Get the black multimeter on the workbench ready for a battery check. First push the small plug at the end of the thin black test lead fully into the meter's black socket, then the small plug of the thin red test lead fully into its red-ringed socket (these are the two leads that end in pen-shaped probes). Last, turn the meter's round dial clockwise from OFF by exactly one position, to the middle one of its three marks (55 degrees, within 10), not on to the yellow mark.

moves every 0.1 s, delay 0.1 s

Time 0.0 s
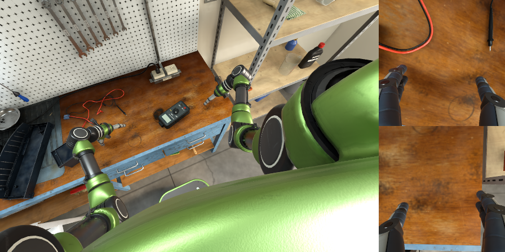C566 R538714390487598518588503547126t500425646i512574647m488574647e548648304 L392715332491596525574490566126t500575645i512426647m488426647e432654235

R500499499 L500499499
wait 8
Rt500501500i500499500m500499500 L500499499t500499500i500501500m500501500
R498494497502501501500t500509500i500491500m500491500 L499494502499499502500t500491500i500509500m500509500
R497489495505501503500t500512500i500488500m500488500 L498487507497497504500t500488500i500512500m500512500
R494480493508502505500t500511500i500489500m500489500 L497479512495495507500t500489500i500511500m500511500
R492472490512503507500t500510499i500490499m500490499 L496473516493494510500t500489500i500511500m500511500
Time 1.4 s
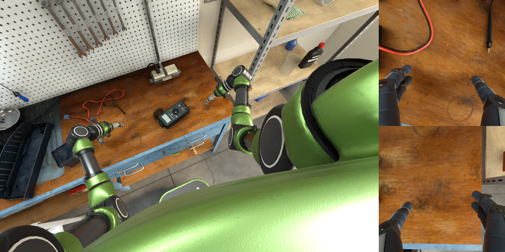C566 R537713390486597521589503546111t500435646i512563647m488563647e548649302 L391713333489597523574493567112t500565646i512436647m488436647e432654236

R491464487514503508500t500511500i500489500m500489500 L495469519492492512500t500489500i500511500m500511500
R492458485516504509500t500511500i500489500m500489500 L494465521492491513500t500489500i500511500m500511500
R495452484518503509500t500512500i500488500m500488500 L494464522493491514500t500489500i500511500m500511500
R498449483519503509500t500511500i500489500m500489500 L494464523494491515500t500489497i500511496m500511496
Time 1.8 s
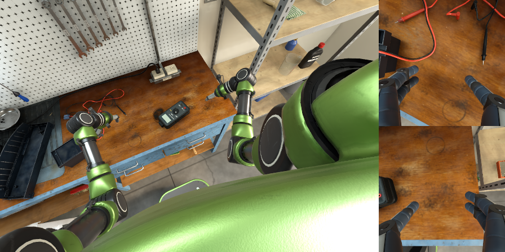C566 R534701387479591536590504543086t500448646i512551647m488551647e547653291 L389703340475596513567508573087t500552646i512449647m488449647e431653241

R500446482519503508500t500511500i500489500m500489500 L494465523495490515500t500489493i500511492m500511492
R503445480518502508500t500511500i500488500m500488500 L493466524496490515500t500488487i500513486m500513486
R504444479518502507500t500503500i500498500m500498500 L493467524497490515500t500488486i500512487m500512487
R506444478517501507500t500514497i500489498m500489498 L493468524498490516500t500489491i500511492m500511492
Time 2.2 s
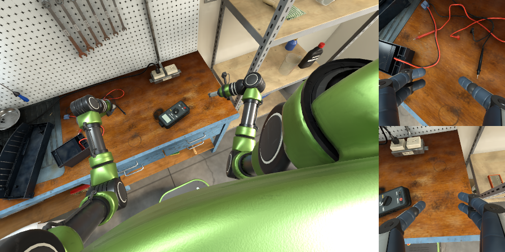C566 R534684381473579554591503541059t500461646i512537647m488537647e546655277 L387692347458591503557523579055t500537637i512465636m488465636e431651250

R506444478517501506500t500505500i500495500m500495500 L494469524499491516500t500489496i500510497m500510497
R506445477516500506500t500513498i500489499m500489499 L494469524500491516500t500490498i500511499m500511499
R505449478515500505500t500498501i500500501m500500501 L493471524500491517500t500494499i500506499m500506499
R505455480513500504500 L493472524501491517500t500494500i500505500m500505500
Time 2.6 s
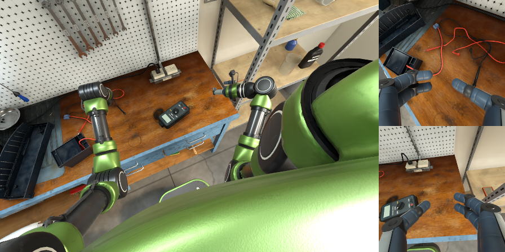C566 R536666375468566568591502541041t500471645i512529646m488529646e543656267 L384682355443582497543533584030t500524630i512478631m488478631e431647259

R503465483511500503500 L493474525503492517500t500494497i500504498m500504498
R502475488508500502500 L493474525504493517500t500497500i500502500m500502500
R501485492 L493476525505494517500t500495497i500504498m500504498
L493477524506495517500t500501501i500499501m500499501
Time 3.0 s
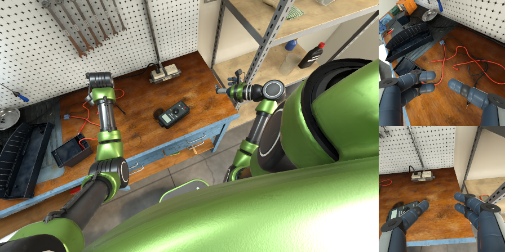C566 R537655370466557575591500541048t500467645i512532647m488532647e541656262 L381673363429570493528538588021t500519628i512481630m488481630e432643267

L492480524508496517500t500501501i500500501m500500501
L492481524509497517500i500499501m500499501
L492484524509498516500
L493486524510499516500
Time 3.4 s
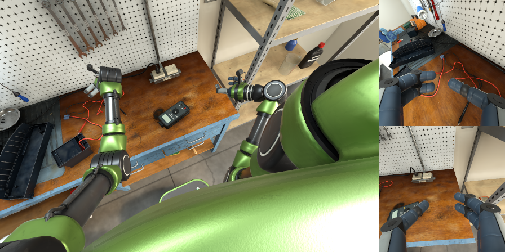C566 R537654370466556576591500541049t500466645i512532647m488532647e541656261 L378667372418556494517535592021t500519629i512482631m488482631e434640273

L494489522509500514500
L494491519509500513500
L495493515508501511500
L496495511506501508500
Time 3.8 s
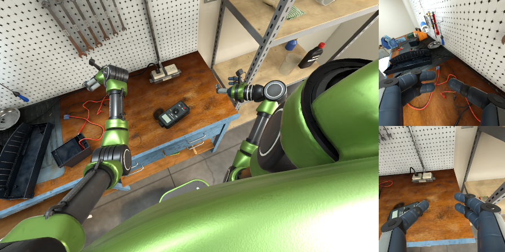C566 R537654370466556576591500541049t500466645i512532647m488532647e541656261 L376663379410543498511527596021t500519629i512482631m488482631e435637277

L497497507504501505500
hold
hold
hold
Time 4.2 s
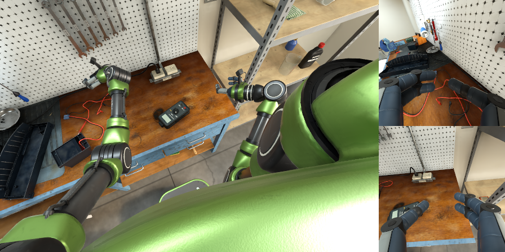C566 R537654370466556576591500541049t500466645i512532647m488532647e541656261 L375662382407538500510524597021t500519629i512482631m488482631e435636278

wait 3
R500498498 L500499497
L500498497
R500498497
hold
L499499498
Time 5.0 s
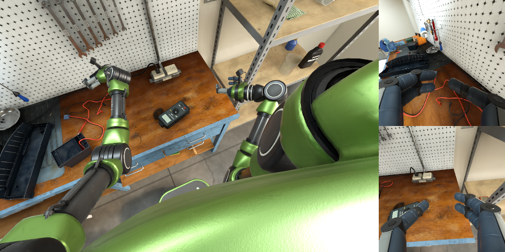C566 R537653370466556576591500541049t500466645i512532647m488532647e541656261 L375662382407538500510524597021t500519629i512482631m488482631e435636278

hold
hold
R500501499 L500501498
R500505499e501505501 L500504498e500504501
R500511499e501512501 L500511498e500511501
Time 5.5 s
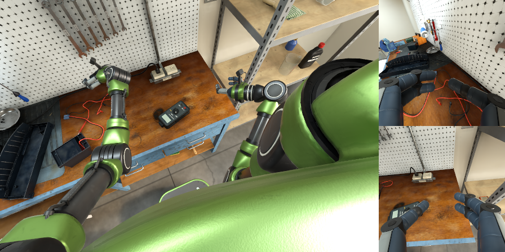C566 R537654369466556576591500541049t500466645i512532647m488532647e541656261 L375662381407538500510524597021t500519629i512482631m488482631e435636278

R499517499e501520501 L500518499e500518502
R499524499e500525500 L500525499e500523502
R499530499e500527499 L500530499e500525502
R500532498e499527498 L500531499e500526501
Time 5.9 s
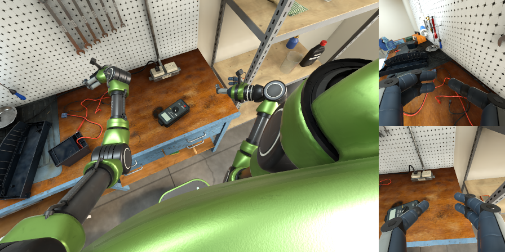C565 R538652374466556576591500541049t500466645i512532647m488532647e542653265 L376661386407538500510524597021t500519629i512482631m488482631e436634282

R500530498e500527499 L500530498e500526501
R500528498e500527500 L500528498e500526501
R500526498e501527501 L500526498e500526501
R500526499e501527501 L499526499e500526502
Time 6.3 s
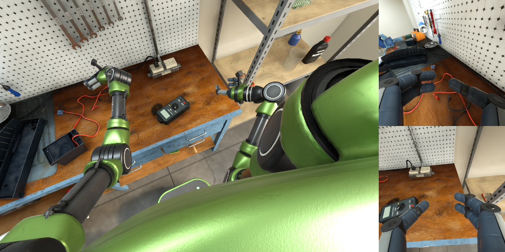C566 R543657374466556576591500541049t500466645i512532647m488532647e546657265 L381666386407538500510524597021t500519629i512482631m488482631e441637282

R500527499e501527501 L499526499e500526502
R500526499e501528501 L499526499e500526502
R500526499e500528501 L500526499e500527501
R500526498e500528501 L500527499e500527501
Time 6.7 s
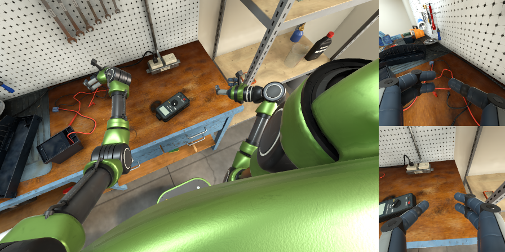C566 R541655373466556576591500541049t500466645i512532647m488532647e543654264 L378663386407538501511524597021t500519629i512482631m488482631e438635282

R500527498e500528501 L500527498e500527501
R500526499e500528501 L500526498e500527501
R499527499e500528501 L500527498e500527501
R499526499e501528501 L500526499e500527502
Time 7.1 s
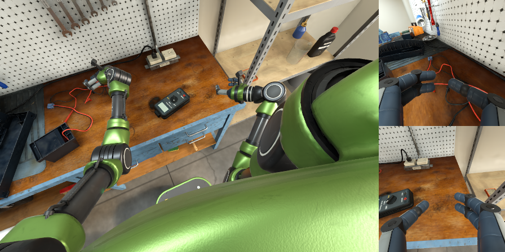C566 R542656369466556576591500541049t500466645i512532647m488532647e545655260 L379664380407538500510524597021t500519629i512482631m488482631e440636277

R499527499e500528501 L500527499e500527502
R500526499e500528501 L500526499e500527502
R500524499e501528502 L500524499e500527501
R500519498e501527503 L500519499e500526501
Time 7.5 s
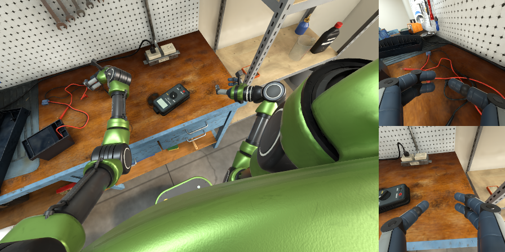C566 R542657373467556576592500540049t500466645i512532647m488532647e544656264 L380665386407538501511524596021t500519629i512482631m488482631e439637282

R500513498e501520503 L500513498e500519501
L499506498
R500502499
hold
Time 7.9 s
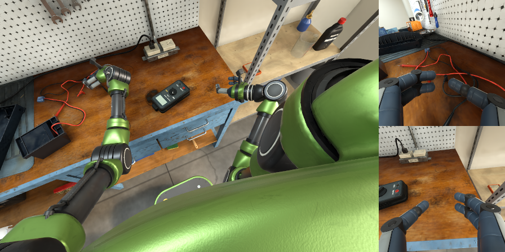C566 R540652370466556576591500541049t500466645i512532647m488532647e544655262 L378661382407538500510524597021t500519629i512482631m488482631e438635279

hold
L496503500500500501500
L492507501500501502500
L487511503501502504500
L484514504501503505500
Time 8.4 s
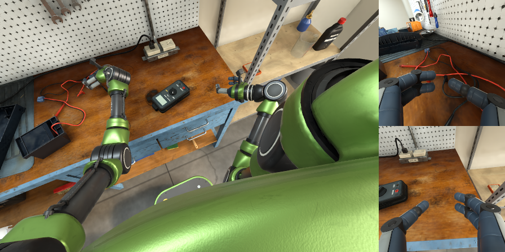C566 R540652371466556576591500541049t500466645i512532647m488532647e544655263 L376661382407537500510524597021t500519629i512482631m488482631e438635279

L482516503501504505500
L483517503501504504500
L486516502
L489514501
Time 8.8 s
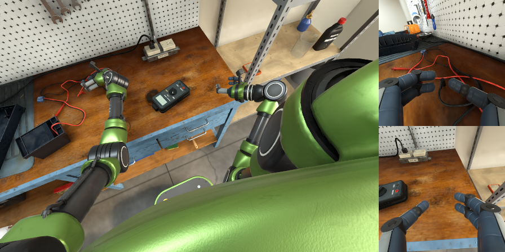C566 R540652371466556576591500541049t500466645i512532647m488532647e544655262 L371666384405532504512524596021t500519629i512482631m488482631e436635280

L493511500
L496508499
hold
L499502499500500500500
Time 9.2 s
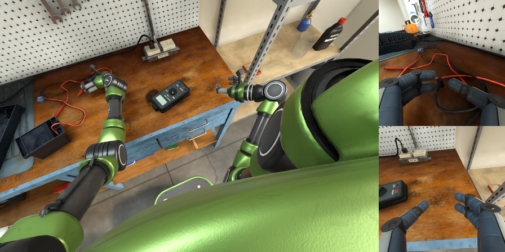C566 R540652371466556576591500541049t500466645i512532647m488532647e544655262 L368671384405531505513524596021t500519629i512482631m488482631e434634281

hold
hold
hold
hold
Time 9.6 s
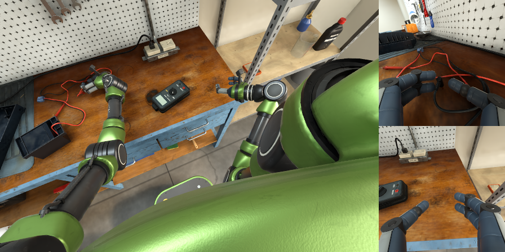C566 R540652371466556576591500541049t500466645i512532647m488532647e544655262 L368671384405531505513524596021t500519629i512482631m488482631e434633281

L500498498t500495500i500505500m500505500
L500497497
Lt500495500i500505500m500505500
Lt500495500i500505500m500505500
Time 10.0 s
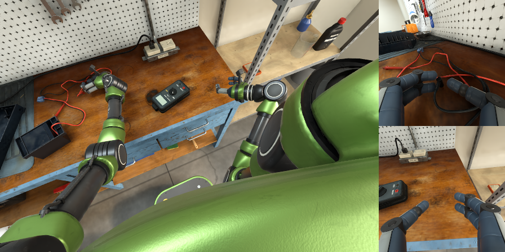C566 R540652370466556576591500541049t500466645i512532647m488532647e544655262 L368671384405531505513524596014t500516629i512485631m488485631e434633281

Lt500495500i500505500m500505500
Lt500495500i500505500m500505500
Lt500495500i500505500m500505500
Lt500495500i500505500m500502500
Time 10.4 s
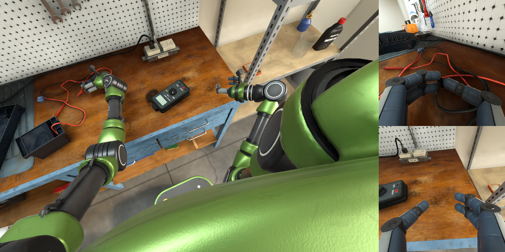C566 R540652371466556576591500541049t500466645i512532647m488532647e544655262 L368671384405531505513524596003t500510629i512490631m488490631e434634280

Lt500499499i500501499
Lt500497497i500502498m500504497
L499496498t500494495i500503497m500507495
L499493498t500495496i500502498m500506496
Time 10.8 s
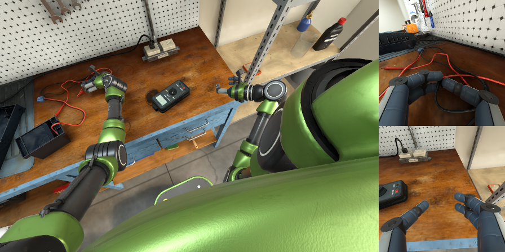C566 R540652371466556576591500541049t500466645i512532647m488532647e544655262 L368671384405531505513524596000t500509629i512493630m488490631e434634280

L500489498t500495498i500502499
L500484499
L500479499
L500475499m500507496
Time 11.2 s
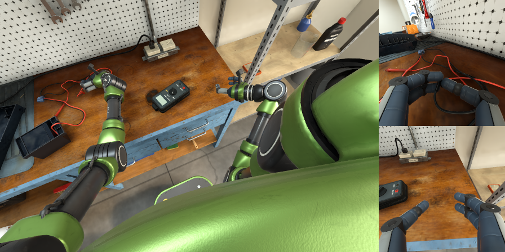C566 R540652370466556576591500541049t500466645i512532647m488532647e544655262 L368668384405531505513524596000t500508629i512494630m488490631e434634280

L500474498
L500477498
L500484499
L500491499
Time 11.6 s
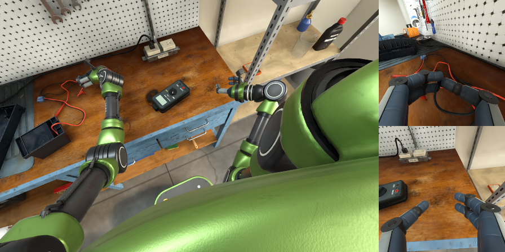C566 R540652370466556576591500541049t500466645i512532647m488532647e544655262 L368660384405531505513524596000t500508629i512494630m488490631e435635279

hold
hold
hold
L504495499498502500500
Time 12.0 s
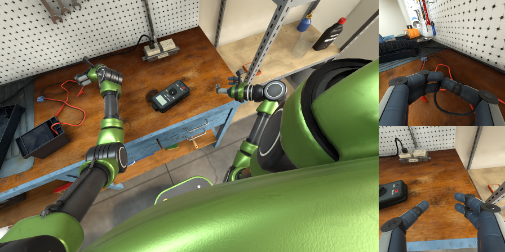C566 R540652371466556576591500541049t500466645i512532647m488532647e544655262 L368658384405531505513524596000t500508629i512494630m488490631e435635279

L510491500495506499500
L518485502491511498500
L526481505488516497500
L536477508486521497500
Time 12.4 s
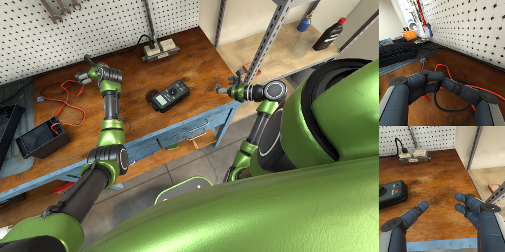C566 R540652370466556576591500541049t500466645i512532647m488532647e544655262 L372656385406533510520530593000t500508629i512494630m488490631e435636278

L544476510484525497500t500496497i500502500m500508495
L550478511483529497500t500495497
L554481513484531496500t500494496i500503499m500509494
L557486512485532496500
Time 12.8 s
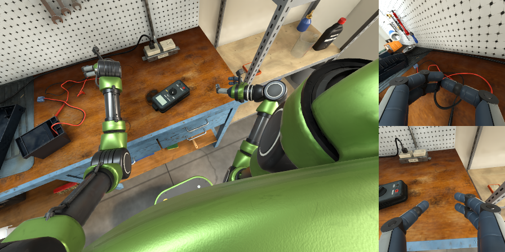C566 R540652371466556576591500541049t500466645i512532647m488532647e544655262 L386649389413539529545544578000t500508629i512494630m488490631e438638275

L559490512486532496500t500493496m500510494
L562493511488533497500
L563495510490534497500
L565496508493534497500
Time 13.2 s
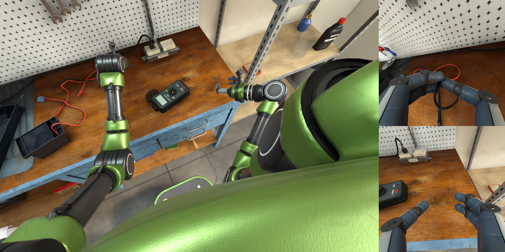C566 R540652371466556576591500541049t500466645i512532647m488532647e544655262 L405646394429548551570551549000t500508629i512494630m488490631e440638275

L566497506495535496500
L566497504498535496500
L566498502500534496500
L566499499501534495500
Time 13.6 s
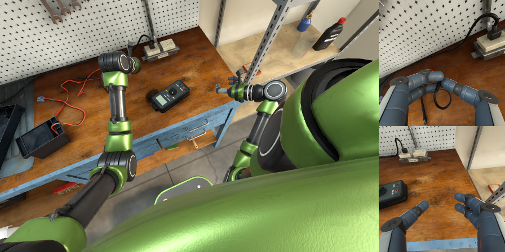C566 R540652371466556576591500541049t500466645i512532647m488532647e544655262 L427645397455553571585551516000t500507629i512494630m488490631e442639274

L567502496502534495500
L566505493504534495500
L565507490505534495500
L564509486506534494500
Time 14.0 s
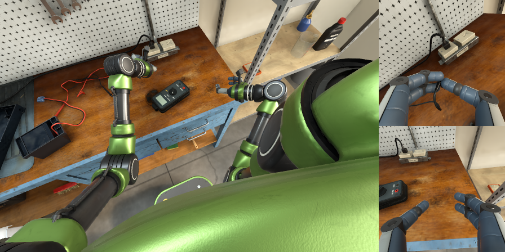C566 R540652371466556576591500541049t500466645i512532647m488532647e544655262 L450646396487553584587546484000t500507629i512494630m488490631e444640272

L563509483507534493500
L560511479509534493500
L557512476510533492500
L553514474511532492500
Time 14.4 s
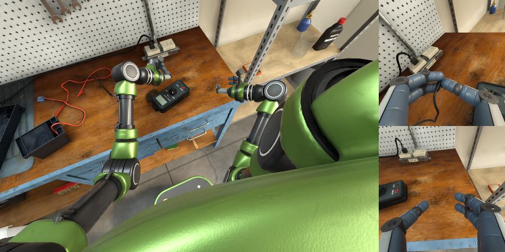C566 R540652371466556576591500541049t500466645i512532647m488532647e544655263 L471649391523545586579543456000t500507629i512495630m488490631e445642269

L548516474511530492500
L537521479509523493500
L525524485506516495500
L514522491t500496498i500500501m500509494
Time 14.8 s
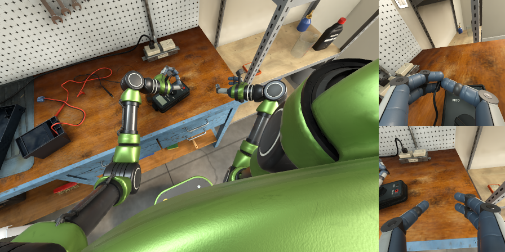C566 R540652371466556576591500541049t500466645i512532647m488532647e544655263 L487654384552533579566543439000t500507629i512495630m488490631e445644266

L506517495
hold
L500505498500501500500i500501499
hold
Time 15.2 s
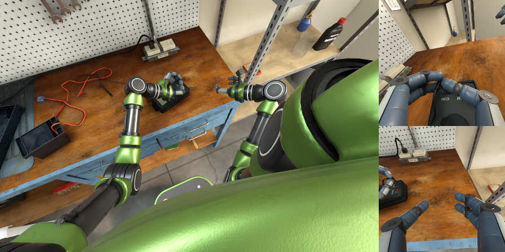C566 R540652371466556576591500541049t500466645i512532647m488532647e544655263 L489660382556531577564543436000t500508629i512494631m488490631e446645265

hold
hold
L499499498499500500500
L498500498
L498500498498500499500
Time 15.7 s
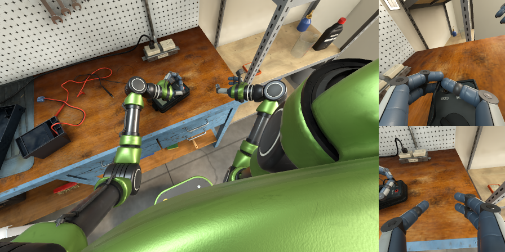C566 R540652371466556576591500541049t500466645i512532647m488532647e544655263 L489660382557531576563543436000t500508629i512494630m488490631e446645265

L499501499497500499500
L499501499
L500502499
L500502499
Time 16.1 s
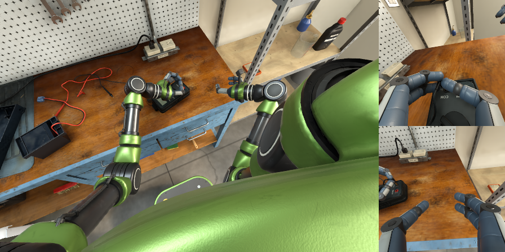C566 R540652371466556576591500541049t500466645i512532647m488532647e544655263 L489661382557533576563541434000t500508629i512494630m488490631e445644266

L500502499499500500500
L500502499
L500502499499500500500
L499502498499500500500
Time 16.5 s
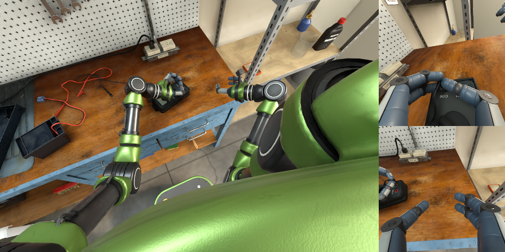C566 R540652371466556576591500541049t500466645i512532647m488532647e544655263 L489662382557533575564540434000t500508629i512494630m488490631e445644266

L499501498m500510494
Lt500495497m500510493
Lt500494497i500502499m500511493
hold
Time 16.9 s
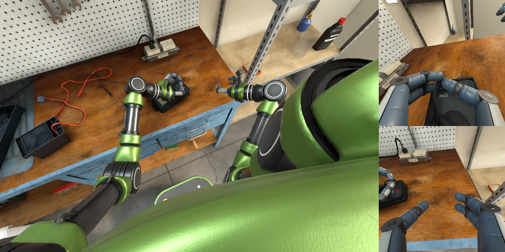C566 R540652371466556576591500541049t500466645i512532647m488532647e544655263 L489662382557534575563540434000t500507629i512494630m488490631e445644266

Lm500511492
L500502499499500500500
L500504499496500499500
L499507499494500499500
L499507499493500499500
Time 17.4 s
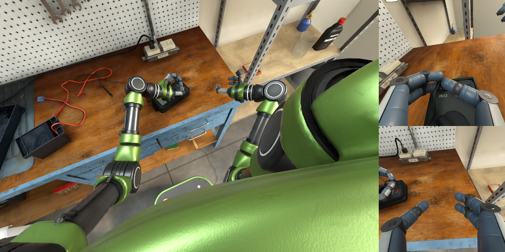C566 R540652371466556576591500541049t500466645i512532647m488532647e544655263 L489662383557535574564538433000t500507629i512494630m488490631e445644267

L499507499494500499500
L499508498
L499509498497500500500
L499509498
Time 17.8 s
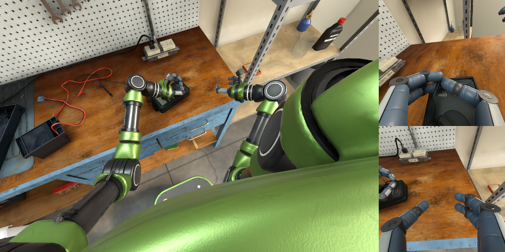C566 R540652371466556576591500541049t500466645i512532647m488532647e543655263 L489663383558538572564534431000t500507629i512494630m488490631e445643269

L499509498
L499510498
L500509498
L500508498
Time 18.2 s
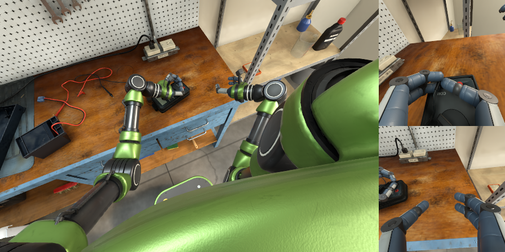C566 R540652371466556576591500541049t500466645i512532647m488532647e543655263 L489664383558539572564534431000t500507629i512494630m488490631e445643269

L500509498
L499510498
hold
Lt500494496i500505498m500509497
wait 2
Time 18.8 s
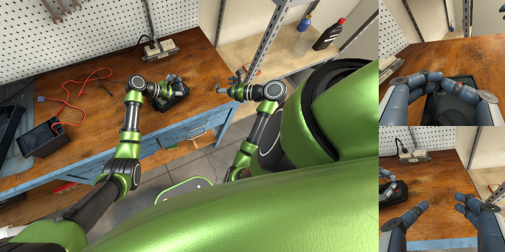C565 R540652373467556576592500540049t500466645i512532647m488532647e542654265 L489664385558539571563534430000t500507628i512494630m488490631e444642272

L500499499499500500500t500497498i500502499m500505498
Lt500500501i500500501m500501500
L500499499t500502500i500498500m500499500
L500499498499500500500t500503500i500497500m500497500
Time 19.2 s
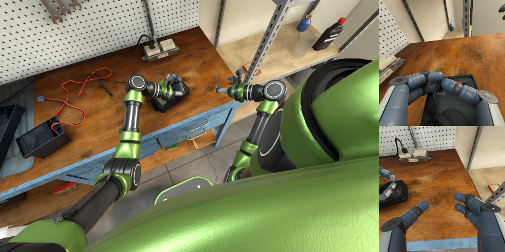C566 R539652371466556575591500541049t500466645i512532647m488532647e544655263 L489664383557540572564534431000t500507629i512494630m488490631e445643269

L499499497t500504500i500496500m500495500
L499498497498500501500t500510500i500490500m500491499
L497497496496500503500i500488501
L496495495494500504500t500507501i500488501m500496500
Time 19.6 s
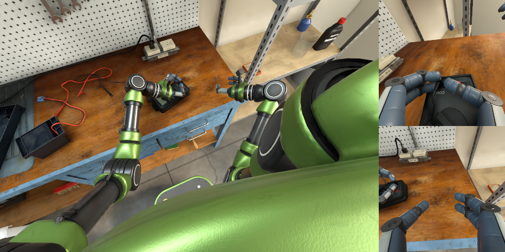C566 R538650369466556575591500541049t500466645i512532647m488532647e542653261 L488662381557541571564533430012t500514629i512488630m488483631e444641267

L495492494492500504500i500494501m500500501
L494489493491501503500i500499500m500501500
L494484493491502498500i500502500
L494480493492503491500
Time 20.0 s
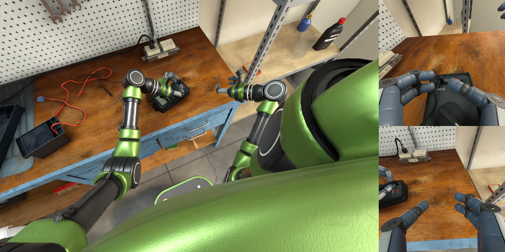C566 R540652371466556576591500541049t500466645i512532647m488532647e544655263 L488662380556549567562529427021t500519630i512480631m488482631e445642270

L496479494492503487500
L499481496492504485500i500501500
L506486499491504487500
L512493501490504490500
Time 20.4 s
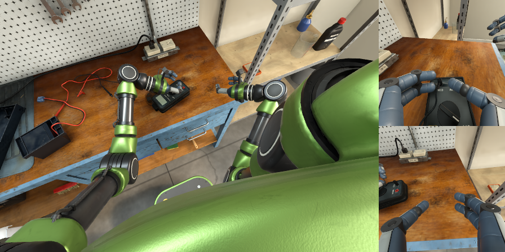C566 R540652371466556576591500541049t500466645i512532647m488532647e544655263 L487656379564547560562514423020t500519630i512482630m488482630e443640273

L514498502490503493500
L514501502492502495500
L509504500495502497500
L505505499497501498500
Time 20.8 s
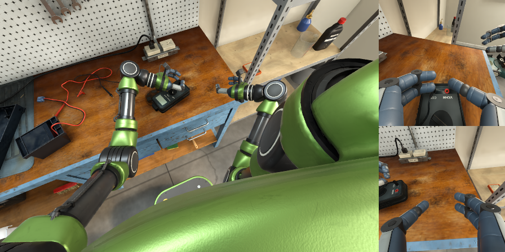C566 R540652371466556576591500541049t500466645i512532647m488532647e544655262 L491655379570548553560501420020t500519630i512482630m488482630e444637277

hold
L500502499
hold
hold
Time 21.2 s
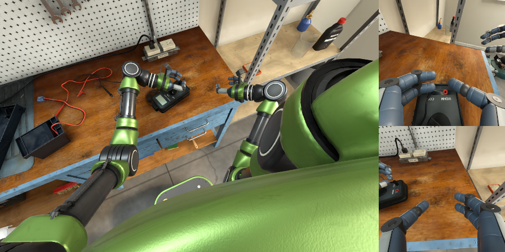C566 R540652371466556576591500541049t500466645i512532647m488532647e544655262 L492657380571548552560498420020t500519630i512482630m488482630e444636278

hold
L500500498
L500502498
L500505498
L500506499
L499506499
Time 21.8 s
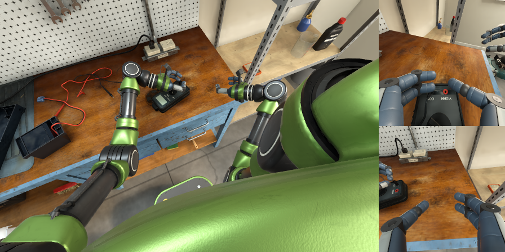C566 R540652371466556576591500541049t500466645i512532647m488532647e544655262 L492658379571548552560498420020t500519630i512482630m488482630e444636278

L499506499
L499506499
L499508498m500499501
L499508498m500499502
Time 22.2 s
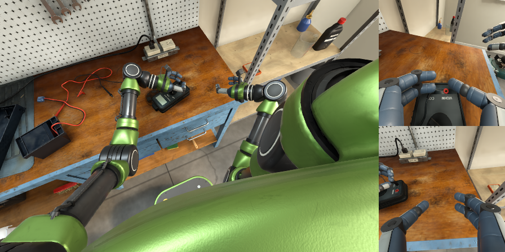C566 R540652371466556576591500541049t500466645i512532647m488532647e544655263 L492659380571547552559499420019t500519630i512482630m488483629e444636279

L499509498
Lm500498503
L500509498
Lm500497504
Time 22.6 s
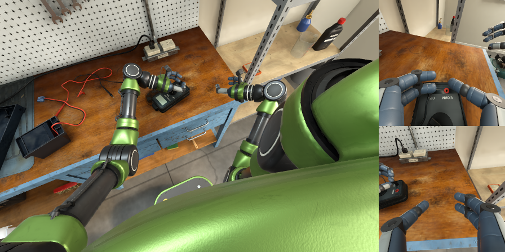C566 R540652371466556576591500541049t500466645i512532647m488532647e544655263 L492659380571547552559500420019t500519630i512482630m488484629e444636279

Lm500496504
Lm500496505
Lm500495505
hold
L500499499500500500500m500494505
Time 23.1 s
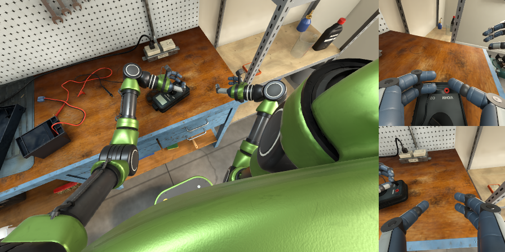C565 R538653373466556575591500541049t500466645i512532647m488532647e542655265 L490659382571547553560500420019t500519630i512482630m488484629e442636281

L500498499499500500500
L498491500499498500500m500494505
L493482503499495500500m500494504
L485476506500490501500m500497502
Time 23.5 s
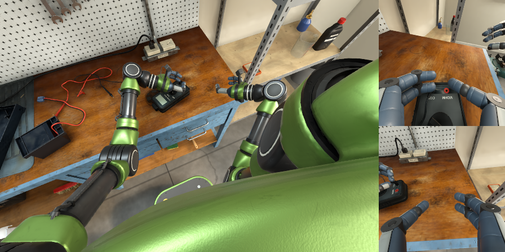C566 R538650370466556575591500541049t500466645i512532647m488532647e542653262 L491656379570548553560500420020t500519630i512482630m488481632e443634277

L475478511501485502500m500502498
L466484514502480503500m500504497
L460488516502477504500
L457490516503476504500m500502498
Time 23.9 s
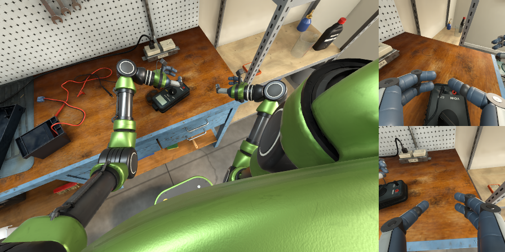C566 R540652370466556576591500541049t500466645i512532647m488532647e544655262 L485652383561549562571501429021t500519630i512482630m488480632e443638276

L455491515503476504500
L453492513503476504500
L451493510503476504500
L449494508504476504500
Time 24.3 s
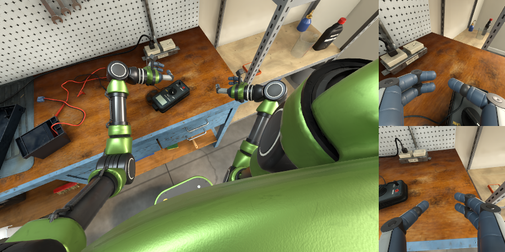C566 R540652371466556575591500541049t500466645i512532647m488532647e544655262 L471650389540550577586507450020t500519630i512482630m488482631e441641271

L446496506504475504500
L443498503504475505500
L441499500504476505500
L439500497504476505500
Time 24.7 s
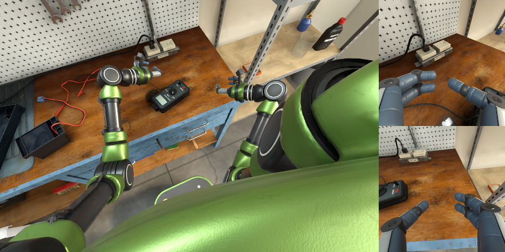C566 R540652371466556576591500541049t500466645i512532647m488532647e544655263 L453648392516548586596512475020t500519630i512482630m488482631e439644266

L438502494504476505500
L437502491505476505500
L438502488506476504500
L437502485507476504500
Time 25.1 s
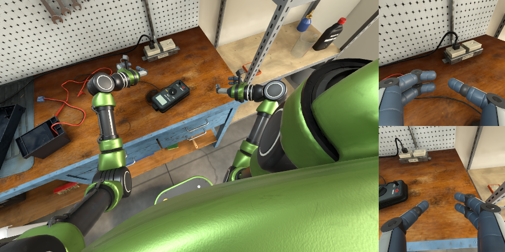C566 R540652371466556576591500541049t500466645i512532647m488532647e544655263 L433649391490545589598518502020t500519630i512482630m488482631e437646260

L438503481507476505500
L437505477507476505500
L438506474507477505500
L439509470506478505500
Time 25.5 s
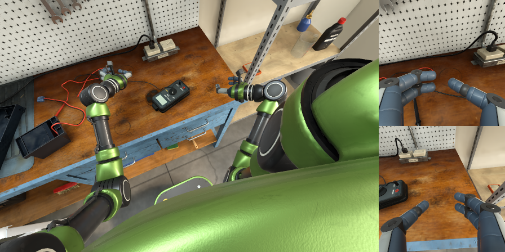C566 R540652371466556576591500541049t500466645i512532647m488532647e544655263 L412650386465537586593521529020t500519630i512482630m488482631e437649253

L441511466506479505500
L443514463506480506500
L445517460506481506500
L451518462505483505500
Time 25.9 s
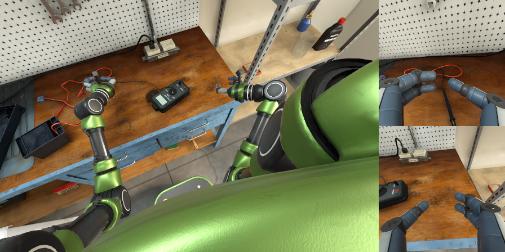C566 R540652371466556576591500541049t500466645i512532647m488532647e544655263 L392653376444529577583523551020t500519630i512482630m488482631e437652244

L458519467504485504500
L468519477502489503500
L479519488
L487514496
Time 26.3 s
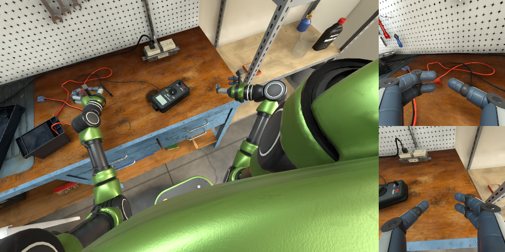C566 R538652372466556575591500541049t500466645i512532647m488532647e542655264 L376659366430523568571524566020t500519630i512482630m488482631e437654239

L494509500
hold
hold
hold
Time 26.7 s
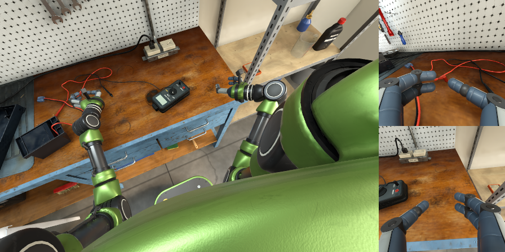C566 R538653372466556575591500541049t500466645i512532647m488532647e542655264 L372663365428522566570525567020t500519630i512482630m488482631e437654239

hold
hold
hold
L501499500
L501499500501500500500
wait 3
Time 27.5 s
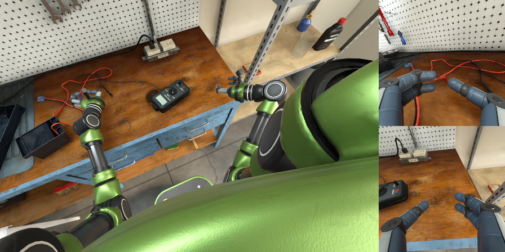C566 R538653372466556575591500541049t500466645i512532647m488532647e542655264 L372663366428522566569525568020t500519630i512482630m488482631e437654239

L499501501501500499500
L498503502503500498500
L496506504505499497500
L495508505507499497500
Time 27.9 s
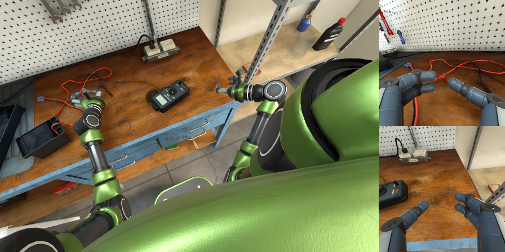C566 R538653372466556575591500541049t500466645i512532647m488532647e542655264 L372664366428522566570523568020t500519630i512482630m488482631e436654239

L494510507509499496500
L493511507510499495500
L493511507510499495500
L493511506509499496500
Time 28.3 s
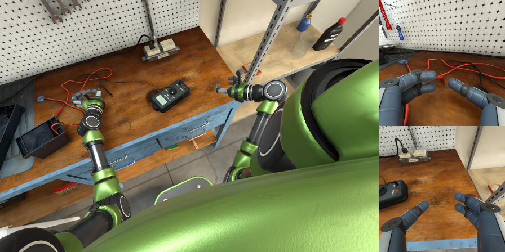C566 R538653372466556575591500541049t500466645i512532647m488532647e542655264 L370667369429519567570513570020t500519630i512482630m488482631e435653241

L492509507507499497500
L491507507
L491504507502499499500
L493502506
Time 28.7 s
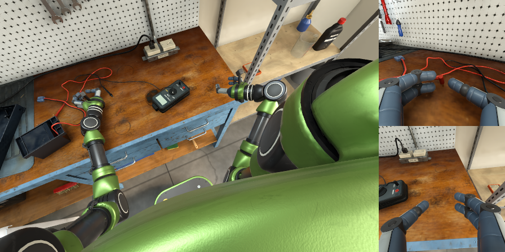C566 R538653372466556575591500541049t500466645i512532647m488532647e542655264 L367670371428516568569505572020t500519630i512482630m488482631e434652243

hold
hold
L500500499
hold
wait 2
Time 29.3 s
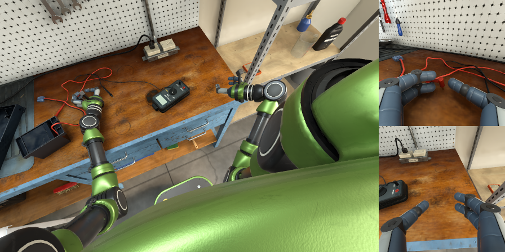C566 R538652372466556575591500541049t500466645i512532647m488532647e542655264 L366671373428516568569505572020t500519630i512482630m488482631e433652245

L500500500t500495500i500505500m500505500
hold
L499499500t500495500i500505500m500505500
Lt500495500i500505500m500505500
Lt500495500i500505500m500505500
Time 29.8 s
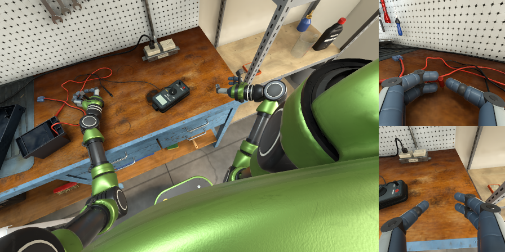C566 R538653372466556575591500541049t500466645i512532647m488532647e542655264 L366671373428516568569505572011t500514630i512486630m488487631e433652246

Lt500495500i500505500m500505500
Lt500495500i500505500m500505500
Lt500500499i500505500m500500499
Lt500498498i500501499m500502498
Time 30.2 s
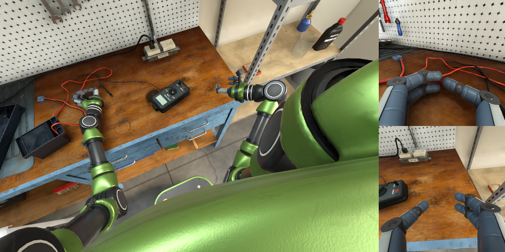C566 R538653372466556575591500541049t500466645i512532647m488532647e542655264 L366671373428516568569505572001t500509630i512492631m488491632e432652246

Lt500495496i500501498m500505496
L501497499i500501498m500506497
L501494499
L501489499i500502499
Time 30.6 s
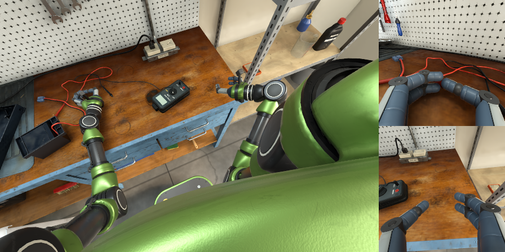C566 R538653372466556575591500541049t500466645i512532647m488532647e542655264 L366671373428516568569505572000t500507628i512494629m488491631e432652246

L500484499
L500478499
L500475499t500497499
L500474499
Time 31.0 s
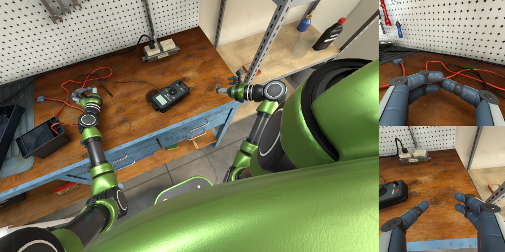C566 R538653372466556575591500541049t500466645i512532647m488532647e542655264 L366667373428516568569505572000t500507628i512494629m488491631e433652245

L500477499
L500483499m500507496
hold
L500496499501500500500
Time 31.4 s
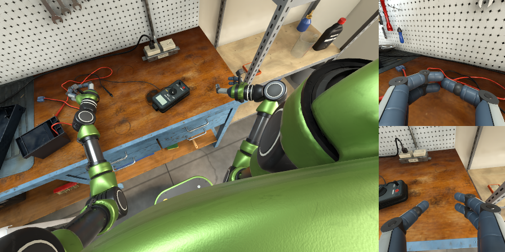C566 R538653372466556575591500541049t500466645i512532647m488532647e542655264 L366659373428516568569505572000t500507628i512494629m488491631e433652245

hold
L500499499
hold
L503498501
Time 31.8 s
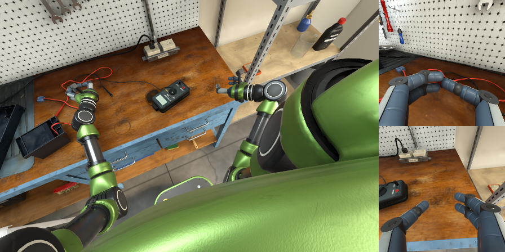C566 R538653372466556575591500541049t500466645i512532647m488532647e542655264 L366658373428516568569504572000t500507628i512494629m488491631e433652245

L509496505499501500500
L517494510498502500500
L527491516496504500500i500501500m500508495
R502499499 L537488522495505500500
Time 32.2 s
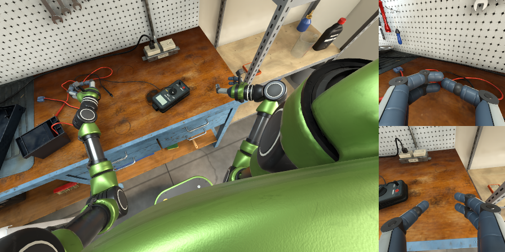C566 R538652372466556575591500541049t500466645i512532647m488532647e542655264 L369657375429517569570505571000t500507628i512494629m488491631e433652246

R505499499501500500500 L547485527494506500500
R511498500503500501500 L554484529493507500500
R516497500504500502500 L559484528492507500500
R520497500505500502500 L561484527492507500500
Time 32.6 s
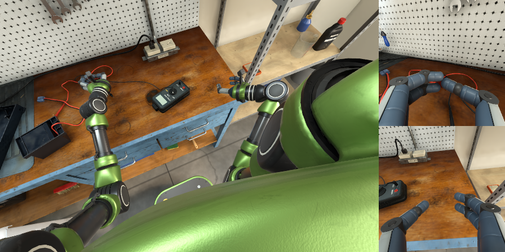C566 R540652372465555576591500541049t500466645i512532647m488532647e542655265 L384653384434521572575510566000t500507628i512494630m488491631e434651250

R522497500505500502500 L563485524492507500500
R523497500505500502500 L564486521491507501500
R524496501505500502500 L565487518490506502500
R524496501505500502500 L566489515489506502500
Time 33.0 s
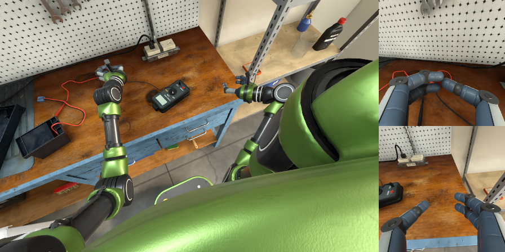C566 R549651371464549579591500541049t500466645i512532647m488532647e544655264 L406649391439528574579517559000t500507628i512494630m488491631e439649255

R524497500505500502500 L568491512489505503500
R521497500505500502500 L568493508489504503500
R517497500504500502500 L569494505489503504500
R512497500 L569494501490501505500t500497500m500508494
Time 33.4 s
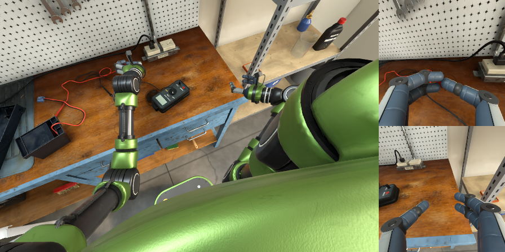C566 R556650372463544582591500541049t500466645i512532647m488532647e546655267 L428647395442535574582526552000t500507628i512494630m488491631e444646261

L569495497490499505500
L569495493492498506500
L569496490493496507500
L568499485495494507500
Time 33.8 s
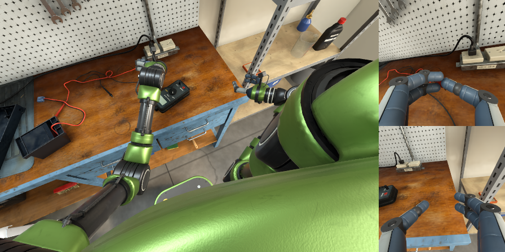C566 R558650372462543582591500541049t500466645i512532647m488532647e546655268 L450645395439539569579537549000t500507629i512494630m488491631e453643266

L567502481497492508500
L565505476499490508500
L564508472501488508500
R499499498501500500500 L561511469503487508500
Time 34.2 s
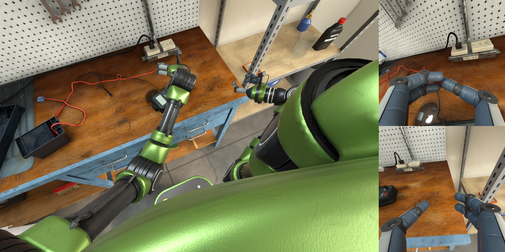C566 R558650372463543582591500541049t500466645i512532647m488532647e546655268 L471647389430536562571545554000t500507629i512494630m488491631e463641268

L557515467505486507500
L547519470506488506500
L533524477505491504500
L519524486504495502500
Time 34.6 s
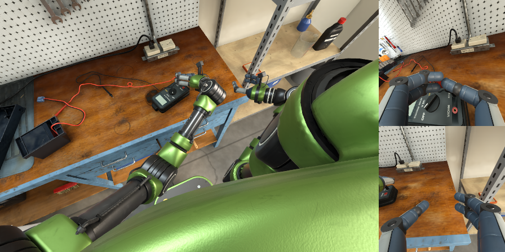C566 R558650372463542583591500541049t500466645i512532647m488532647e546655268 L489652380419527552558548566000t500507629i512494630m488491631e474638268

L508520493
L502513496
hold
hold
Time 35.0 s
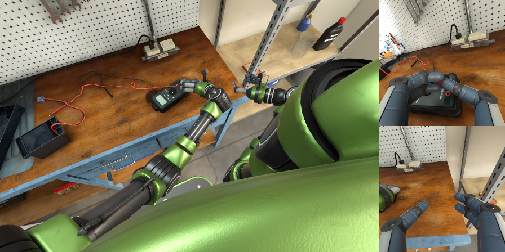C566 R558650372463542583591500541049t500466645i512532647m488532647e546655268 L492658377417525550556546569000t500507629i512494630m488491631e478637267

hold
L500500499
hold
Li500500501m500509493
hold
L499501499
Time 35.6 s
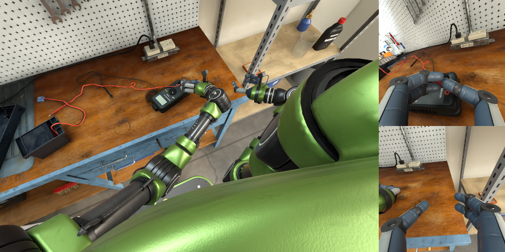C566 R558650372462542583591500541049t500466645i512532647m488532647e546655268 L492658377417525550556546569000t500507629i512494630m488491631e478637267

L498504499499500501500
L498505499
L499505499
L500504499
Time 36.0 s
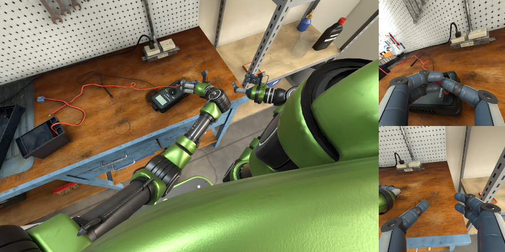C566 R558650372462542583591500541049t500466645i512532647m488532647e546655268 L492660377417525550555547568000t500507629i512494631m488491631e478637267

L500503499
L500503499
L499503499
L499503499
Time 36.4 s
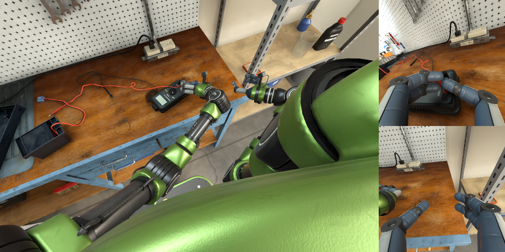C566 R558650372462542583591500541049t500466645i512532647m488532647e546655268 L492661378417525550555548568000t500507629i512494631m488491631e478636267

L499502498
L499502498
Li500501499
Li500502499m500510493
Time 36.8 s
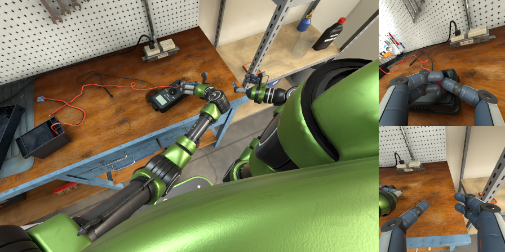C566 R558650372462542583591500541049t500466645i512532647m488532647e546655268 L492662378417524550555548568000t500507629i512494631m488491631e478636267

Lt500496498i500503498m500511492
hold
Lt500495498i500503499m500512492
L500502499t500492495i500505497m500509496
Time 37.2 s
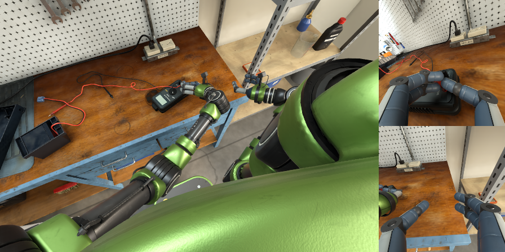C566 R558650372462542583591500541049t500466645i512532647m488532647e546655268 L492662378417524550555548568000t500507629i512494630m488491631e478636267

L500505499
L499507499
L499510498
L499509498
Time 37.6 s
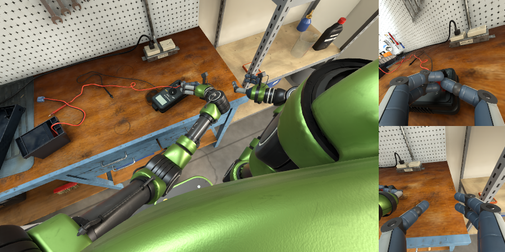C566 R558650372462542583591500541049t500466645i512532647m488532647e546655268 L492663378417524550555548568000t500506629i512495630m488490632e478636268

L499510498
L499510498
L498509498
L498508498
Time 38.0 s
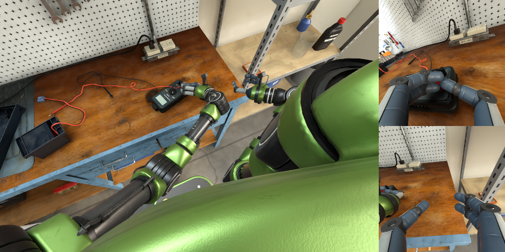C566 R558650372462542583591500541049t500466645i512532647m488532647e546655268 L492664378417524550555547568000t500506628i512494630m488490632e478636268

L498509497
L498510497
L498511497
hold
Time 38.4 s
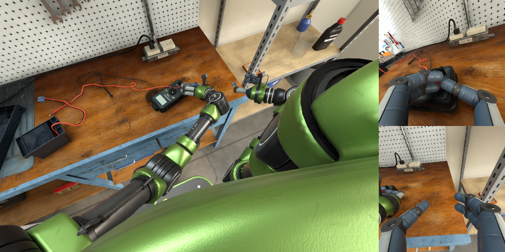C565 R558649374464542583592500540049t500466645i512532647m488532647e545654270 L493664381418524552556547568000t500505628i512494630m488490632e477635271

L498512497
hold
hold
hold
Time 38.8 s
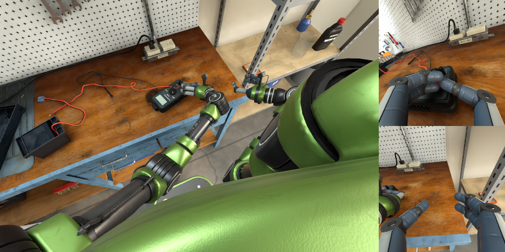C565 R558649374464542583592500540049t500466645i512532647m488532647e545654270 L493664381418524552556547568000t500505628i512493630m488489632e477635271

L498500499t500497498i500503499m500506498
L497500498t500501500i500501500m500501500
Lt500502500i500499500m500499500
L498500497500499499500t500503500i500497500m500497500
L501498496499499498500t500504500i500496500m500495500
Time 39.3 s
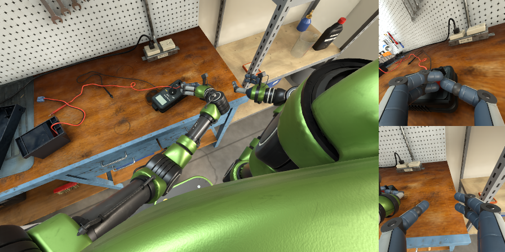C566 R556648371462542583591500542049t500466645i512532647m488532647e545653267 L491662377417525550555548568000t500506628i512493630m488489632e477634267

L504495494498500495500t500510500i500491500m500492499
L508488493496500493500t500517501i500482501m500486499
L510479492495500492500t500514501i500481500m500491499
L509469492494501495500i500491500m500495499
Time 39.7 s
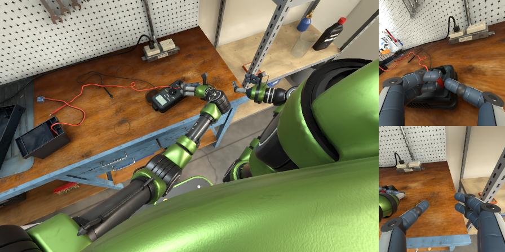C566 R556648371462542583591500542049t500466645i512532647m488532647e545653267 L492662375418529549557547567017t500516629i512484630m488481632e477634266

L507461493492504501500i500498500
L500460496489509515500i500502500
L494462499486515528500t500501500
L490466500483519538500
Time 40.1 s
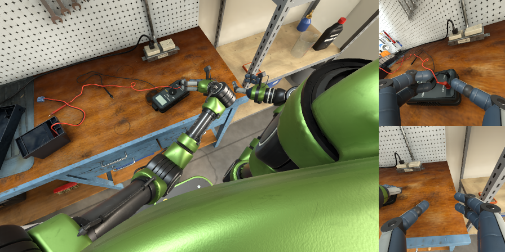C566 R558650372462542583591500541049t500466645i512532647m488532647e546655268 L496653375420533550559553561032t500524629i512475630m488476631e479636268

L488469501481521542500
L489472501479523543500
L489476501477523543500
L490481501475524542500
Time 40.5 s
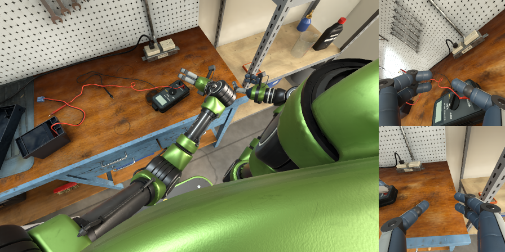C566 R558650372462542583591500541049t500466645i512532647m488532647e546655268 L492642376423510563540585535032t500525629i512476630m488476631e477637266

L490486501473524541500
L490491500472524539500
L490495500470524538500
L491498499469525537500
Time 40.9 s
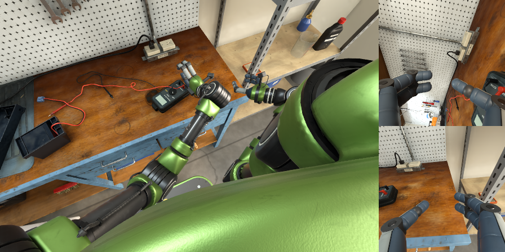C566 R558650372462542583591500541049t500466645i512532647m488532647e546655268 L490636377441500581501600501032t500525629i512476630m488476631e474640263

L491498499467525535500
L491498498466525534500
L490498497464525532500
L490500496463526530500
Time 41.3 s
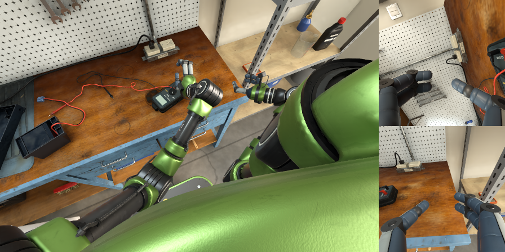C566 R558650372462542583591500541049t500466645i512532647m488532647e546655268 L487636377464512593459587472032t500525629i512476630m488476631e470642262

L490502495462526528500
L490508494461526527500
L489514493459526525500
L489520492458526523500
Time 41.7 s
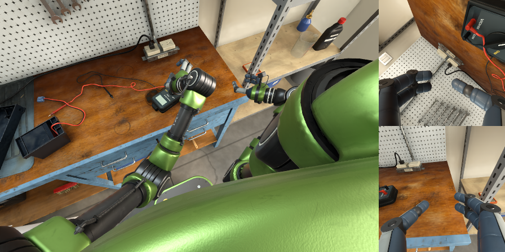C566 R558650372462542583591500541049t500466645i512532647m488532647e546655268 L485638376482543589425553460032t500525629i512476630m488476631e469641266

L488525491458526521500
L489527490460525518500
L489528489463523515500
L491527490468519511500
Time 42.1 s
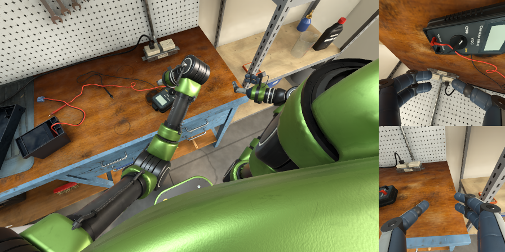C566 R558650372462542583591500541049t500466645i512532647m488532647e546655268 L482646374490576565406515469032t500525629i512476630m488476631e469637272

L493526492474515508500
L495524494483510505500
L497520496
L499513497
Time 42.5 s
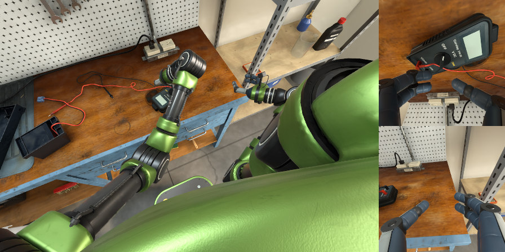C566 R558650372463542583591500541049t500466645i512532647m488532647e546655268 L479655371491591540401497485032t500525629i512476630m488476631e469634276

hold
hold
L500500499500500500500
hold
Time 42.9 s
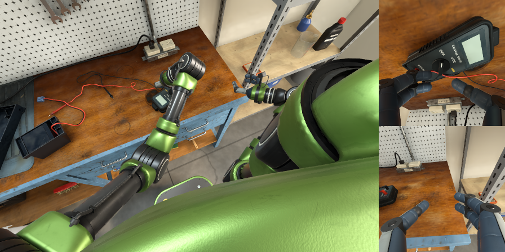C566 R558650372463542583591500541049t500466645i512532647m488532647e546655268 L479659370491592537401496487032t500525629i512476630m488476631e468634276

hold
L500507499500501501500t500495500i500505500m500505500
L500515499501501501500
L500518498t500495500m500505500
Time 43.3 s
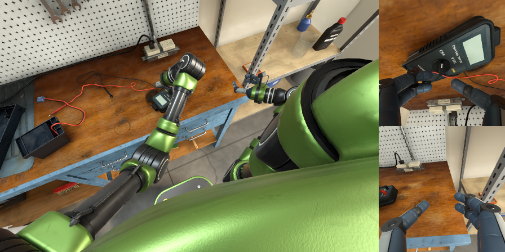C566 R558650372462542583591500541049t500466645i512532647m488532647e546655268 L479660370491592537401495488028t500523629i512478630m488478631e468634276

L500515498t500495500i500505500m500505500
L500509498t500495500m500505500
Lt500495500i500504500m500505500
Lt500495500i500505500m500505500
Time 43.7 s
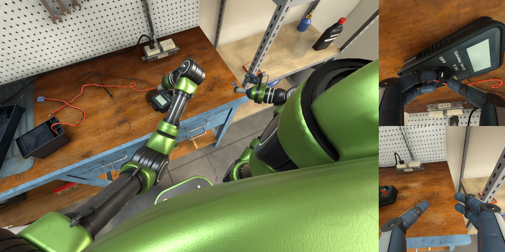C566 R558650372462542583591500541049t500466645i512532647m488532647e546655268 L479665370491592538401495488016t500517629i512483630m488484631e468635275

Lt500495500m500505500
Lt500495500i500505500m500505500
L499499499500501500500t500495500i500505500m500505500
L499499499500505500500t500495500m500505500
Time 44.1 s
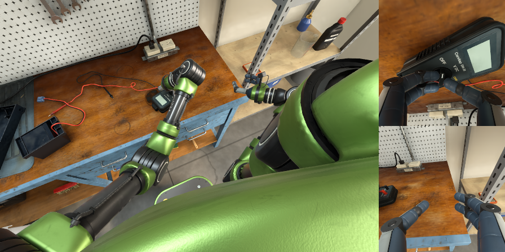C566 R558650372462542583591500541049t500466645i512532647m488532647e546655268 L479665370491592538401495488005t500511629i512488630m488489631e468635274

L499500499500510500500t500499500i500499500m500505500
L499500499500516500500t500497498i500502499m500503498
L499500499500520500500t500494495i500505497m500505496
L499500499500523500500t500491494i500508496m500506495
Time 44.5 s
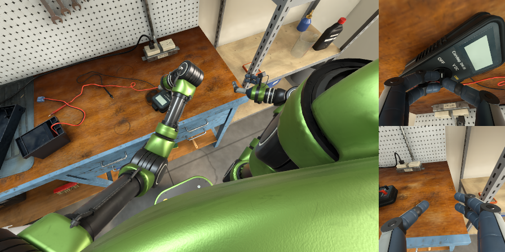C566 R558650372462542583591500541049t500466645i512532647m488532647e546655268 L479665370495592538400495500002t500509629i512488631m488491631e467637273

L499500498501525500500
L499500498501526500500i500508496m500507496
L499500498501526500500
L499500498500526500500t500494497
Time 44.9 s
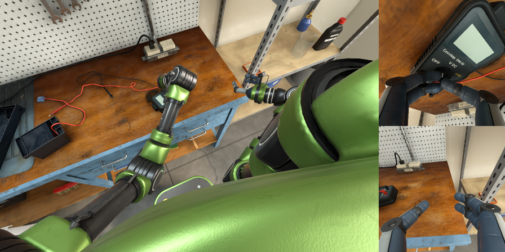C566 R558650372462542583591500541049t500466645i512532647m488532647e546655268 L480665370506592538404495527000t500507628i512490630m488491631e463641268

L499500499500526500500
L499500499500525500500
L499500499501524500500
L499500499501523500500
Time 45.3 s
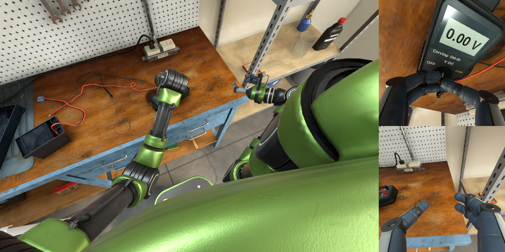C566 R558650372462542583591500541049t500466645i512532647m488532647e546655268 L480665370516592535416495553000t500507628i512490630m488491631e460643265

L499500499500521500500
L499500499500518500500
L499500499500514500500m500508495
L499500499500509500500
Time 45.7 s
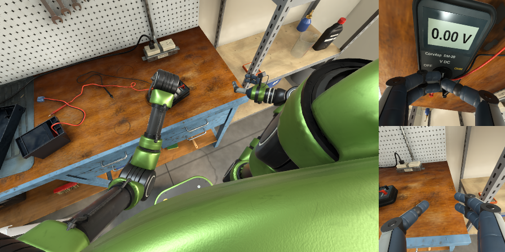C566 R558650372462542583591500541049t500466645i512532647m488532647e546655268 L480665370524592531430494571000t500507628i512490630m488491631e457645263

hold
hold
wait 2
Lt500497499i500504498m500505497
Lt500501500i500501500m500501500
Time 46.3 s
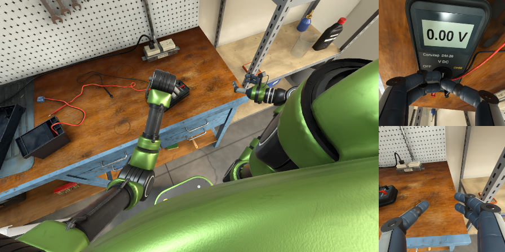C566 R558650372462542583591500541049t500466645i512532647m488532647e546655268 L480665370525592529434494575000t500508628i512490631m488491631e456645263

Lt500502500i500498500m500498500
Lt500503500i500497500m500497500
Lt500504501i500496500m500495500
Lt500510501i500492500m500492500
Lt500519501i500483500m500485500
Lt500518501i500479500m500485500
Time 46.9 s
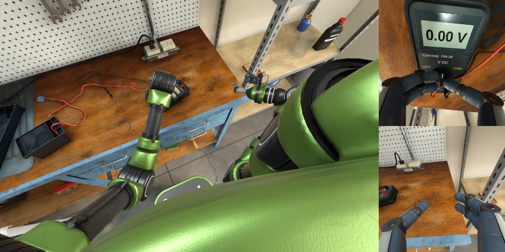C566 R558650372462542583591500541049t500466645i512532647m488532647e546655268 L480665370525592529434495575013t500515628i512485630m488485631e456645263

Li500480500
Li500492500
Li500501500
Li500505500
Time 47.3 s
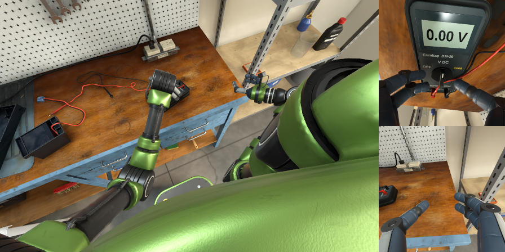C566 R558650372462542583591500541049t500466645i512532647m488532647e546655268 L480665370525592529434495575044t500530629i512466630m488472631e456645263

hold
hold
L500497498
L500494498i500501500
L500487498
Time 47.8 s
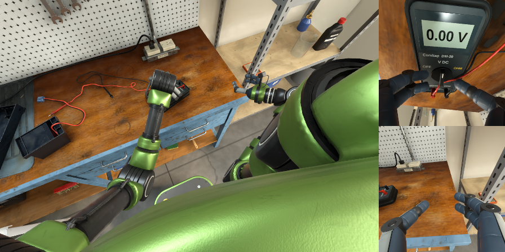C566 R558650372462542583591500541049t500466645i512532647m488532647e546655268 L480665370525592529434494575042t500530629i512470630m488471631e456645263

L499478498
L497468496
L493459491
L488453484
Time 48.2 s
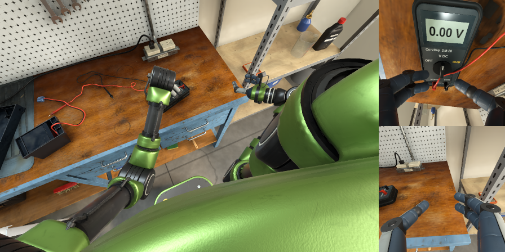C566 R558650372462542583591500541049t500466645i512532647m488532647e546655268 L480659370525592529434494575042t500530629i512471630m488471631e457644264

L482451478
L479453474
L479457474
L482463477
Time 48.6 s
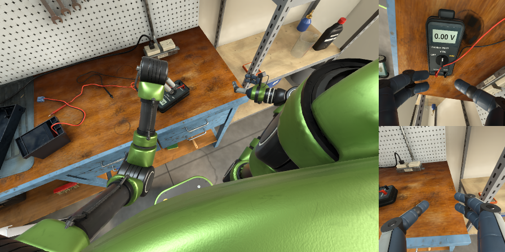C566 R558650372462542583591500541049t500466645i512532647m488532647e546655268 L475644364525592529434494575042t500530629i512471630m488471631e456643266

L485470481
L490479486
L494488491
hold
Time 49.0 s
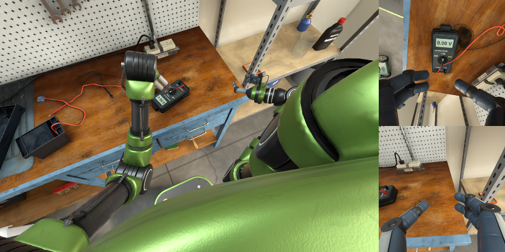C566 R558650372462542583591500541049t500466645i512532647m488532647e546655268 L470634358525592529434494575042t500530629i512471630m488471631e455643267

hold
hold
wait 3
L498499498
hold
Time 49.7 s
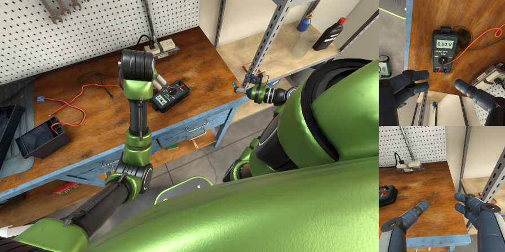C566 R558650372462542583591500541049t500466645i512532647m488532647e546655268 L470632357525592529434495575042t500530629i512471630m488471631e455643268

hold
hold
hold
hold
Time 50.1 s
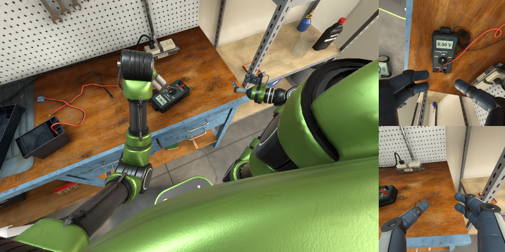C566 R558650372462542583591500541049t500466645i512532647m488532647e546655268 L469632357525592529434494575042t500530629i512471630m488471631e455643268

hold
hold
hold
hold
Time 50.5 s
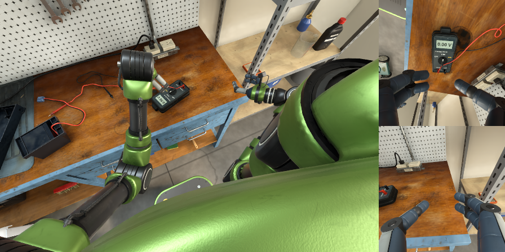C566 R558650372462542583591500541049t500466645i512532647m488532647e546655268 L469632357525592529434494575042t500530629i512471630m488471631e454643268

hold
hold
hold
hold
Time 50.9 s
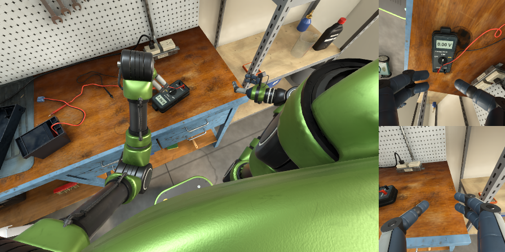C566 R558650372462542583591500541049t500466645i512532647m488532647e546655268 L469632357525592529434494575042t500530629i512471630m488471631e454643268

done
